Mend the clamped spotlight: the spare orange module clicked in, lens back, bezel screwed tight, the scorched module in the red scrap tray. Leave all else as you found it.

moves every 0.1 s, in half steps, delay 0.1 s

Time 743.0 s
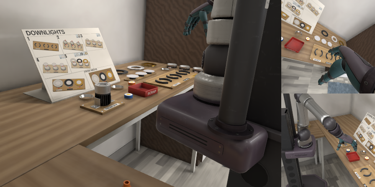C518 R562511515500600500435500576096t515488623i521606624m504606625r487607622l472604602e558435416

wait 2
Ri501500500r500489501l500498501
Ri502500500m501500500r500458494l502476507
Rm502500500r502436467l506446496
Rm502500500r503448447l507438468
Ri501500500r502475456l504461454
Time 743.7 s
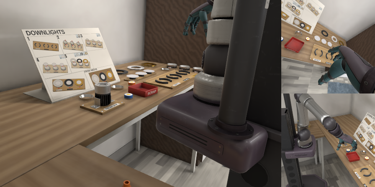C518 R561511515500600500435500576096t515488623i523605624m505606625r488551604l476564606e558435416

Rr501496478l502488462
hold
Rr500501495l501500494
B495498500
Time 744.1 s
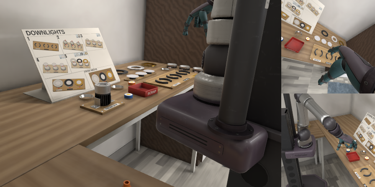C518 R561511515500600500435500576096t515488623i524605624m506606625r490539571l479539562e558435416

Rr500500498 B484492500
R503498497r500500499 B470485500
B460480500
B458479500
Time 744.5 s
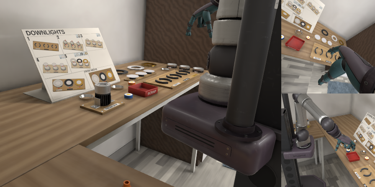C518 R567511513500600500435500576096t515488623i524605624m506606625r490540567l479539560e565435413

B466483501
B480490501
hold
hold
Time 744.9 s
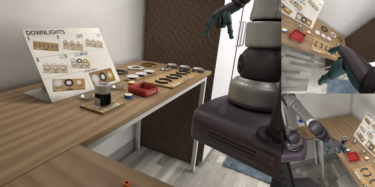C518 R584511506500600500435500576096t515488623i524605624m506606625r490540567l479539560e580435407

hold
hold
hold
hold
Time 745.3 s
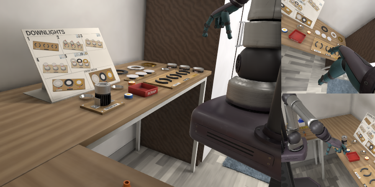C518 R582511507500600500434500576096t515488623i524605624m506606625r490540567l479539560e579435407

hold
hold
R482504491500498500500
R458510480500494500500t500505501i500493501m500494500
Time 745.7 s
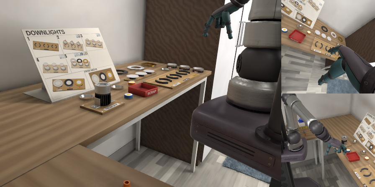C518 R582511506500600500435500576096t515488623i524605624m506606625r490540567l479539560e579435407

R425518468500480500500t500512501i500486501m500488500
R399524456500466500500t500512501m500488500
R382528450500454500500t500506500i500496500m500495500
R375530447500446500500t500504500i500498500m500495500
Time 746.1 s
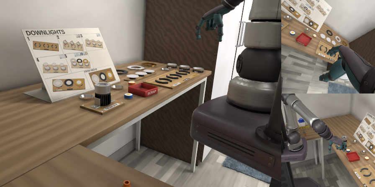C518 R570515501500600500426500567079t515499624i524592625m506595625r490540567l479539560e578435404

R372530444500440500500t500509501i500495500m500496500r500500499l500500499
R372530444500438500500t500502500i500498500m500497500l500501500
R372530444499438502500
R373530444499440502500i500502500l500500501
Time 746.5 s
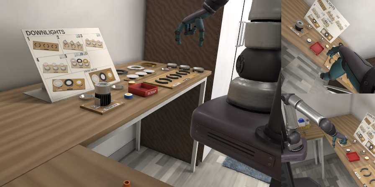C518 R548520492501600500408501538071t515504625i524589626m506591625r490540566l479539559e578435403

R373530444499440502500
R373530444499440502500
R373530446499438502500
R375530447499442502500
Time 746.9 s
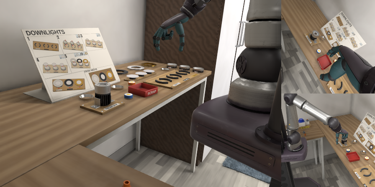C518 R524525482500600500400500500074t515502624i524591626m506591625r490540566l479539560e576436411

R378530448500452500500
R387526449500470500500
R403518457500508500500
R423510465499544502500
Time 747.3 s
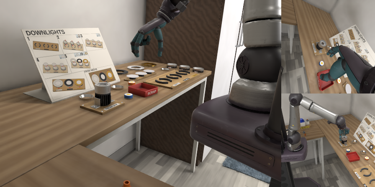C518 R506530475501600500402501479074t515502624i524591626m506591625r490540566l479539560e573437417

R446504473501574503500
R462500482501586503500
R471500485502588501500
R476500489502582501500
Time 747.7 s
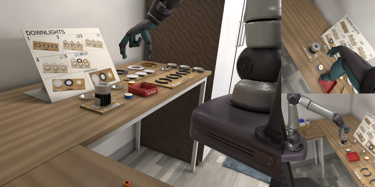C518 R497531471501600499402501518074t515502624i524591625m506591625r490540566l479539560e572436411

R478500490502576501500
R480498490501568503500
R480498490501562503500e491498478
R482498491499560502500e485500482
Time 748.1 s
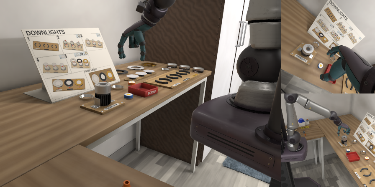C518 R493531469501600500421501561074t515502624i524591625m506591625r490540566l479539560e573435404

R482498491500560500500e478500483
R481500493500562500500e473502488
R479498492502566501500e465504491
R476498491502576501500
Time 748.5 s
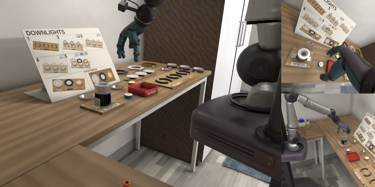C518 R490532468501600499442501582074t515502624i524591625m506591625r490540566l479539560e570435402

R474498490504586501500
R472498490502594501500
R473500488502596501500
R473500488502596501500
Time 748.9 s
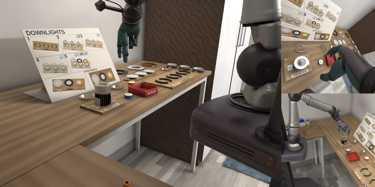C518 R485532466500600499487501599074t515502624i524591625m506591625r490540566l479539560e561436401

R473502488502596501500
R471502487500596500500
R471502485500594500500
R473504486500594500500
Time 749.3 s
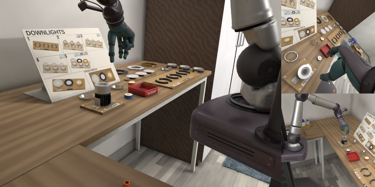C518 R479532464500600500547500588074t515502624i524591625m506591625r490540566l479539560e541443402

R475504486500594500500
R475506486500594500500
R474508488498594499500
R474512488498594499500
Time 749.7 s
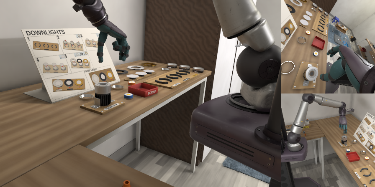C518 R475533462500600501583500556074t515502624i524591625m506591625r490540566l479539560e529450403

R476516489498590499500
R478526490500580500500
R484532492500564500500
R489524494500540500500
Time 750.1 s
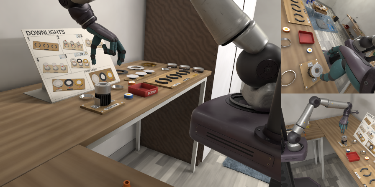C518 R470537460500600500600500505074t515502624i524591625m506591625r490540566l479539560e514463410

R497512497
hold
hold
hold
hold
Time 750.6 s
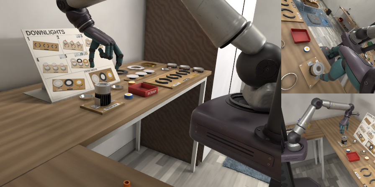C518 R470539460500600500600500497074t515502624i524591625m506591625r490540566l479539560e513465411

hold
R504498500
hold
hold
R504498501
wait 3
R501514498
R496532499499500502500
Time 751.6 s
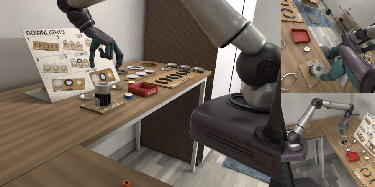C518 R470539460500600500600500497074t515502624i524591625m506591625r490540566l479539560e513465411

R493558497
R491576497
R493578497
R497570497
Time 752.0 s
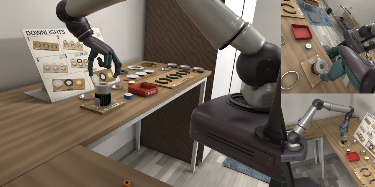C518 R468548460500600500600500497074t515502624i524591625m506591625r490540566l479539560e511468412

R501552498
R503538499
R503522499
hold
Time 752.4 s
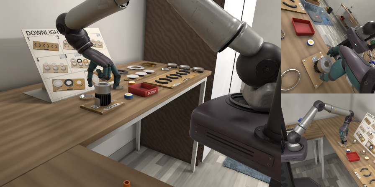C518 R468557459500600500600500497074t515502624i524591625m506591625r490540566l479539560e508472412

hold
Rt500506500i500496500m500495500
hold
Ri500496500m500495500
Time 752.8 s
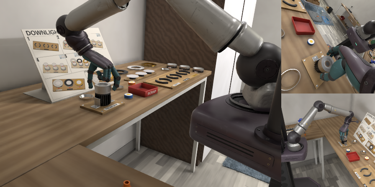C518 R468558459500600500600500497070t515504624i524589625m506589625r490540566l479539560e507472412

Rt500505500i500496500m500495500
Rt500505500i500495500m500495500
Rt500505500m500495500
Rt500504500i500495500m500495500
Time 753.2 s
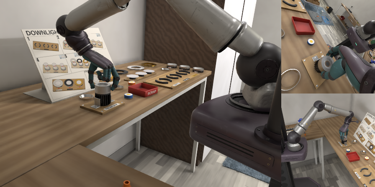C518 R468558459500600500600500497057t515511624i524583625m506582625r490540566l479539560e507472412

Rt500504500i500495500m500495500
Rt500499500i500495500m501500500
Rt500509500m500496499l500500499
R502498501t502529494i499488498m500487496r500501498l500500498
Rt504546486i498479496m499478493r500500497l501500497
Rt505549482i498475494m499475492r500500497
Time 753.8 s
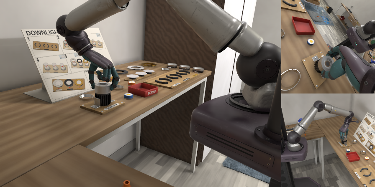C518 R467558459500600500600500497051t515514624i524580625m506580625r490541565l478539559e507472412

Rt505550481i497473493m500473491r500500497l501501497
Rr500500497
Rr500500497l501501498
Rt505550480r500500497l500500498
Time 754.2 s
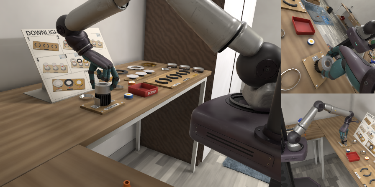C518 R467558459499600500600501497049t515515625i524579625m506579625r490540560l479540554e507472412

hold
Rr500501497l500500498
R504498501500494500500
R504498500500480500500
R503498499500458500500t506550480r500501499l500501499
R502498501500434500500
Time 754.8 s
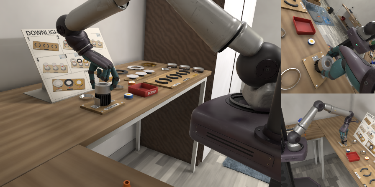C518 R467558459499600500600501500049t516515625i524579625m506579625r490541557l479540552e508471412

R503498503500408500500
R503498503503386499500t500550480r499501499l500501499
R503496503503372499500
R501496503503366499500
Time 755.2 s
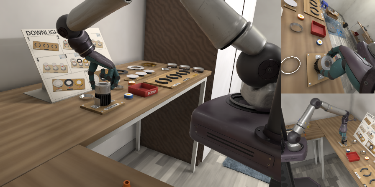C518 R468558459499600499590501543049t519515625i523579625m505578625r490542557l478541552e512465405

R501496503502366501500
R502498501502366501500
R502496501502366501500
R502498501502364501500
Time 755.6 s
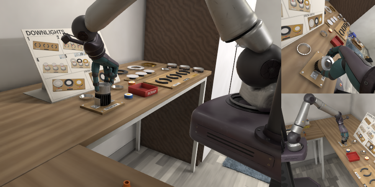C518 R467558459499600499535501594049t516514625i524578625m506578625r490542556l478542551e524453400

R504498501502366501500
R504498501502372501500
R504498501502384501500t503551480i498475494m500475492
R504498501502404501500
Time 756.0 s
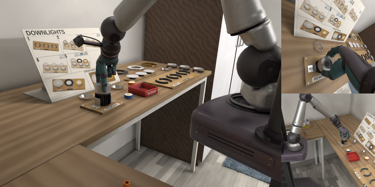C518 R467558459500600499453501588049t516514625i524578625m506578625r490542556l478542551e539444407

R504498501501422503500
R504498501501434503500e553498588
R504498501499440502500
R504500501499442502500e561514610
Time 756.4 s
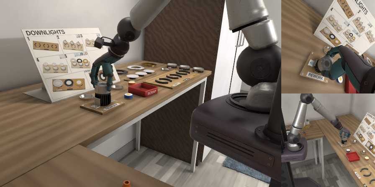C518 R468558459501600500421501562049t515515625i525578625m507579625r490542556l478542551e546443417

R503500503499442502500
R503500503499440502500e571538625
R503498503499440502500
R504500501497432501500e578570636
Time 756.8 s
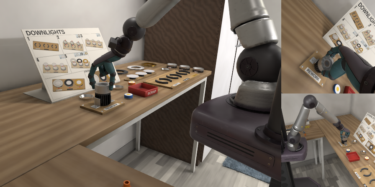C518 R468558459501600500404501528049t515515625i525578625m507579625r490542556l478542551e559448440

R502500501497412501500
R502498501497392501500
R503496503497376503500
R503496503497370503500
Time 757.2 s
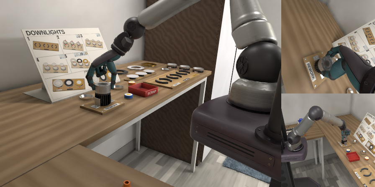C518 R468558459501600501403501477049t514515624i525578625m507579625r490542556l478542551e571468466

R503496503497366503500
R501498503497366501500t506550480m499474491
R501498503497366501500
R501498503498366499500
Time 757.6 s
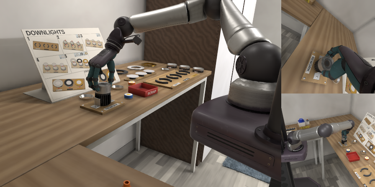C518 R468558459500600501445501416049t515515624i525578625m507579625r490542556l478542551e564490478

R502498501498366499500
R502498501498368499500
R502498501498378499500e385536466
R502498501499394497500
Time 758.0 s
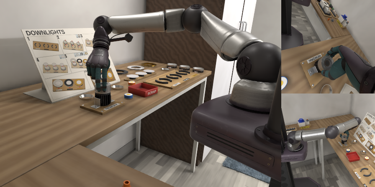C518 R468558459499600501509501400049t515515624i525579625m506579625r490542556l478542551e549497476

R502498501501418498500t505550480i496473493e428504465
R502498501501444498500t503535490i497482496m500482495
R502498501501468498500t500509499i499496499m500496499e472488479
Rt500498500i500501500m500501500
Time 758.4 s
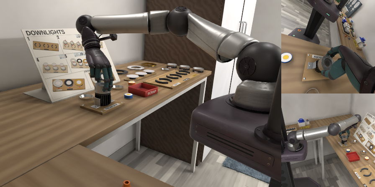C518 R468558459499600500557501418049t516515624i525579625m506579625r490542556l478542551e536499471

Rt500496500i500503500m500503500
Rt500492499i500506500m500506500r500500501l500500501
Rt499486499i499514500m500514500r500500503l501498503
Rt499491500i499511500m500512500r500499503l501497504
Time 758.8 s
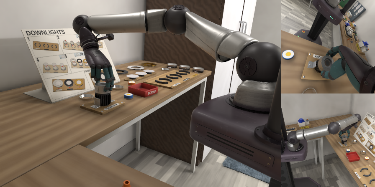C518 R467558459500600500562500422061t516509624i525584625m506585626r490542557l478542551e534498470

Rt499497500i499503500m500503500r500498507l500499504
R503498499500504500500i499496500m500496500l500499502
R503498499500516500500t500503500r500500504l500500502
R504498501500532500500r500500502l501500502
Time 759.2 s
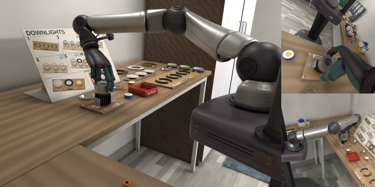C518 R467558459500600500561500421072t515503624i524590625m506590626r490540563l478540556e534497470

R504498501500558500500r500500502
R504498501499582502500l501500502
R503498499499606502500l500500502
R503498499499622502500e612468533
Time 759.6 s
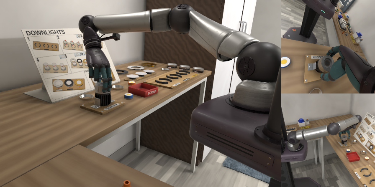C518 R467558459500600501531501405070t515504624i524589625m506589626r490540566l479539558e544495474

R503498499497630501500l500500501
R503498499497634501500
R503496499497634501500
R503496499499634502500
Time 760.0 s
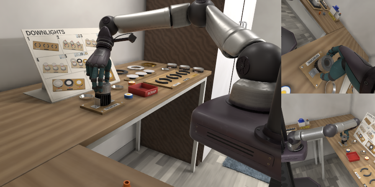C518 R467558459500600501460501409070t515504624i524589625m506589626r490540566l478539559e563486476

R503498499499634502500
R503500499499634502500
R503502499499634502500
R503500499499628502500
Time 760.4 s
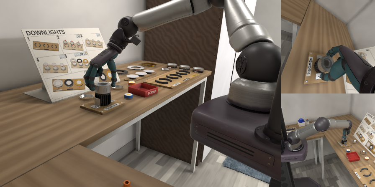C518 R467558459501600500407501462070t515504624i524589625m506589626r490540566l478539559e570464463

R504496500501606503500
R504492501503584503500e429412352
R503492503503570503500e432438368
R502494501502562501500e430456374
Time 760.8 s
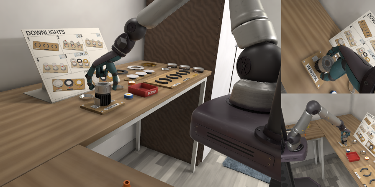C518 R468559459501600499401501516070t515504624i524589625m506589626r490540566l478539559e561449443

R500494500502560501500
R501494498502558501500e431480376
R500494500502558501500
R502494501502558501500e445498396
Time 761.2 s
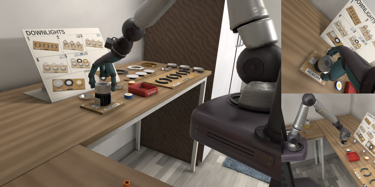C518 R468558459500600499413501549070t515504624i524589625m506589626r490540566l478539559e549443423

R502496501500562500500
R502496501500574500500e447514408
R502496501502590501500
R501496503502606501500
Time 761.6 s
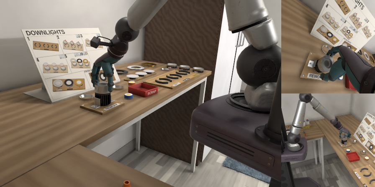C518 R468558459500600499441501580070t515504624i524589625m506589626r490540566l478539559e538444403

R502496501503620499500
R502498501503628499500
R503500499501632498500
R503500497500634500500
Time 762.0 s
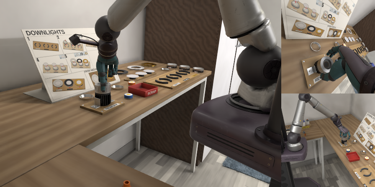C518 R468557460499600500504500600070t515504624i524589625m506589626r490540566l478539559e526452393

R504502495498634499500
R502502494498634499500
R501502496496634499500
R503502497496628499500
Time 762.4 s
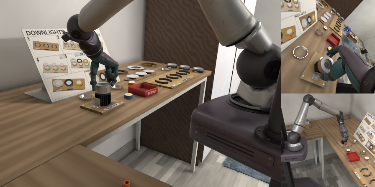C518 R467557460499600501572500569070t515504624i524589625m506589626r490540566l478539559e512464394

R503502497496616499500t500502500i500499500m500499499
R503502497496596499500t500506500i500495500m500495499
R503502499496572499500m500495500
R504502500497546501500t500506500i500495500m500495500
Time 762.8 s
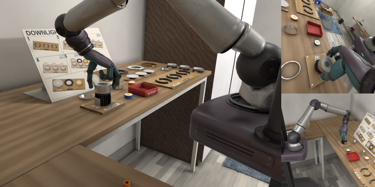C518 R467557459500600501598500518066t515506624i524587625m506587625r490540566l478539559e506472401

Rt500505500i500495500m500495500
Rt500505500i500495500m500495500
Rt500504500i500495500m500495500
R502500501t500499500i500495500m500501500
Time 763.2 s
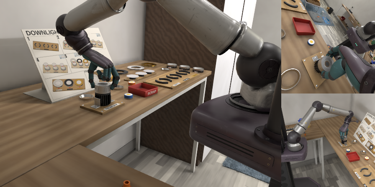C518 R468558459500600500600500498054t515512624i524580625m506581625r490540566l478539559e504475405

Rt501512499i500495499m500495499
Rt502531494i499486498m500486497r500500497l501500498
Rt505548484i498477495m499477493
Rt505549482i498475494m499476492r500500497l501500497
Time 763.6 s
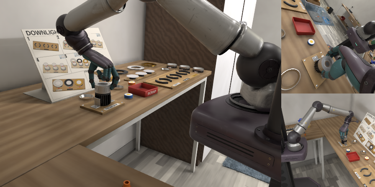C518 R467558459499600500600501498051t515514624i524579625m506580625r490540564l479539558e504475405

Rt505550481i497473493m499473491r500500497
R504498500500498500500t505546483i497474494m500475492l501500498
R504498500500486500500t504542486i497477495m500477493r500500497l500500498
R503498499500470500500t504539488i498479496m500479494l500500498
R503498499500444500500t503537490i498481497m500481495r500501497l500500498
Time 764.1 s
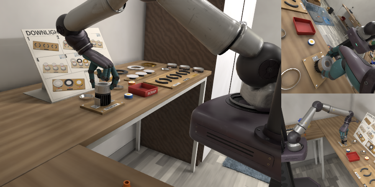C518 R467558459499600500600501500050t515515624i524578625m506580625r490540561l479540555e504475405

R503500499500420500500t502535491i498482497m500482496r500501497l500501498
R503498499500396500500t502533491l500501498
R504500501501380498500t502533492i498483497m500483496r500501498
R504498501503370499500t502532492l500501498
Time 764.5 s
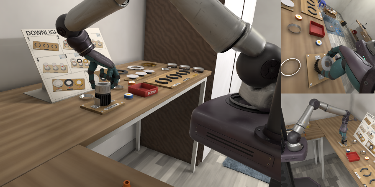C518 R467558459499600499589501546050t516514624i524579625m506580625r490541557l478541552e510466396

R504498501503368499500t501532492i499484497m500484496r500501499e578422469
R503498499502366501500m500485496r500501499l500501499
R503500499500366500500
R504500500500366500500
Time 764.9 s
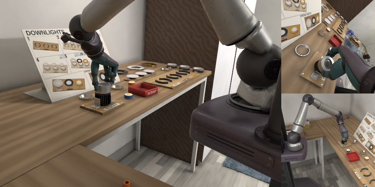C518 R467558459500600500541501591050t515513624i524578625m506579625r490542556l478541551e520457392

R504500500502370501500t501532493i498486498r499501500
R504500500501378503500
R504500500499386502500
R506500502499400502500
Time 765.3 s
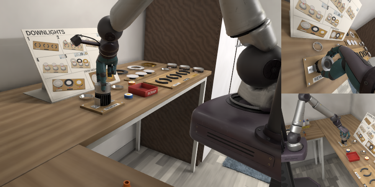C518 R467558459500600499468501595050t515514624i524578625m506579625r490543556l478542551e533447397

R506500502501418503500
R506500502501434503500e551490587
R506500502502442501500t501531493
R505500504500446500500
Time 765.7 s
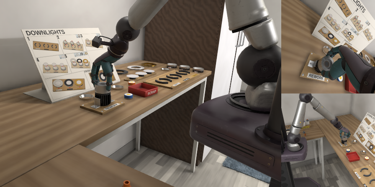C518 R467558459500600500425500566050t515514624i524578626m506579625r490543556l478542551e543443411

R505500504500446500500e563514617
R505500504497444501500e567524623
R503500503497442501500
R503500503497442501500e568544621
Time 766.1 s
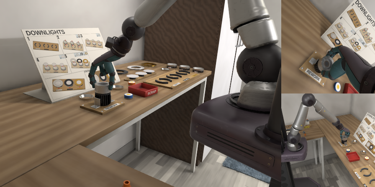C518 R467558459501600501406500535050t516514624i524578626m506579625r490543556l478542551e556445433

R503502503497434501500
R504502501497412501500
R503500503497388501500
R502498505497374501500e551658662
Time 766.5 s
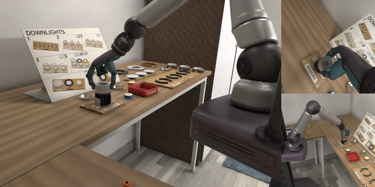C518 R467558459501600501400501493050t515514624i523578626m506579625r490543556l478542551e568459457

R502498505497368503500
R502498505497368501500
R502498505496368500500
R503498503498366499500t499531493
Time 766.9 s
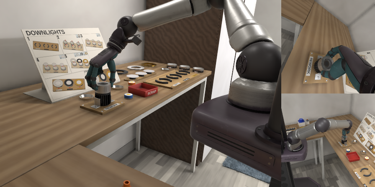C518 R468557459500600501432501427050t516514624i524578626m506579625r490543556l478542551e566482475

R503500503498366499500
R501500503498366499500
R501500503499372497500
R501500503499380497500
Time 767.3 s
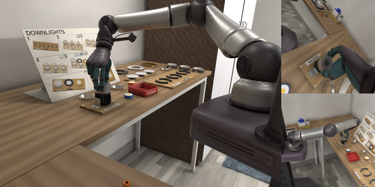C518 R468557459498600501502501400050t516514624i524579626m506579625r490543556l478542551e548493475

R501498503499398497500
R501498503499422497500e431522472
R501498503499448497500t498519497i499490499m500491498
R502500501501472498500t500503500i500498500m500498500
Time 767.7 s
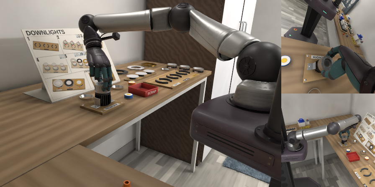C518 R468557459499600500555500417050t516514624i524579626m506580625r490543556l478542551e536497470

R502500501501488498500t500498500i500501500m500501500
Rt500496500i500503500m500503500
Rt499492500i500507500m500507500r500499501l500499501
Rt499489499i499511499m500511499r500500503
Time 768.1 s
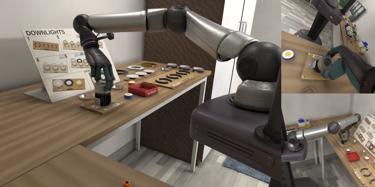C518 R467557459499600500562500422055t517512625i524581626m506582626r490543556l478542551e534497470

Rt499493500i500507500m500507500r500499504l501498505
Rt499498500i500502500m500502500r501497504l501499503
R504498500500504500500m500498500r500498506l501499506
R503498499500516500500
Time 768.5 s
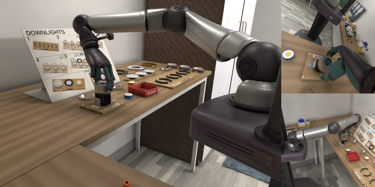C518 R467558459500600500562500422073t515503624i524590626m506591625r490541560l478540554e534497470

R502498501500536500500t500501500l501499504
R504498501500562500500r500500502l500500502
R504498501500586500500
R504498500499608502500e596478536
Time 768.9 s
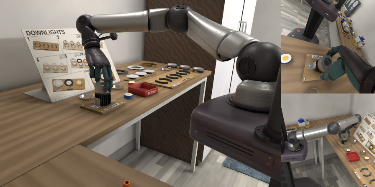C518 R467558459500600500548500412070t515504624i524589626m506589625r490540565l479539559e537496471

R503498499499622502500
R503496499497630501500
R503496499497632501500
R503496499497634501500
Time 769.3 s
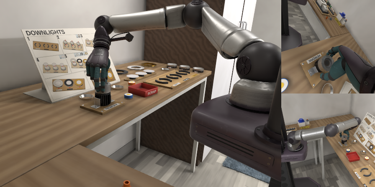C518 R467558459500600501485501401070t515504624i524589626m506589625r490540566l478539559e554491476

R503498499499634502500
R503498499499634502500
R503500499499634502500
R503502497499634502500
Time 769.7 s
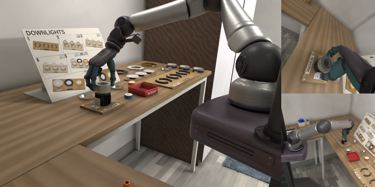C518 R468557459501600500415501447070t515504624i524589626m506589625r490540566l478539559e570469467

R503500499501626503500
R502496501501604503500
R501492503503582503500e432418357
R501492503501568503500e434444373
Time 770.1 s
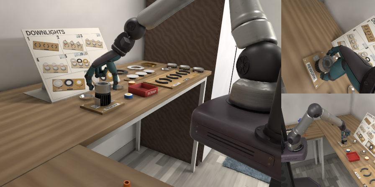C518 R468558459501600499400501506070t515504624i524589626m506589625r490540566l478539559e563452448

R502494501502562501500e433458375
R503494499502560501500
R503494499502558501500e433480377
R500494500502558501500
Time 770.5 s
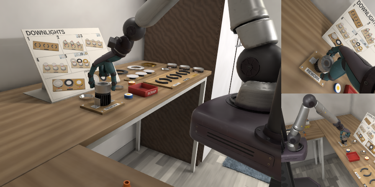C518 R468558459501600499411501546070t515504624i524589626m506589625r490540566l478539559e549443422

R502494501502558501500e446498399
R502496501500562500500
R502496501500576500500e449512413
R501496503502592501500
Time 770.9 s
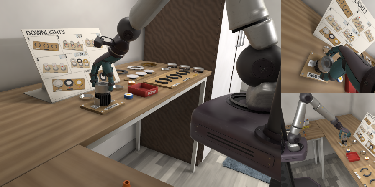C518 R468558459500600499432501573070t515504624i524589626m506589625r490540566l478539559e541443407

R499496502502608501500
R502496501503620499500
R503498499502628501500
R503498497501632498500
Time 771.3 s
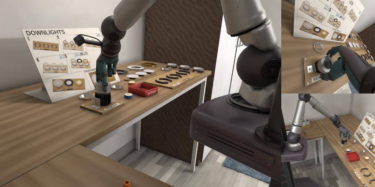C518 R467557460500600499478501597070t515504624i524589626m506589625r490540566l478539559e533447397

R503500497500634500500
R503502497498636499500
R503504497498634499500
R503504497496634499500
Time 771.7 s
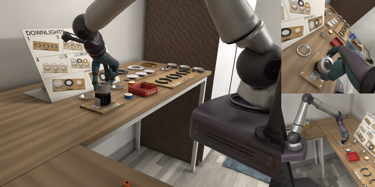C518 R467557460499600501551500586070t515504624i524589626m506589625r490540566l478539559e519457393

R501502496496626499500
R501502496496616499500t500502500i500499500m500498500
R503502497496594499500t500505500i500497500m500495500
R503502497496570500500i500496500m500495500
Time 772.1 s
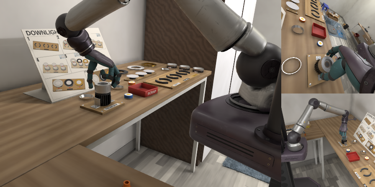C518 R467557460499600501595500530069t515505624i524589626m506589625r490540566l478539559e507470400

R504502500496542500500t500505500i500496500m500495500
R503500499497522501500t500504500i500496500m500495500
Rt500504500i500496500m500495500
R503500499t500504500i500496500m500495500
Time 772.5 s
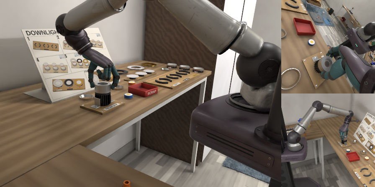C518 R468557459500600500600500498058t515510624i524584626m506582625r490540566l478539559e505474406

Rt500504500i500495500m500501500
Rt500499500i500495500m500501500
Rt500501500i500499500m500499500
Rt500512499i499495499m500493499r500500499l501500499
Rt501524496i499490498m500488497r500500497l501500497
Rt502530494i499486498m500486497
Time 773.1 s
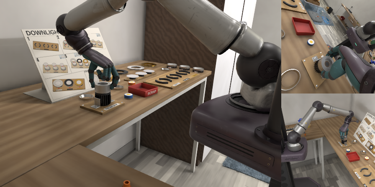C518 R468557459500600500600500497052t515513624i524580625m506580625r490540565l479539559e505475406

R503498499500496500500r500500497
R503498499500484500500t501530494i498485498m500484497r500500497l501501498
R503498499500466500500l501501498
R503498499500440500500r500500497l500501498
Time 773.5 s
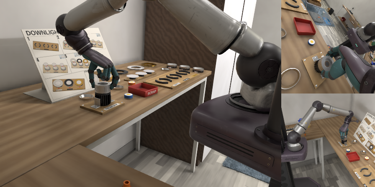C518 R467557459500600500600500502051t516514624i524579625m506580625r490540561l479540556e505474406

R503498499500418500500
R503498499500394500500t501530493m499485496r500501497l500500498
R503496499500378500500
R504496500502370501500r500501498l500501498
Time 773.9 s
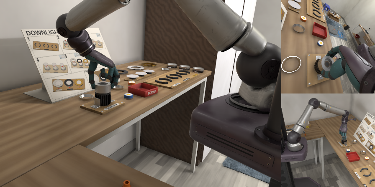C518 R467557459500600499588501548050t516514625i523579625m506579625r490540558l479540553e509468399

R504496500502366501500
R504496500502366501500
R504496500502366501500r500501499l500501499
R504496500502366501500
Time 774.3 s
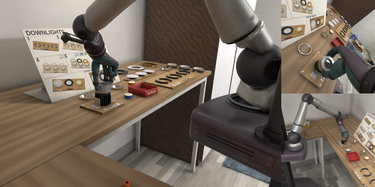C518 R467557459500600499522501598050t516513625i523578625m506579625r490541557l478542552e524453392

R504496500502368501500
R504496500502376501500i499486498r499501499
R506496500500384500500
R506496502500402500500
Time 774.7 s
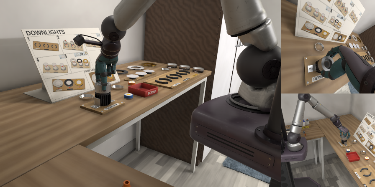C518 R467557459501600499452501588050t516514625i523579625m506579625r490542556l478542551e537445400

R506496502501420503500
R506496502501434503500e554490590
R506496502499440502500t499530493r500501500
R505496504499442502500e560504608
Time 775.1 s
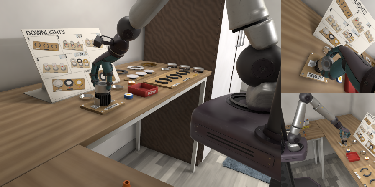C518 R467557459500600500422500563050t516514624i524579626m506579625r490542556l478542551e544443411

R505496504499442502500
R503496503499440502500
R503496503499440502500e570534622
R503496503499440502500
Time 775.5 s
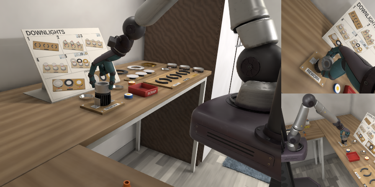C518 R467557459501600500406501534050t516514624i524579626m506579625r490543556l478542551e554444429

R503496503499424502500
R503496503499402502500
R502494505499382502500
R502492505499372502500
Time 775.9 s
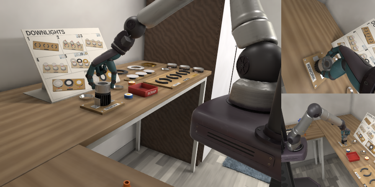C518 R468557458501600500401501488050t515514624i523579626m506579625r490543556l478542551e566454451

R502492505499368502500
R502492505497366501500
R500492504497366501500
R500492504497366501500
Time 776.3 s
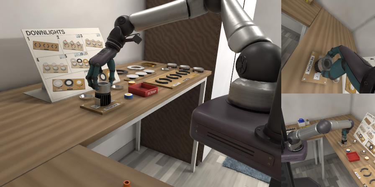C518 R468557459500600501436501423050t515514624i524579626m506579625r490543556l478542551e568478473

R501492503497366501500
R501492503500366500500
R499492502500372500500
R499492502500384500500
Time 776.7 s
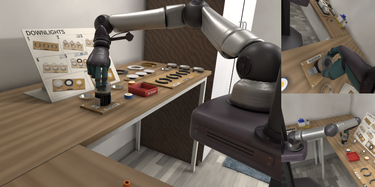C518 R468557459499600500516500401050t516514624i524579626m506579626r490543556l478542551e547494475

R500492500499404497500t498529493i499485497m500485496
R502494501501428498500
R502496501501454498500
R504498501t503530494
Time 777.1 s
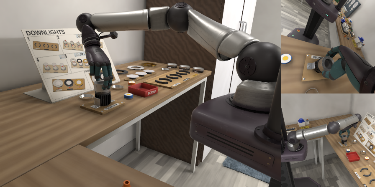C518 R467556459499600500556500417050t512514624i524578625m506580625r490543556l478542551e537495470

hold
Rt505530494i498487498m500484496
hold
hold
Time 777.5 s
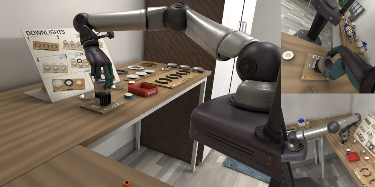C518 R468556459500600500562500421050t512514624i524578625m506579625r490543556l478542551e534496469

R504482500t505529494m500485496
R503466497t505527494i499488498m500486496
R495442485500502500500t504526495e491462479
R481430465500506500500i498489498m499487496
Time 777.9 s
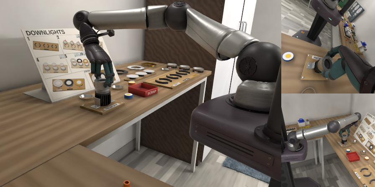C518 R468553459500600500561500421051t515513624i524578625m507579625r490543556l478542551e535495469

R459444433500516500500t502525495m499488497
R442468408500524500500
R431496393500530500500t502524496i499489499
R429518392500534500500
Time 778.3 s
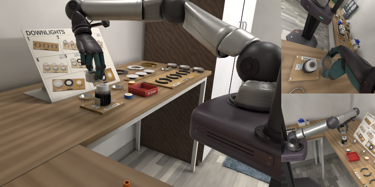C518 R460545448500600500554500416051t515513624i523578625m506579625r490543556l478542551e531489464

R441552407500534500500
R456584428500534500500
R476606457499530502500e489546513
R489610479499524502500e497552520
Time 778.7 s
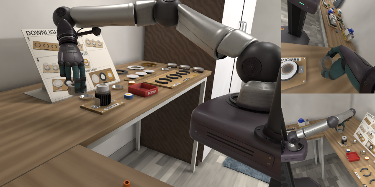C518 R450554434501600500537500407051t515513624i524578626m506579625r490543556l478542551e524491460

R498594493
R503572499
R504550501
R504532501
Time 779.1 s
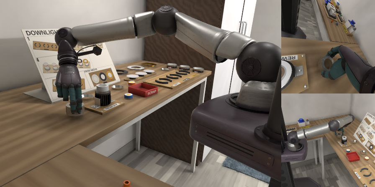C518 R449570432500600500529500404051t515513624i524578626m506579625r490543556l478542551e523500463

hold
R503506499t501518497i499492499m500492498
Rt500506500i500497500m500497500
Rt500499500i500501500m500501500
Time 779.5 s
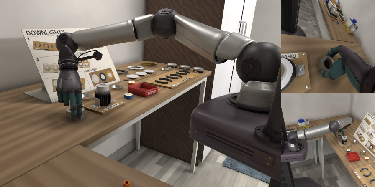C518 R449573432500600500529500404054t515511624i524579626m506580625r490543556l478542551e523501463

Rt500497500i500503500m500503500
Rt500496500i500505500m500505500
Rt500491500i500511500m500510500r500498503l501498503
Rt500493500i500508500m500507500r500497504l500499503
Rt500496500r500498507l500499504
Rt501500500l500499502
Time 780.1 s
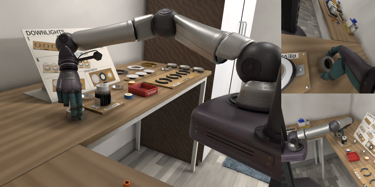C518 R449573432500600500529500404071t515504624i524589626m506589625r490541559l478541554e523501463

Rt500501500r500499503l501498504
Ri500499500r500500502
Rr500500502l501499503
Rr500500502
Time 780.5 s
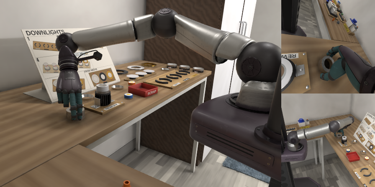C518 R449573432500600500529500404070t515504624i524589626m506589625r490540563l478539557e523501463

Rr500500502
Rl500500501
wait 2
R502476501
R502452501500502500500
R504420501499510502500
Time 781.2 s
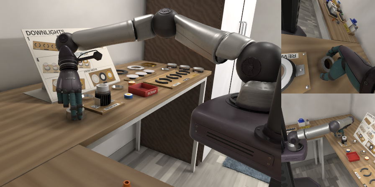C518 R449571432500600500529500404070t515504624i524589626m506589625r490540566l478539560e523499463

R505400504500520500500
R511398511500532500500
R518408521500542500500
R527428536500548500500
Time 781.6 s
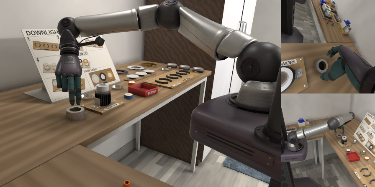C518 R450558433500600500520500402070t515504624i524589626m506589625r490540566l478539560e527492463

R535444549500548500500
R542462558500548500500e587464530
R546478566500548500500
R549488569499550502500
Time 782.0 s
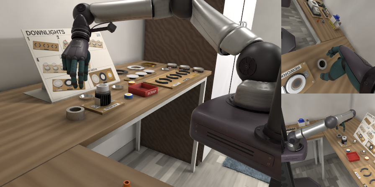C518 R455547441500600500489500401070t515504624i524589626m506589625r490540566l478539560e544482468

R550496572499550502500
R552506573500548500500
R551518570500546500500
R539538555500534500500
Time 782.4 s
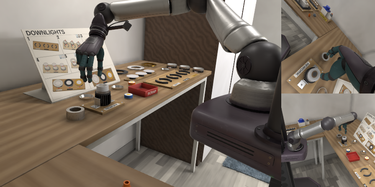C518 R462547452500600500465500406070t515504624i524589626m506589625r490540566l478539560e555479471

R527552538500520500500
R515554518
R508544507
hold
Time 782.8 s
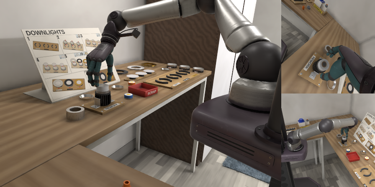C518 R467554459500600500451500413070t515504624i524589626m506589625r490540566l478539560e562479473

R503510499
hold
hold
hold
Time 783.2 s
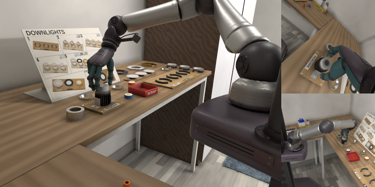C518 R468557459500600500451500413070t515504624i524589626m506589625r490540566l478539560e562481473

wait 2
R501500498
Rt500505500i500496500m500495500
hold
R501500498i500496500m500495500
Rt500504500i500496500m501495500
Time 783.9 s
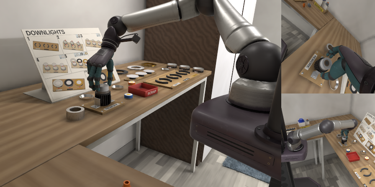C518 R468558459500600500451500413062t515508624i524585626m506585625r490540566l478539560e562481473

Rt500504500i500496500m501495500
Rt500504500i500496500m500495500
Rt500504500i500495500m500495500
Rt500504500i500495500m500495500
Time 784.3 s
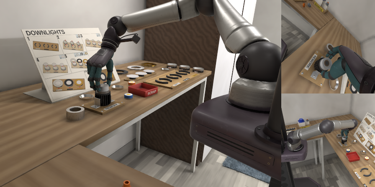C518 R468558459500600500451500413052t515513624i524580626m506579625r490540566l478539560e562481473

Rt500504500i500495500m500495500
Rt500504500i500494500m500495500
Rt500504500i500494500m500495500
Rt500504500i500494500m500495500
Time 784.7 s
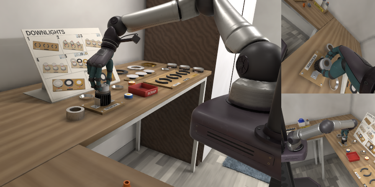C518 R467558459500600500451500413041t515517625i524573626m506573626r490540566l478539560e562481473

Rt500500499i500498500m500499500
Rt500505499i500497499m500498499r500500499l501500499
Rt501510498i499495498m500496498r500500497l501501498
Rt501514498i499493498m500494498l501500497
Rr500500497l501500497
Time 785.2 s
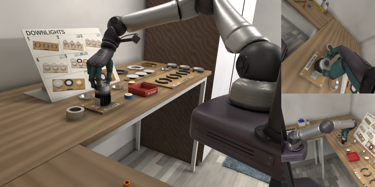C518 R467558459500600500451500413039t515518624i524572625m506572625r490540565l479539559e562481473

Ri499492499m500494498r500500497l501500497
Rr500500497
Rr500500497l500500498
Rr500500497l500500498
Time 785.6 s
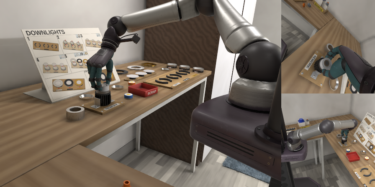C518 R467558459500600500451500413038t515519624i524572625m507572625r490540561l479539555e562481473

hold
Rr500501497l500501498
R502490501
R502476501
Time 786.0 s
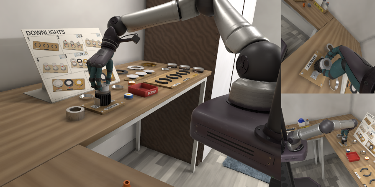C518 R467558459500600500451500413038t515519624i524572626m507572625r490540557l479540552e562481473

R505454510499502502500
R508434531499506502500r500501499l500501499
R515434563500516500500
R520454595500530500500
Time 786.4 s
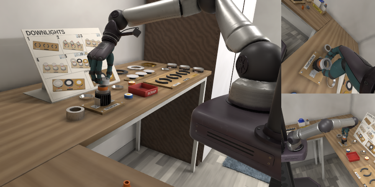C518 R468549463500600500448500414038t515519624i524572626m507572625r490541556l478541551e564478472

R524482618500540500500r499502499l500501500
R527506629500546500500
R526534620500548500500
R521566599500548500500
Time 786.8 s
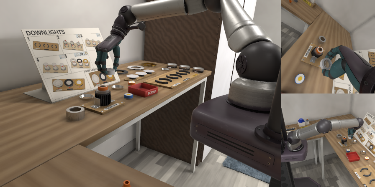C518 R472547481500600500432500427038t515519624i524572626m507572625r490543556l478542551e568477473

R515594569500544500500e519540522
R509610540500538500500
R503604514500528500500
R501586503
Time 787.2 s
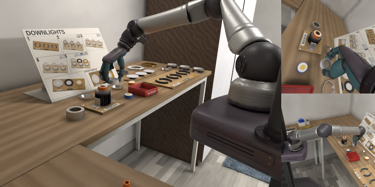C518 R474565493500600499415499448038t515519624i524572626m507572625r490543556l478542551e572485477

R501562498502506501500
R501542498
R501524498
R501512498
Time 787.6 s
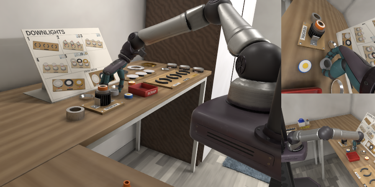C518 R474573493500600500413500450038t515519624i524572626m507572625r490543556l478542551e571488478

Rt500506499i500496499m500497499
Rt501500500i500499500m500499500
Rt500498500i500502500m500502500
Rt500496500i500505500m500505500
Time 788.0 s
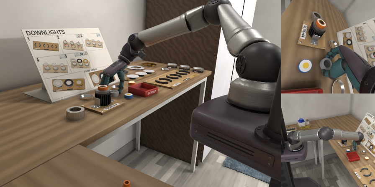C518 R474574493500600500413500450040t515518624i524573626m507572625r490543556l478542551e571489478

Rt500492500i500511500m500510500r500499502l500499501
Rr501497503l501498505
Rt500497500i500505500r500498506l500499503
Rr500499504l501498505
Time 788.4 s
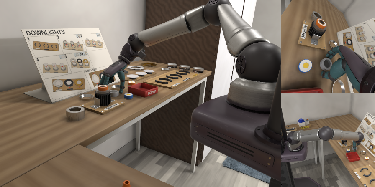C518 R474575493500600500413500450057t515511624i524583626m507581625r490541558l478540554e571489478

Rl501499504
Rr500500502
Rr500500502
Rr500500502l500500502
Rr500500502
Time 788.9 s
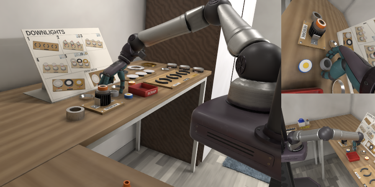C518 R474575493500600500413500450056t515511624i524583626m507582625r490540563l479539558e571489478

Rr500500502
Rr500500502
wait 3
R501498498
hold
hold
R501480498
R501458498
R501426498
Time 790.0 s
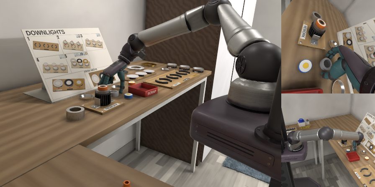C518 R474573493500600500413500450056t515511624i524583626m507582625r490540566l478539560e571487478

R500400494
R498386482500498500500
R496386464500496500500
R490408434
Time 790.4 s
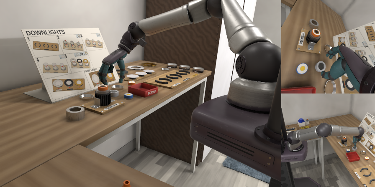C518 R473560492500600500414500450056t515511624i524583626m507582625r490540566l478539560e572481475

R485434407500496500500
R481462386500496500500
R480484377500496500500
R480510382500496500500e486474480
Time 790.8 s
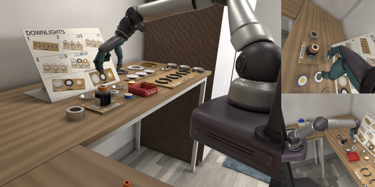C518 R471547479500600500415500448056t515511624i524583626m507582625r490540566l478539560e573471468

R484530394500496500500e483488489
R490546424
R495552456
R498548482
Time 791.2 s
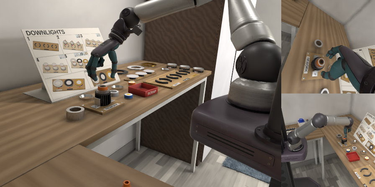C518 R468551461500600500416500446056t515511624i524583626m507582625r490540566l478539560e570467466

R500536494
R503522499
R503510499
hold
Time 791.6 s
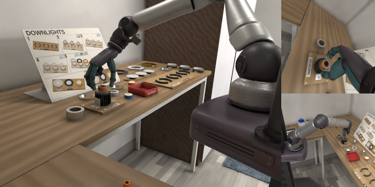C518 R467558459500600500416500446056t515511624i524583626m507582625r490540566l478539560e569470467

hold
hold
R504500501
Rt500505500i500495499m500495500
R504500501
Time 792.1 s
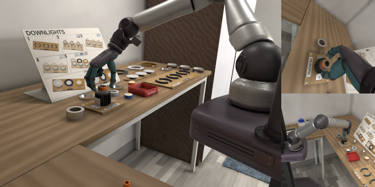C518 R468558459500600500416500446055t515512624i524582625m507582625r490540566l478539560e569470467

Rt500505500i500495500
Rt500504500i500495500m500495500
Rt500504500m500495500
Ri500495500
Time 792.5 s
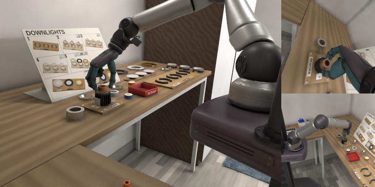C518 R468558459500600500416500446044t515517624i524576625m507576625r490540566l478539560e569470468

Rt500504500i500496500m500495500
Ri500496500m500495500
Rt500504500i500496500
Rt500504500i500496500m500495500
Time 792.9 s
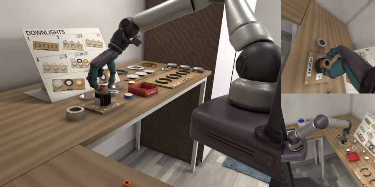C518 R468558459500600500416500446034t515521624i524571625m507570625r490540566l478539560e569470468

Ri500496500m500501500
Rt500504499i499498499m500498499
Rt501516496i499493498m499492497r500500498l501500498
Rt502527492i498488497m499486495r500500497l501500497
Rt501521494i499489497m499489496
Rt501521494i498489497m500489496r500500497l501500497
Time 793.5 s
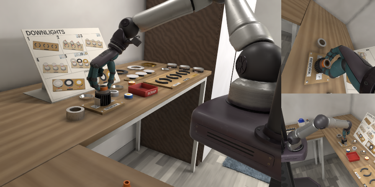C518 R468558459500600500416500446029t516525624i524569625m506568625r490540564l479539558e569470468

Rr500500497
Rl501500498
Rr500500497l500500498
hold
Rr500501497l500500498
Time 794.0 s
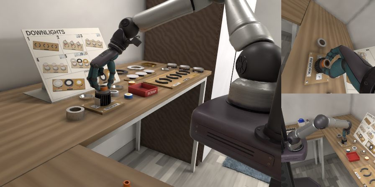C518 R468558459500600500416500446029t515525624i523568625m506568625r490540560l479539554e569470468

hold
R502496501r500501498l500501498
R502494501
R502490501
R502488501500500500500t502524493i499487497m499487496r499501499l500501499
R502484501t502527491i499486496m499486495
R503480499t502530489i498484496m499484494r500502499l500501499
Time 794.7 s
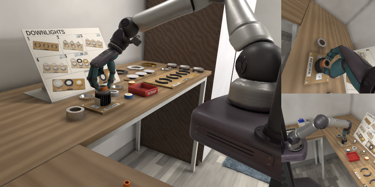C518 R468558459500600500416500446029t515525624i524569625m506568625r490541557l478540552e569470467

R503478499i498484495
R503484499t501523493i498488497m500488495r500501499
R501486498t501520494i498489497m501489496
R501486498
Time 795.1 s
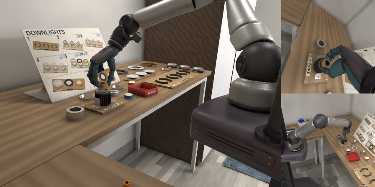C518 R468555459500600500416500446028t515525624i524568625m505568625r490543556l478541551e570469467

R501486498
hold
hold
R503496499
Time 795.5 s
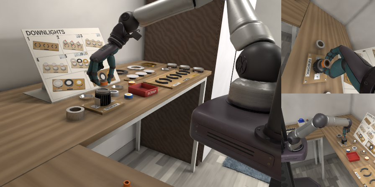C518 R468553459500600500416500446029t515525624i524568625m507568625r490543555l478541551e570468466

hold
hold
hold
R507478505t501520494i499490497
R513458516500502500500t501517496i499491498m499491497
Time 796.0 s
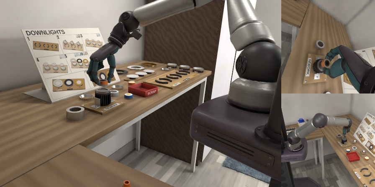C518 R468553459500600500416500446029t515525624i524568625m507568625r490543555l478541551e570468466

R536458541500510500500t501515496i499492498m499492497
R560472569500520500500t501514497i499493499
R575488585500530500500t501513497i499494499m500493498
R579496591500538500500
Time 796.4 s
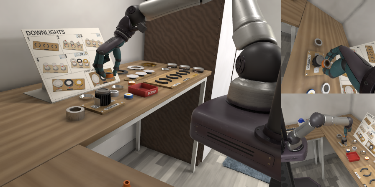C518 R474547467500600500413500452029t515524624i524568625m506568625r490543555l478541551e575465464

R579498591500544500500t501513497m500494498
R577500591500546500500t501512498
R577498591500546500500
R577500591501544498500
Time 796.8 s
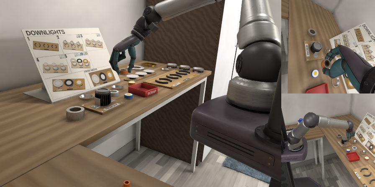C518 R488547484500600500403500478030t515524624i524568625m506568625r490543555l478541551e588461459

R579500591501544498500i499495498
R578504589501544498500
R569526579500536500500
R557550564500528500500t500512497
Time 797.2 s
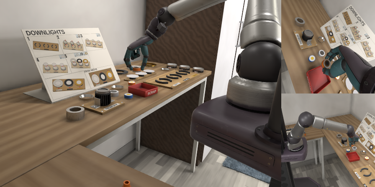C518 R499547497500600500400500500030t515524625i524568625m506568625r490543555l478541551e593459456

R536564541
R518560521
R507540505
hold
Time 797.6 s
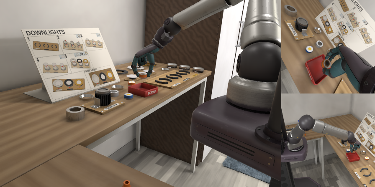C518 R505558504500600499400500509030t515524624i524568625m506568625r490543555l478541551e595463460

hold
R501500498
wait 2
R509512499502500501500
R518526498502498501500
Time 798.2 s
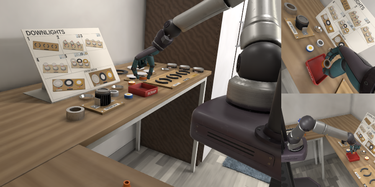C518 R505559504500600500400500509030t515524624i524568625m506568625r490543555l478541551e595464460

R522546499
R517558500
R509558499
R503548497
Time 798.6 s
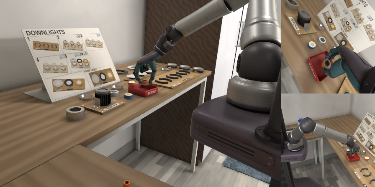C518 R508565505500600500400500508030t515524624i524568625m506568625r490543555l478541551e597467463

R501536496
R501524498
R501514498
Rt500509498i499496499m500496498
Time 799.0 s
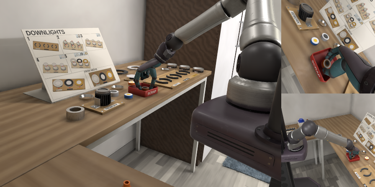C518 R508573504500600500400500508030t515524624i524568625m506568625r490543555l478541551e597471466

Rt500503500i500499500m500499500
Rt500499500i500501500m500501500
Rt500497500i500503500m500503500
Rt500495500i500505500m500505500
Rt500494500i500507500m500507500r500498504l500499504
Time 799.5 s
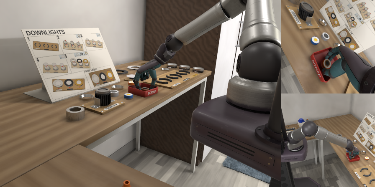C518 R508573504500600500400500508034t515522624i524571625m506570625r490543555l478541551e597471466

Rt500496500i500504500m500505500r500499503l500499503
Rt500499500r500498507l501498506
Rr500499504l501500503
Rm501500500l500500503
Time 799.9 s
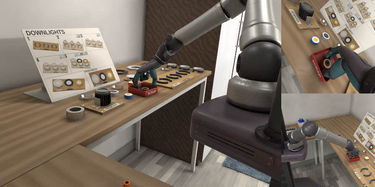C518 R508573504500600500400500508044t515517624i524576625m506576625r490541561l478540555e597471466

Rr500500502l500500502
Rr500500502
Rr500500502
Rr500500502l501500501
Rr500500502
Rl500500501
hold
R501488498l500499501
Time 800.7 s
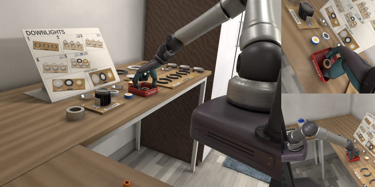C518 R508573504500600500400500508043t515518624i524576625m507576625r490540566l478540559e597471466

R501472498
R499448504t500496500i500504500m500503500
R493422512
R482416532500498500500
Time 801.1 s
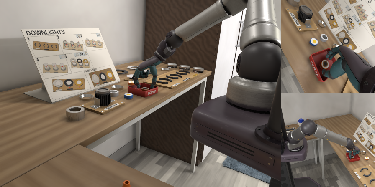C518 R508566505500600500400500508048t515515624i524578625m507578625r490540566l478539560e597468463

R464428557
R448454581
R441476595500498500500
R440492599500498500500
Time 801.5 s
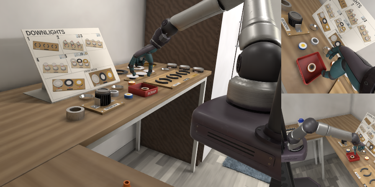C518 R502557515500600500400500507050t515514624i524579625m507579625r490540566l478539560e593468464

R443500596500498500500
R452512578e444568547
R469528550e463558535
R485530524e481540523
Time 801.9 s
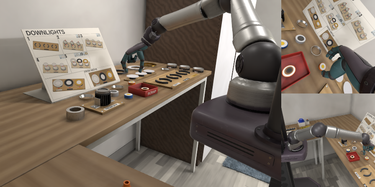C518 R493558530500600499400500506050t515514624i524579625m507579625r490540566l478539560e582478473

R495520509e491520512
R499508502e496508505
Re499504502
hold
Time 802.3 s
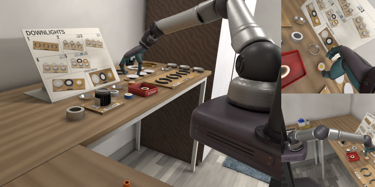C518 R492561532500600500400500506050t515514624i524579625m507579625r490540566l478539560e580483476

hold
R504516501
R505534504
R505550504
R504554501
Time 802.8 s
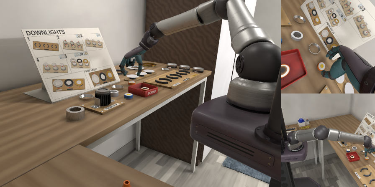C518 R492565533500600500400500506050t515514624i524579625m507579625r490540566l478539560e580485477

R503548499501498503500
R501538498
R501522498
R501508498500500500500
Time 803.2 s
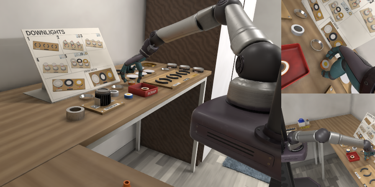C518 R492572533499600500400499505050t515514624i524579625m507579625r490540566l478539560e580489478

hold
Rt500506500i500496500m500495500
R501498498
Rt500506500i500495500m500495500
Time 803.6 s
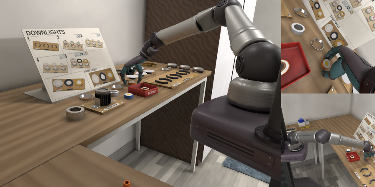C518 R492573533499600500400499505049t515515624i524579625m507578625r490540566l478539560e580489479

Rt500505500i500496500m500495500
Rt500504500i500496500m500495500
Rt500504500i500496500m500495500
Rt500504500i500496501m500495500
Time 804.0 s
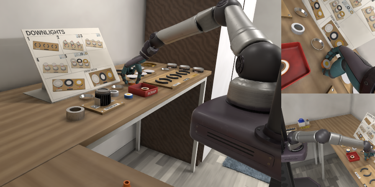C518 R492573533499600500400499505036t515522625i524573625m507571625r490540566l478539560e580489479

Rt500501500i500496501m499500500
Rt500499500i500496500
Rt500503499i500499499m500498499
Rt501510498i499496499m500495499r500500499l500501499
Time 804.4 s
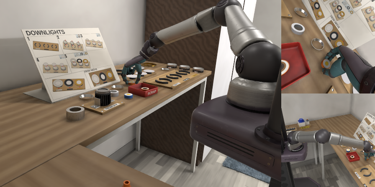C518 R492573533499600500400499505033t515522625i524569626m506570625r490540566l478539560e580489479

Rt501516497i499495499m500493498r500500497l501500497
Rt501512498m500494499l501501497
Rt501513497i499494498m500494498r500500497
Ri499493498m500493498r500500497l501501497
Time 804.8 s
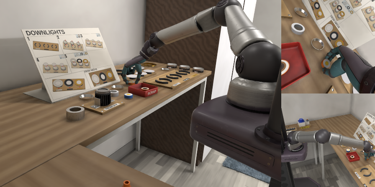C518 R492573533499600500400499505030t515525624i524569626m506569625r490540563l479539557e580489479

hold
Rt501513497r500500497l500500498
Rt501514497r500500497l500500498
Rl500500498
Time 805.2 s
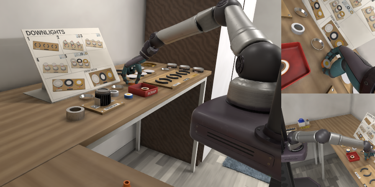C518 R492573533499600500400499505030t515524624i523569625m506568625r490540560l479540554e580489479

R501488498r500501497l500501498
R501468498t501515496m500492497l500501498
R501436498501498498500i499493498
R500404496501496498500t501516496r499501499l500501499
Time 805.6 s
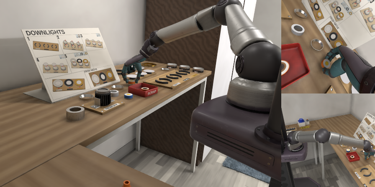C518 R492569533500600500400500505029t515525624i523569625m506568625r490541557l478541552e580487478

R494384481500490500500i499492498
R486382456500482500500
R477404425500476500500t501517496r500502499
R467436398500470500500
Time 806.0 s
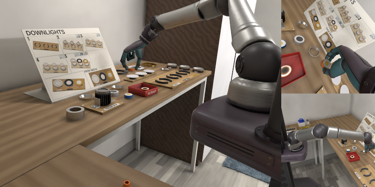C518 R491551528500600501400500497029t515525624i524569625m506568625r490542556l478542551e581478473

R462466379500468500500m500491497
R459486369498468499500
R458494367498468499500
R458498367500468500500
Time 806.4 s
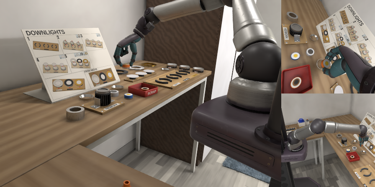C518 R484547507500600500402500479029t515525624i524569625m507568625r490543556l478542551e580471469

R458500367500468500500
R458498367500468500500
R458498367498468499500
R458498367500468500500
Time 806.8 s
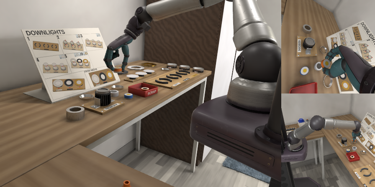C518 R477547488500600501407500463029t515525624i524569625m507568625r490543556l478542551e578468467

R460502368500470500500e470494495
R459506369500474500500e466494494
R466518389499482502500
R476536421
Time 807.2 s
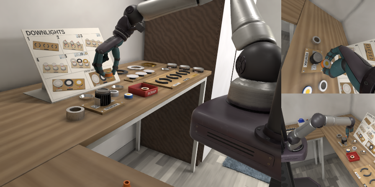C518 R469548464500600501415501447029t515525624i524569625m507568625r490543556l478542551e572466465

R488546457
R496544482498498499500
R500532494
hold
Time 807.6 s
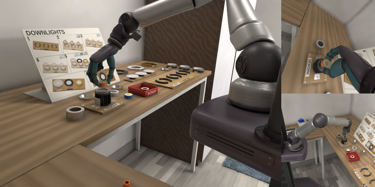C518 R467555459500600500416500445029t515525624i524569625m507568625r490543556l478542551e569468466

hold
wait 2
R502500501
R501500503501500503500
R501502503
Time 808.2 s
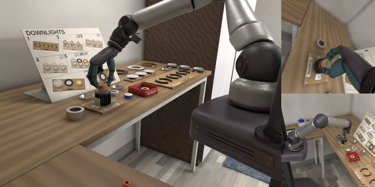C518 R467556459500600500416500445029t515525624i524569625m507568625r490543556l478542551e569469467

R502504501
R503508499
R503508499
hold
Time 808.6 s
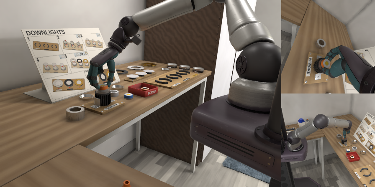C518 R467558459499600500416500445029t515525624i524569625m507568625r490543556l478542551e569470467

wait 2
Rt503528490i499487497m499486494r500499501
Rt505541481i498480494m499479490
R502502501t505543480i498479493m499478490
Ri497479493r500501500
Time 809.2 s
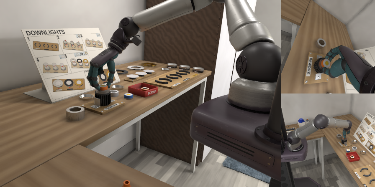C518 R467558459499600500416500445028t515526624i525568625m507568625r490542556l478542551e569470467

R503506499
R503512499
R503516499
R503520499
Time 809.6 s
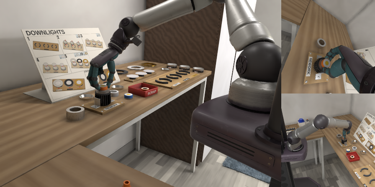C518 R467558459499600500416499445027t515526624i525568625m507568625r490543556l478542551e569470468

R503524499
R503528499
R503532499
R503536499i496479493m498479491r500500499
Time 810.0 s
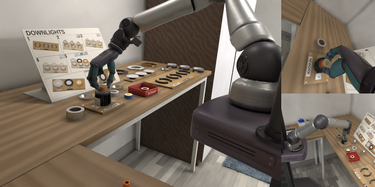C518 R467558459498600500416499446027t515526624i525568625m507568624r490543556l478542551e569470468

hold
R502532501
R502524501
R502516501
R502508501
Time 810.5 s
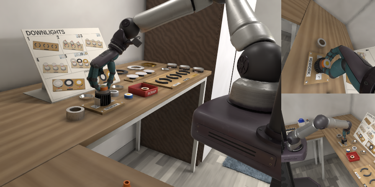C518 R468558459499600500416499445027t514525624i524568625m506567624r490543556l478542551e568470468

R502502501
R502500501
R500498500
hold
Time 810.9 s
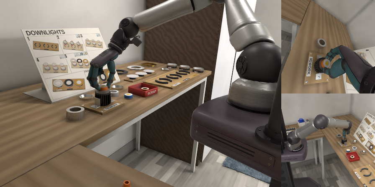C518 R468558459499600500416500445028t514526624i524568625m506568624r490543556l478542551e569470467

R500498500
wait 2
Rt505539484i498481494m499481493
R500496500t504536486i498482495m499483494
Rt504534487i498483495m499484494
R500494500t504532488i497484495
Rm500485494
Rt503531489i497485495
Rt503530490i498485496m500486495
hold
Rt503530490i498486496
hold
R502496501t501515496i499493498m500493497
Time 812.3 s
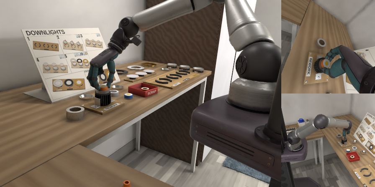C518 R467558459499600500416500445028t515525624i524568625m506568625r490543556l478542551e569470467

R502500501t500500499i500499500m500499500
Rt500498500i500502500m500502500
Rt500496500i500504500m500504500
Rt500490500i500510500m500510500r500499502l500499501
R503500499t500489500i499513500m500512500r500497503l500499503
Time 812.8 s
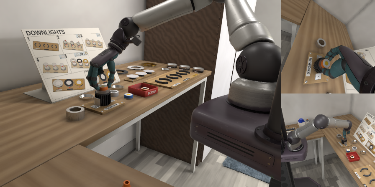C518 R467558460499600500416500445035t515522624i525572625m506571625r490543556l478542551e569470467

Rt500493500i499507500m500507500r500499505l500499503
Rt500498500i499501500r500499503l501498506
Rt500501500r499501505
Rr500499505l500500503
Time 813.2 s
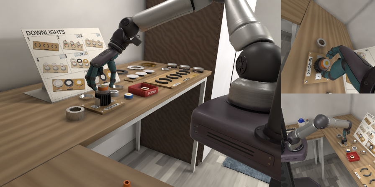C518 R467558460499600500416500445052t515513624i524580626m507580625r490541561l479539557e569470467

R501496498r500499505l500500502
R501480498501500498500l500500502
R501460503t500496500i500505500m500504500
R506440524
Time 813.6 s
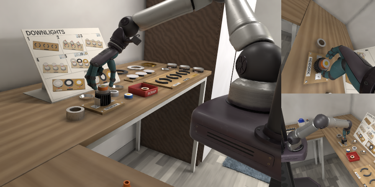C518 R467555459500600500416500445052t515513624i524580626m507580625r490540566l478539559e569468466

R512434554500502500500i500504500
R518450588500504500500
R523474611498506499500
R525496622498506499500
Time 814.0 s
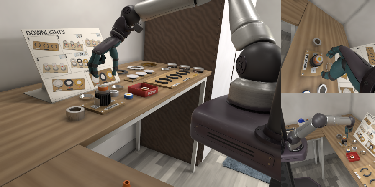C518 R469547469500600501416500447059t515510624i524584626m507584625r490540566l478539560e571467466

R525514622500506500500
R523542605
R518568579502504501500
R510576547
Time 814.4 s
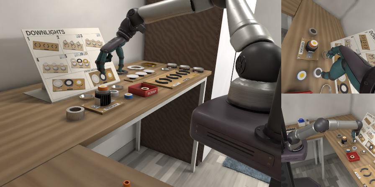C518 R473552490500600500414500449059t515510624i524584626m507584625r490540566l478539560e573476472

R505568521500502500500
R502542505
R502522501
hold
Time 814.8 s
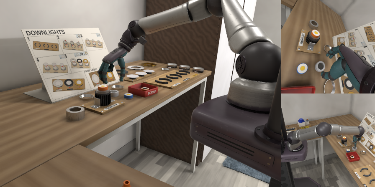C518 R474561492500600500413500450059t515510624i524584626m507584625r490540566l478539560e572481475

hold
hold
hold
R503516499
R504536500
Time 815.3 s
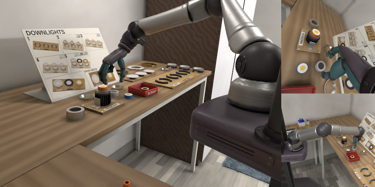C518 R474562493500600500413500450059t515510624i524584626m507584625r490540566l478539560e572481475

R504554500
R503558499
R501550498
R501538498
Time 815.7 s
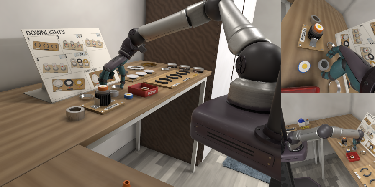C518 R474571493500600500413500450059t515510624i524584626m507584625r490540566l478539560e571486477

R501522498502500501500
hold
hold
Rt500506500i500496500m500495500
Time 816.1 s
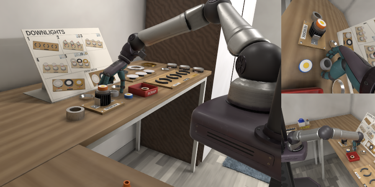C518 R474574493500600500413500450059t515510624i524584626m507584625r490540566l478539560e571487478

hold
Ri500495500m500495500
Rt500504500i500495500m500495500
Rt500504500i500495500m500495500
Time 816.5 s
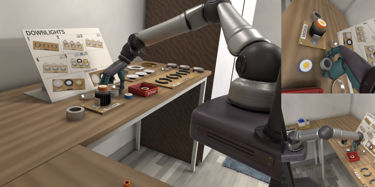C518 R474574493500600500413500450049t515515624i524579626m506579625r490540566l478539560e571487478

Ri500494500m500495500
Rt500504500i500494500m500495500
Rt500504500i500494500m500495500
Rt500501500i500499500m500499500
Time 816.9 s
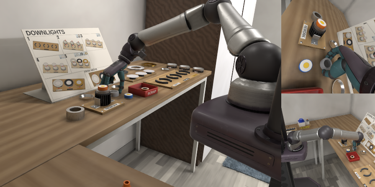C518 R474574493500600500413500450040t515518624i524573626m506573626r490540566l478539560e571487478

Rt501506499i500497499m500498499r500500499l501500499
Rt501511498i499496498m500496498r500500497l501500497
Rt501514497i499493498m500494498
Rt501513498r500500497
Rt501513498i499492499m500494498r500500497l501500498
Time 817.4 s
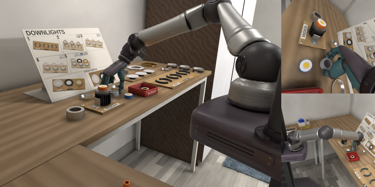C518 R474574493500600500413500450038t515519624i524573625m507572625r490540563l479539557e571487478

Rl501500498
Rr500500497l500500498
Rr500500497l500500498
hold
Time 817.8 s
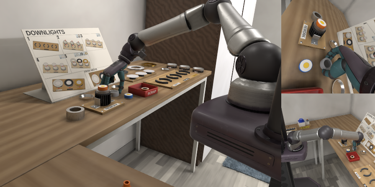C518 R474574493500600500413500450038t515519624i524572625m507572625r490540561l479539555e571487478

Rr500501497l500501498
R503488499
R503472499
R503442499499498502500r499501499l500501499
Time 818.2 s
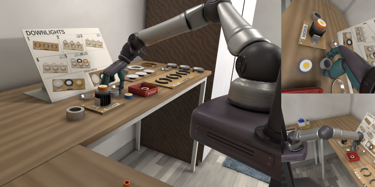C518 R474574493500600500413500450038t515519624i524572625m507572625r490541557l479540552e571487478

R501414498497492501500
R499394491498482499500e501470485
R498388478500470500500r500501499l500501499
R493400455500462500500
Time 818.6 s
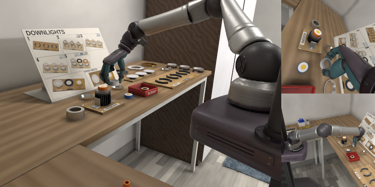C518 R474557492500600500418500443038t515519624i524572625m507572625r490541557l478541552e572481475

R488422429500456500500
R484448406500454500500
R482472393500454500500
R482488387500458500500
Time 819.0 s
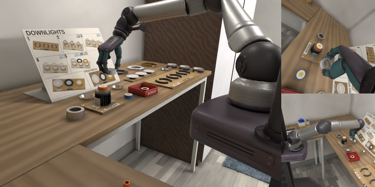C518 R472547481499600500433500426038t515519624i524572625m507572625r490542556l478542551e569478473

R481496386500462500500
R484508400500470500500
R489524427
R495534457498492499500
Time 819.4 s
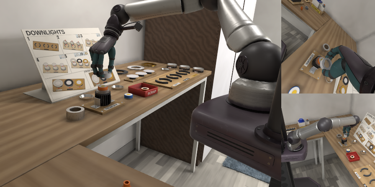C518 R468547463500600500450500414038t515519624i524572625m507572625r490542556l478542551e564476471

R499536480
R501528492
hold
hold
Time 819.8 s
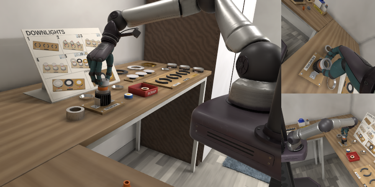C518 R468553459500600500451500413038t515519624i524572625m507572625r490542556l478542551e562478472

Rt500514498m500495499r500501500
hold
hold
R501498498
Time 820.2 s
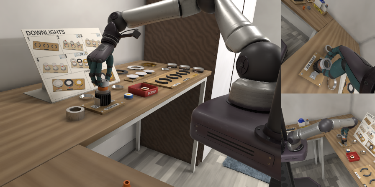C518 R468553459500600500451500413038t514519624i524572625m507572625r490543556l478542551e562479472

R499500497502500501500
R499506497
R501512498
R501516498
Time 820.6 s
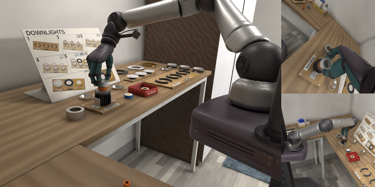C518 R467554459500600500451500413038t514519624i524572625m507572625r490543556l478542551e562479472

R503518499
R503518499
R503514499
hold
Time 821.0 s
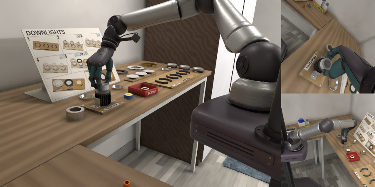C518 R467557459500600500451500413038t514519624i524572625m507572625r490543556l478542551e561480473

R501504498
hold
hold
R502498501t501507499i500496499m500497499
Rt501500500i500500501m500499500
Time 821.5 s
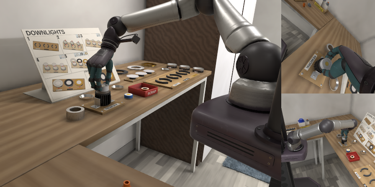C518 R467558459500600500451500413038t514519624i524572625m507572625r490543556l478542551e561480473

Rt500498500i500502500m500502500
R503498499t500496500i500504500m500504500
Rt500491500i500511499m500511500r500499502l500499501
Rr500499504l500500503
Rt500495500i500506500m500506500l500499503
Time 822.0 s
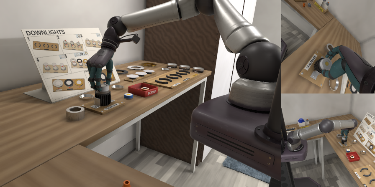C518 R467558459500600500451500413048t515515625i524577626m507577625r490543556l478542551e561480473

Rr500499506l501498506
hold
Rr500499505l500500503
R501486498r500499503l500500502
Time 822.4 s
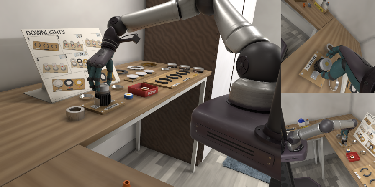C518 R467558459500600500451500413059t514510625i524584625m507583625r490541563l478539557e561480473

R501466498r500500502
R495446490500494500500t501494500i500507500m500507500r500500501
R484436473500482500500
R473446458498468499500l501500501
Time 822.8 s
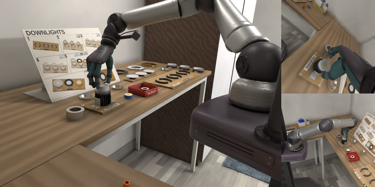C518 R467552458500600500453500412065t515507625i524587626m507586625r490540566l478540559e561478471

R468466450500458500500e439518492
R465486444500454500500t500499500e428528492
R465496444500452500500e422532490
R466498443500450500500e418532485
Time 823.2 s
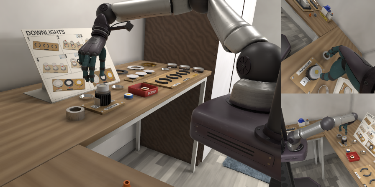C518 R462547451500600500471500404072t515504625i524590626m507590625r490540566l479539560e553479470

R466498443500450500500
R466500443500450500500
R465502444500450500500
R466516447500452500500
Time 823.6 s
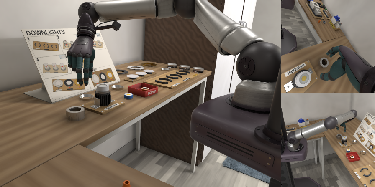C518 R456547442500600500499500400072t515503625i524590626m507590625r490540566l479540560e540484467

R468536448500456500500
R477554459500466500500
R486562474500478500500
R495554490
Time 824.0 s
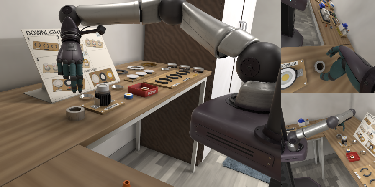C518 R450553433500600500527500404072t515503625i524590626m507590625r490540566l479540560e525492461

hold
R503512499
R503502499
hold
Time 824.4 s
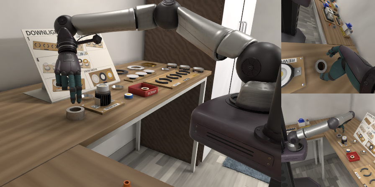C518 R449559432500600500529500404072t515503625i524590626m507590625r490540566l479540560e524494461

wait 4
R504498501
hold
hold
R502518501
R502540501
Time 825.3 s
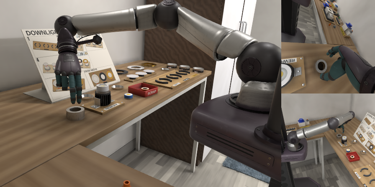C518 R449559432500600500529500404072t515503625i524590626m507590625r490540566l479540560e524494461

R502562501
R502568501
R503558499
R503544499
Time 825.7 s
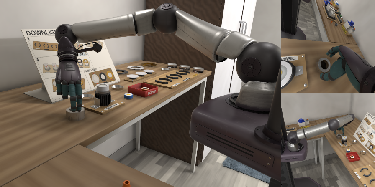C518 R449569432500600500529500404072t515503625i524590626m507590625r490540566l479540560e523499462

R503524499
hold
hold
Rt500504500i500496500m500495500
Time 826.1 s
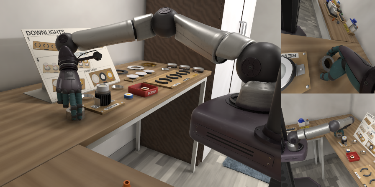C518 R449573432500600500529500404072t515503625i524590626m507590625r490540566l479540560e523500462

hold
Rt500504500i500495500m500495500
Rt500504500i500495500m500495500
Rt500504500i500495500m500495500
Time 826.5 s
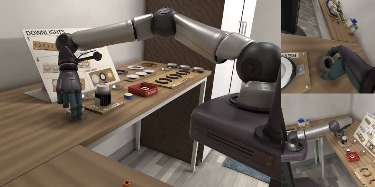C518 R449573432500600500529500404062t515508625i524585625m507584625r490540566l479540560e523500462

Rt500504500i500495500m500495500
Rt500504500i500495500m500495500
Rt500504500i500495500m500495500
Rt500499500i500495500m499500500
Rt500501500i500499500m500499500
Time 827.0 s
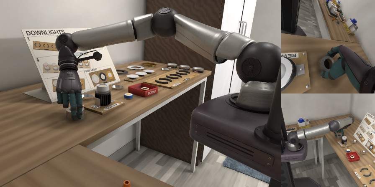C518 R449573432500600500529500404054t515510625i524578626m507579626r490540566l479540560e523500462

Rt500510499i499497499m500496499r500500499l500500499
Rt501520498i499493499m500491498r500500497l500500497
Rt501524496i499490498m500489497
Rt501522497r500500497
Rt501523496i499488498m499487497r500500497l501500498
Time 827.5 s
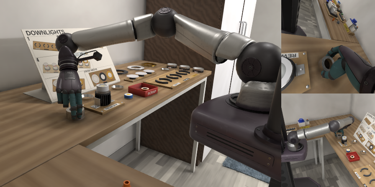C518 R449573432500600500529500404051t515513624i524578625m506579625r490540564l479540557e523500462

Rl501501498
Rr500500497l501501498
Rr500500497l500500498
hold
R502488501r500501497l500500498
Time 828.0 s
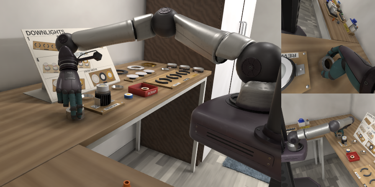C518 R449573432500600500529500404051t515513624i524578625m506578625r491540559l479540554e523500462

R502470501e504492500
R504438501502498501500e505478498
R506406502502492501500r499501499l500501499
R513386511500484500500
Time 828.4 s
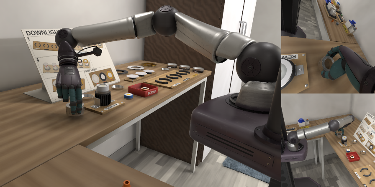C518 R449567432500600500530500405051t515513624i524578625m506578625r491541557l479540552e523499462

R523382530500474500500
R540400553500466500500m500488497r500501499l500501499
R558430579500462500500
R570460599500462500500
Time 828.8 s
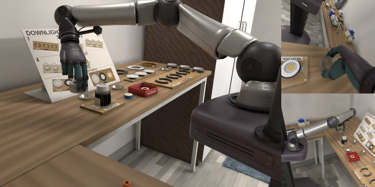C518 R453549438499600500544501410051t515513624i524578625m506579625r490542556l478542551e525491461

R575480607501464498500
R569498596501470498500
R555514576e529512526
R537526550500490500500
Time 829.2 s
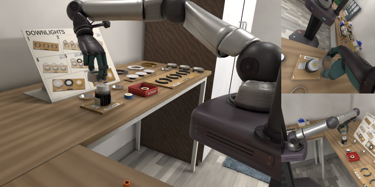C518 R465547456499600500561500421051t515513624i524578625m506579625r490542556l478542551e533489465

R520530527
R509526510
hold
hold
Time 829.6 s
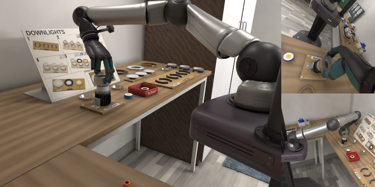C518 R468551459499600500563500422051t515513624i524578625m506579625r490542556l478542551e534491467

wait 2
R504500500
R504500500499500497500
R506504500
R504510500
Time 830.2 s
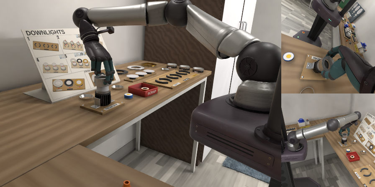C518 R468552459500600500563500422051t515513624i524578625m506579625r490542556l478542551e534491467

R504516500
R503520499
R503522499
R503522499
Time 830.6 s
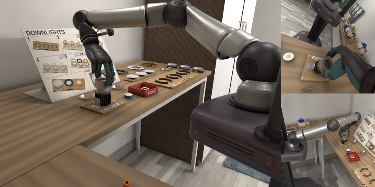C518 R468555459501600500563499422051t515513624i524578625m506579625r490542556l478542551e534493468

R503518499
R503514499
R502508501
hold
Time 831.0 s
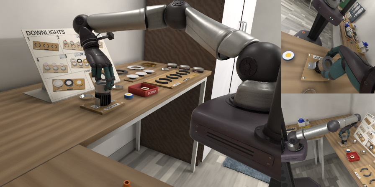C518 R468558459501600500563499422051t515512624i524577625m506578625r490542556l478542551e534494468

hold
R501502498500514500500t503528494i498486498m500485496r500501500
R498502499500530500500t503530494
R498502499500556500500i498485498
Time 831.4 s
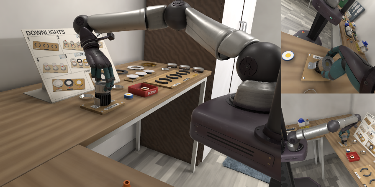C518 R468558459501600500560499420050t515513624i524577625m506578625r490543556l478542551e534494468

R500502500500578500500m500484496
R502502501501602503500
R502502501501620503500e605466533
R502502501499630502500
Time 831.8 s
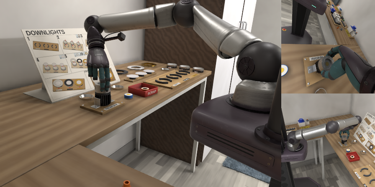C518 R468558459500600500519500402050t516513624i524578625m506578625r490543556l478542551e542491472

R502502501500634500500
R502502501500636500500
R502502501500636500500
R501502503499636502500
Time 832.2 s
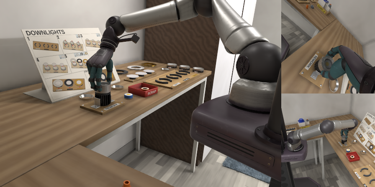C518 R468558459501600500447501415050t516513624i524578625m506578625r490543556l478542551e560482473

R504502501501636503500t500530493m500485496
R504504501502636501500
R504504501502632501500
R505504504502612501500
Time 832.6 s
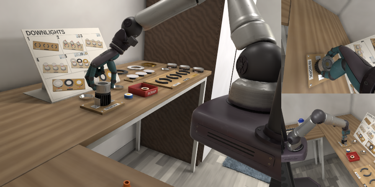C518 R467558458501600500403501476050t515513624i524577625m506578625r490543556l478542551e568462461

R505502504501590503500
R505502504502572501500e435446376
R506502502500564500500
R506504502501560498500t503530494
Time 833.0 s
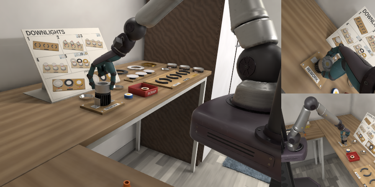C518 R467558459500600500404500527050t514513624i524577625m507578625r490543556l478542551e557447437

R507502503500558500500e430480378
R507502503501558498500e433490381
R508502501501556498500e437500387
R506502500501556498500e441508395
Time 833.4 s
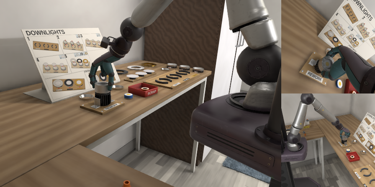C518 R467558459500600499420501560050t515513624i524577625m507578625r490543556l478542551e544443414

R506504500501566498500e441516395
R508504501501584498500
R506502500503600499500e430538391
R506502500503614499500
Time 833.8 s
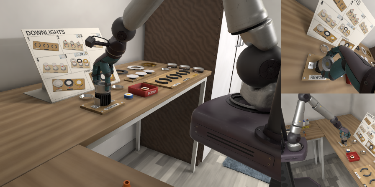C518 R467558459500600499446501584050t516513624i524578625m507578625r490543556l478542551e537445401

R506502500503626499500
R506502500501632498500
R507502498501634498500
R505502498501636498500
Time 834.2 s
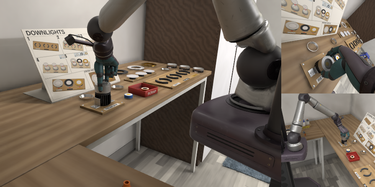C518 R467558459499600500513500599050t516513624i524577625m507578625r490543556l478542551e525453387

R505502498501636498500
R505502498499636497500
R503502497498632499500
R503502497498622499500
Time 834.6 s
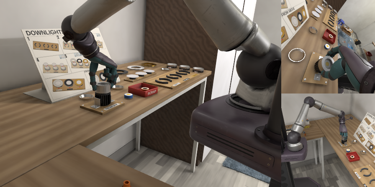C518 R468558460500600501578500562050t516513624i524577625m507578625r490543556l478542551e511466388

R503502497498608499500
R503502497498584499500
R501502496498560499500t502521497i499489499m499489498
R501502496498534499500t500506500i500497500m500497500
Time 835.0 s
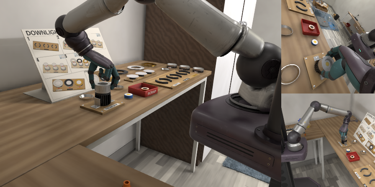C518 R468558459500600500600500509050t515513624i524577625m507578625r490543556l478542551e503477398

Rt500499500i500501500m500501500
Rt500497500i500503500m500503500
Rt500495500i499506500m500505500
Rt500491500i499511500m500511500r500500503l500500503
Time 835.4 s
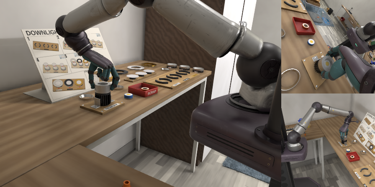C518 R468558459501600500600499498057t516510624i524581626m506582625r490543556l478542551e502479401

Rt500493500m500508500r500499504l501498505
Rt500497500i500505500m500504500r500496505l501497505
R504498500502498501500r500498505l501498504
R504498500502486501500t500501500i500499500r500500504l500500503
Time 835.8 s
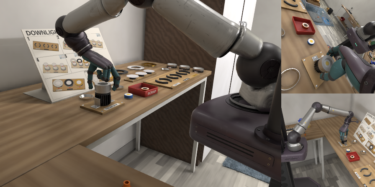C518 R468559459501600500600499498071t515503624i524590626m507589626r490541561l479540556e502479401

R503496499500470500500r500501503l500500502
R502496501499444502500r500500502l500500502
R502496501499420502500r500500502
R503498499500396500500t500501500r500499501
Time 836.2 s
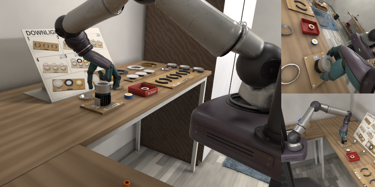C518 R468558459500600500598500518070t515504624i524589626m507589626r490541565l479539559e503477398

R503498499500380500500r500499501
R503498499500372500500
R503496499500368500500
R503496499502366501500
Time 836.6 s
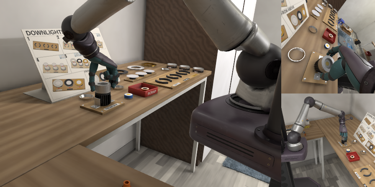C518 R468558459500600499558501581070t515505624i524589626m507589626r490540566l479540559e514463387

R503498499502366501500
R503500497502366501500
R503500497500368500500
R503498497499376502500
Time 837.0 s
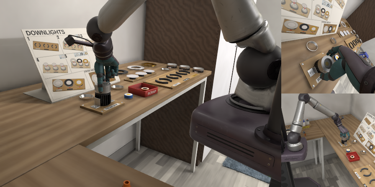C518 R468558459501600499485501599069t515505624i524589626m507589626r490540566l479540559e528451389

R503498499499386502500
R503496499499402502500
R502496501501420503500e560474601
R502494501500434504500
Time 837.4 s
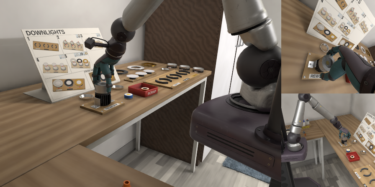C518 R468559459502600499432502573069t515505624i524589626m507589626r490540566l479540559e539444405

R502496501500442504500e555492599
R501496503499446502500
R501496503499446502500
R504496501500444500500e569516619
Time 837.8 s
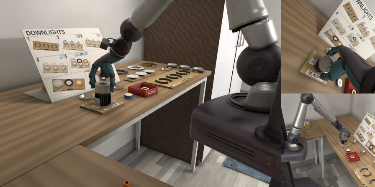C518 R468559459501600500412501548069t515505624i524589626m507589626r490540566l479540559e548443422

R504496501499442502500e569526618
R502494501499440502500
R500496500497434501500e563546617
R501496498497414501500
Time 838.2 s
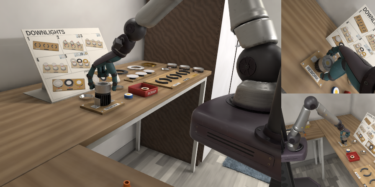C518 R468559459501600500401501515069t515505624i524589626m507589626r490540566l479540559e559448441

R501496498497392501500
R501496503499376504500
R502494505499368504500
R503496503499366504500
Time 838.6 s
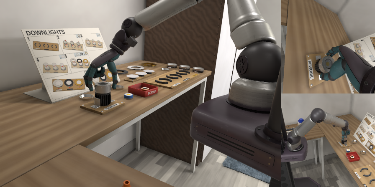C518 R468558459501600500408501461069t515505624i524589626m507589626r490540566l479540559e567461459

R504500501497366501500
R503502499498366499500
R503502499500366500500
R501502498501366498500
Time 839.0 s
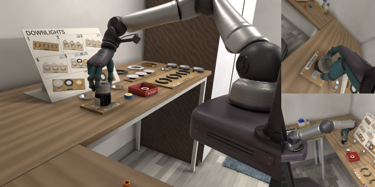C518 R468558459499600500470500405069t515505624i524589626m507589626r490540566l479540559e557484474

R501502496501368498500
R501500496501378498500
R501500496501392498500t500505500i500497500m500495500
R501500496501416496500
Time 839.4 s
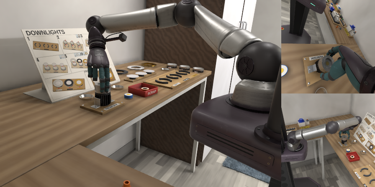C518 R468558459499600499533500405069t515505624i524589626m507589626r490540566l479540559e543491472

R501500496501440496500t500505500i500497500m500495500
R501500498503466499500t499505500i500497500m500495500
R503498499i500496500m500495500
Rt500504500m500495500
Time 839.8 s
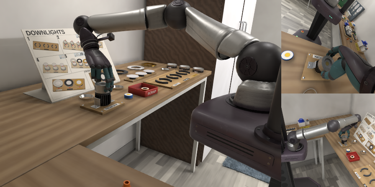C518 R468558459500600500562500421058t515511624i524585626m506582626r490540566l479540559e534493468

R503498499t500499500i500496500m500499500
Ri500496500
Ri500496500
Ri500495500
Rt500507500i500497500m500496499
Rt501518498i499492499m500491498r500501498l500500498
Rt502528495i499487498m499486496r500500497
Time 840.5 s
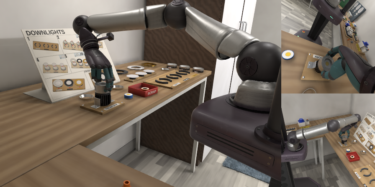C518 R468558459500600500563500422053t515513625i524579626m506580625r490540565l479540559e533493468

R502498501500508500500t502529494i499486497m499485496l501500497
R503498499500520500500t502529494i499484497m499484496r500500497
R503498499500544500500m500484496r500500497l501501498
R503498499500568500500l500500498e549494524
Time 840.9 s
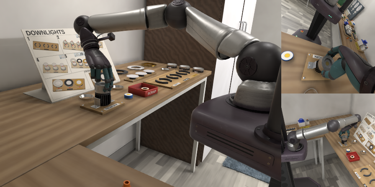C518 R468558459500600500557500418050t515514624i524578625m506579625r491540562l479540556e534493468

R503498499500592500500r500500497l500500498
R502498501500612500500
R502498501500626500500t503530493r500500497l500501498
R504498501499632502500
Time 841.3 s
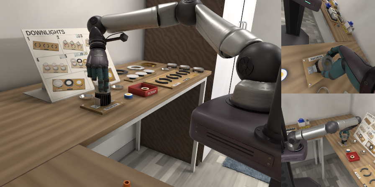C518 R468558459501600501499501400050t515514624i525578625m506579625r491540559l479540554e549488473

R504498501499634502500
R504498500499634502500r499501499l500501498
R503498499499634502500
R503498499499634502500
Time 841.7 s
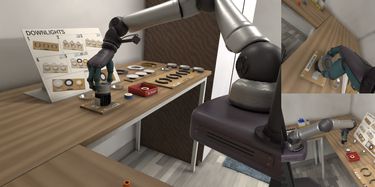C518 R468558459501600500437501422050t515514624i525578625m506579625r490540557l478541552e562478472

R503500499500634500500i497484497r500502499
R504502500502634501500
R504500500502618501500
R504498500504596501500
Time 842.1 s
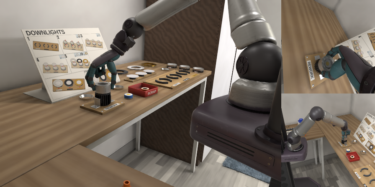C518 R467559459502600499401501488050t514514624i524578625m506579625r490542556l478542551e566458456

R504498501502576501500e436440374
R504500500502564501500
R504500500502560501500
R504500500502558501500e432478379
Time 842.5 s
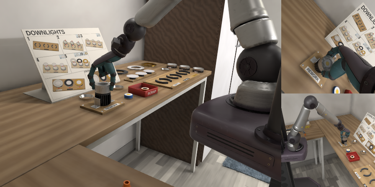C518 R467559459500600499405501532050t515514624i524578625m506579625r490542556l478542551e556446434

R504498500503556499500
R504498500501554498500
R504498500501554498500e442504393
R504498500503558499500e444512398
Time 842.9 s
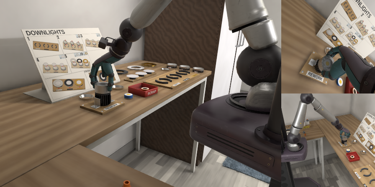C518 R467559459500600499421501561050t515514624i524578625m506579625r490542556l478542551e545443415

R504500500503572499500
R504498500503588499500e435532388
R504498500503604499500
R504498500503618497500
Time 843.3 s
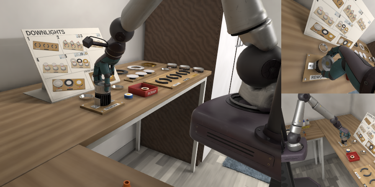C518 R468559459500600498453501588050t515514624i524579625m506579625r490542556l478542551e535446398

R503498499503626497500e420562434
R503498499503632499500
R503498499503632499500
R503498499501634498500
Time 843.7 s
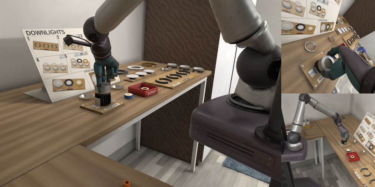C518 R468559459500600500532500595050t516513624i524578625m506579625r490542556l478542551e519458385

R503498499501632498500
R503498499500632500500
R503498499500626500500t501530493r500501499
R503498499498616499500
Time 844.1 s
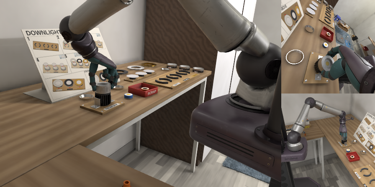C518 R468559459500600500584500554050t516513624i524578625m506579625r490542556l478542551e509468389

R503498499498594499500
R503498499498570499500t501528494i498485498m501486497
R503498499500544500500t501514498i499493499m500493499
R503498499500524500500t501500500i500501500m499500500
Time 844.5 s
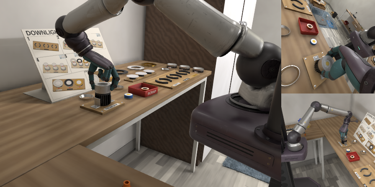C518 R468559459500600500600500502051t515513624i524579625m506579625r490543556l478542551e502478400

Rt500498500i500502500m499502500
Rt500496500i500504500m500504500
Rt500490500i500510500m501510500r500498502l500499502
Ri500510500r500499504l500499503
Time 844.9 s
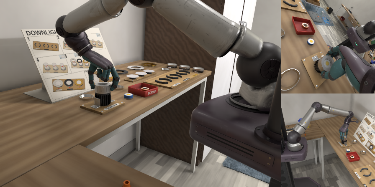C518 R468559459500600500600500498061t515508624i524584626m506584626r490543556l478541551e502479401

Rt500495500i500506500m500505500r500498507l501497504
Rt499500500i500501500r500499506l501499505
R504498501500492500500t500502500i500499500m500499500r500500504
R502498501500478500500r500500502l500499503
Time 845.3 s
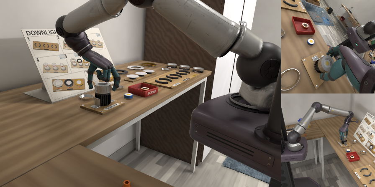C518 R468559459500600500600500498071t515504624i524590626m506589626r490541563l479539556e502479401

R503498499500456500500r500500502l500500502
R503498499500432500500l500500502
R503498499500408500500r500500502
R503498499500388500500r500499501
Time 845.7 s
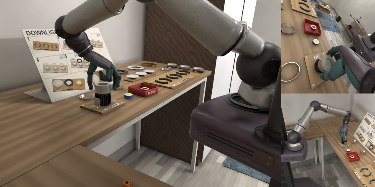C518 R468559459500600500597500525070t515505624i524589626m506589626r490541565l479539559e503476397

R503498499500374500500
R503498499500368500500
R503498499500366500500
R503498499500366500500
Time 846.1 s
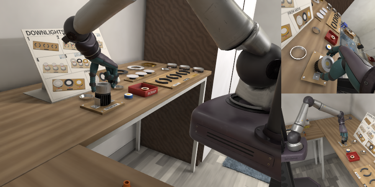C518 R468559459500600499558500582070t515505624i524589626m506589626r490540566l479539559e512465387

R503498499500366500500
R501498496500366500500
R501498496501372503500
R503498497499380502500
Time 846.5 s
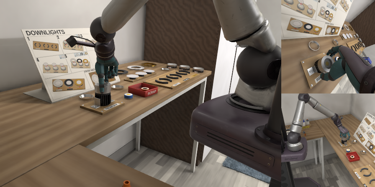C518 R468559459501600499476501597070t515505624i524589626m506589626r490540566l479539559e529450390

R503498497499390502500
R503496499499410502500
R502494501500426504500e562480604
R502494501500440504500
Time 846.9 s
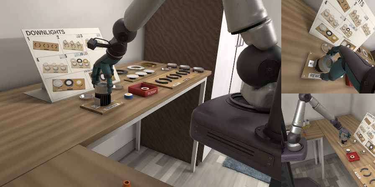C518 R468559459502600499431502573070t515505624i524589626m506589626r490540566l479539559e538444403

R501496503501444503500
R503496503499446502500e564504615
R503496503499444502500
R504496501499442502500e570522622
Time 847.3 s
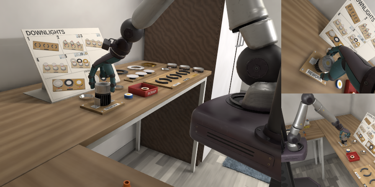C518 R468559459501600500410501543070t515505624i524589626m506589626r490540566l479539559e550444425

R502496501499442502500
R500494500499440502500e563540611
R501498498497424501500
R501496498497400501500e571596652
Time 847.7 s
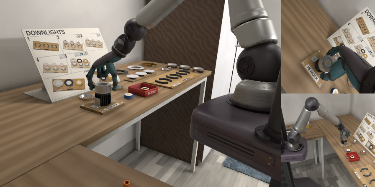C518 R468559459502600500400501509070t515505624i524589626m506589626r490540566l479539559e561450444

R502496501497380501500
R503492503499370504500
R503496503499366504500
R503498503497366501500
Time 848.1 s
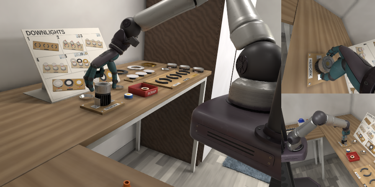C518 R468558459501600501418501442070t515505624i524589626m506589626r490540566l479539559e568470468

R502500501498366499500
R501502498498366499500
R501502496498366499500
R503502497501366498500
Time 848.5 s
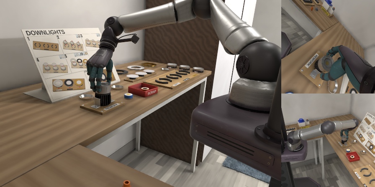C518 R468558459499600500472500404070t515505624i524589626m506589626r490540566l479539559e559484474

R501502496501374498500
R501500496501384498500t500503500i500498500m500498500
R501500496501406498500t500505500i500495500m500495500
R501500496501430496500t500505500
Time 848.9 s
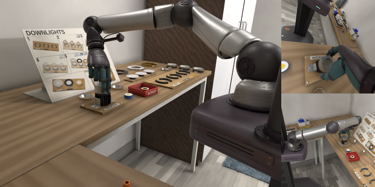C518 R468558459499600499541500409068t515506624i524588625m506588626r490540566l479539559e541492472

R501500496501456496500t500505500i500495500m500495500
Rt500505500i500495500m500495500
Ri500495500m500495500
R503498499502498501500t500499500i500495500m500495500
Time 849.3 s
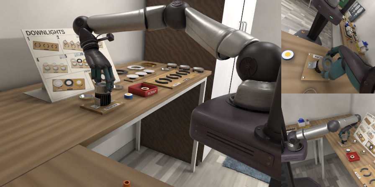C518 R468559459501600499563499422055t515511624i524581626m506581626r490540566l479539559e533494468

Ri500495500m500499500
Rt500507500i499497500m500497499
Rt501519498i499492499m500492498r500501498l500500498
Rt501529495i499487498m500487496r500500497
Rt502529494i499486497m500486496l501500497
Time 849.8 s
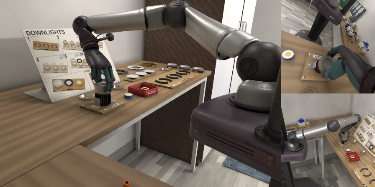C518 R468559459500600500563500422052t515513624i524579626m506579625r490540565l479539558e533494468

Rt502530494i498484497m500484496r500500497
R503498499500504500500t503538490i498480496m500480495r500500497l501501498
R502498501500516500500t505549482i497474493m499475491l500500498
R502498501500534500500t505550481i497474493m499475491r500500497l500500498e522504515
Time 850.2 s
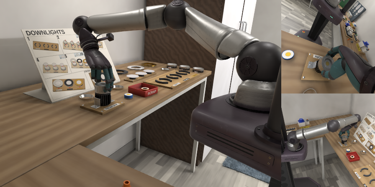C518 R468559459500600500562500421050t515513624i525578625m506578625r491540561l479540555e533494468

R502498501500560500500t505551481i497472493m499473491l500500498
R503498499500586500500r500501497l500501498
R503498499500610500500
R502498501499626502500
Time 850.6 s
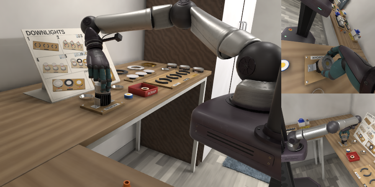C518 R468559459501600501522500403049t515514625i525577625m505578625r491541558l479540553e543491472

R502498501499634502500t505551480r499501498l500501498
R502498501499638502500
R504498501499638502500e608418480
R504498501499638502500r500502499
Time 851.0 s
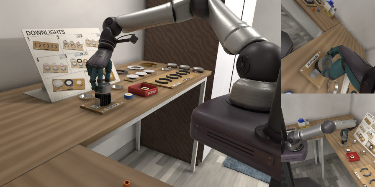C518 R468559459501600500457501410049t515514625i525577625m505578625r490542556l478541551e557484474

R504500500499638502500
R503500499500636500500
R504500500502628501500
R504502500502620501500
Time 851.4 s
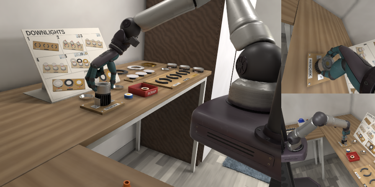C518 R467559459501600499406501467049t515514625i525577625m505578625r490543556l478541551e568466464

R504500500502602501500
R504500501502582501500
R504500501502566501500e435452378
R504500500502558501500
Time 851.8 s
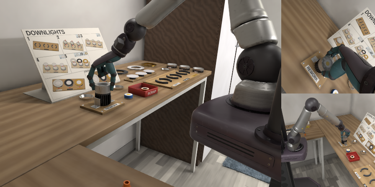C518 R467559459501600499404501527049t514514625i525577625m505578625r490543556l478541551e556446435

R504500500502556501500
R504500500503554499500e433484381
R504500500501554498500
R504500500501556498500
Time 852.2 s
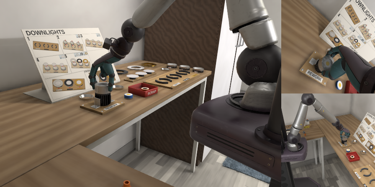C518 R467559459500600499415500552049t514514625i525577625m505578625r490543556l478541551e548443421

R504500500501556498500e444508394
R504498500503556499500t507551480
R504500500503570499500e446522403
R504498500503590499500
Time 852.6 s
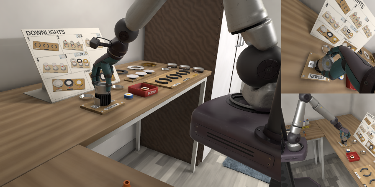C518 R467559459500600499435501576049t515514625i525578625m505578625r490543556l478541551e539444404

R504498500503610499500i495472492
R504498500503624499500
R504498500503632499500e419566448
R503498499501636498500
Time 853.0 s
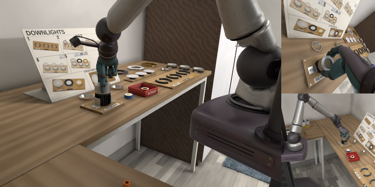C518 R468559459500600499502501600049t518514625i523578625m504577625r490543556l478541551e525453387

R503498499501634498500
R503498497501626498500
R503498497501612498500
R503498499501596498500t503551479m502475491
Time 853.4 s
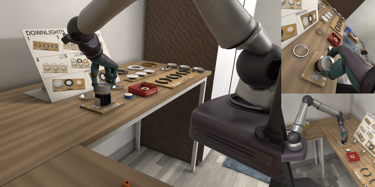C518 R468559459500600500563500578049t517514625i523578625m504577625r490543556l478541551e514463387

R503498499500580500500
R503498499500566500500
R503498497500554500500
R503498497498542499500
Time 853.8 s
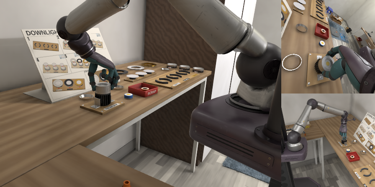C518 R468559459500600500591500542049t512514624i524577625m507578626r490543556l478541551e507471392

R503498497498530499500
hold
Rt513551480
hold
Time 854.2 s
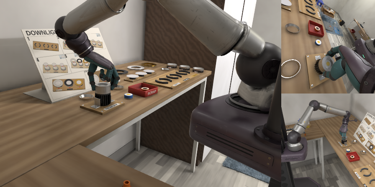C518 R468559460501600500596499527049t508514624i525577625m509579626r490543556l478541551e504475395

Rt515551480m497473490
hold
R504498495500504500500t516551479
R504498495500510500500
R504498495500516500500t517551479m497472490
R504498495497516501500
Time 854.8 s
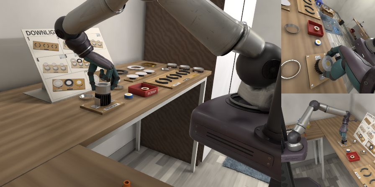C518 R468559460501600501597499525049t509514624i525577625m508579626r490543556l478541551e504475396

Rt519551479
hold
hold
R503498497500500500500t518544486i496477495m498477493
R503498497500494500500t507517498i498491499m499491498
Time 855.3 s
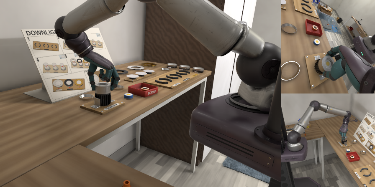C518 R468559459501600500598499522049t509514624i525577625m508579626r490543556l478541551e503476396

Rt500499500i500501500m500501500
Rt499497500i500503500m500503500
Rt499496499i500505500m500505500
Rt502486499i499515500m499515500r500499502l501498502
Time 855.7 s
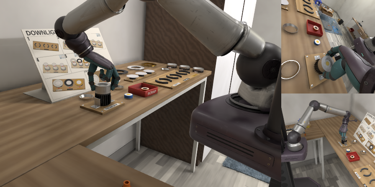C518 R468559459501600500597499525056t509511624i525581626m508582626r490543556l478541551e504475396

Rt504485499i499519499m499515499r500498506l500498505
R502496501t505490500i499510499m499508499r500498505
R502484501t504498501i499501500r500497504
R503466499t503502501r500499505l501500502
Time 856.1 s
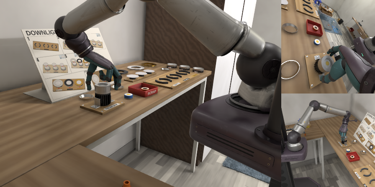C518 R468558459501600500597499524082t513498624i524595625m507594625r490541561l478539555e504475396

R504440500l501500502
R503420499
R502406501r500500502l500500502
R502404501l500500502
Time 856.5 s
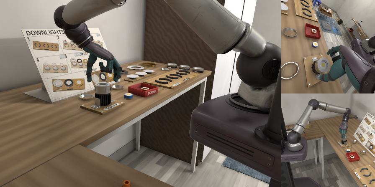C518 R467547459501600500597500524079t515500624i524594626m507594625r490540565l479539558e507471396

R504416501
R504432500
R503458499
R503478499
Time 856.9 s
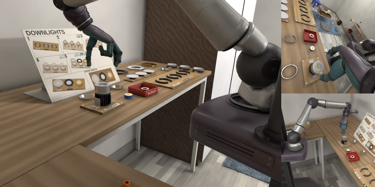C518 R468535459501600500597499524079t515500624i524594626m507594625r490540566l479539559e510467396

hold
hold
hold
hold
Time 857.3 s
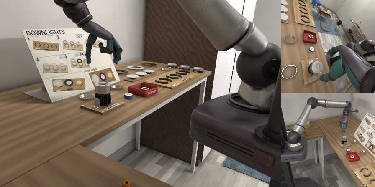C518 R468534459501600500597499524079t515500624i524594626m507594625r490540566l479539559e510467396

hold
hold
hold
hold
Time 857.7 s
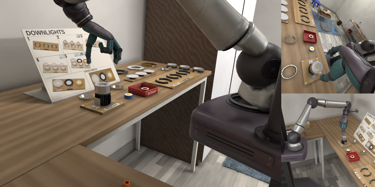C518 R468534459501600500597499524079t515500624i524594626m507594625r490540566l479539559e510467396

hold
hold
hold
hold
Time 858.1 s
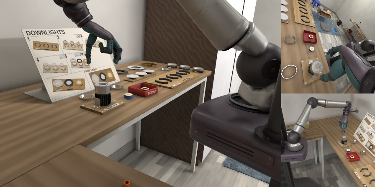C518 R468534459501600500597499524079t515500624i524594626m507594625r490540566l479539559e510467396

done
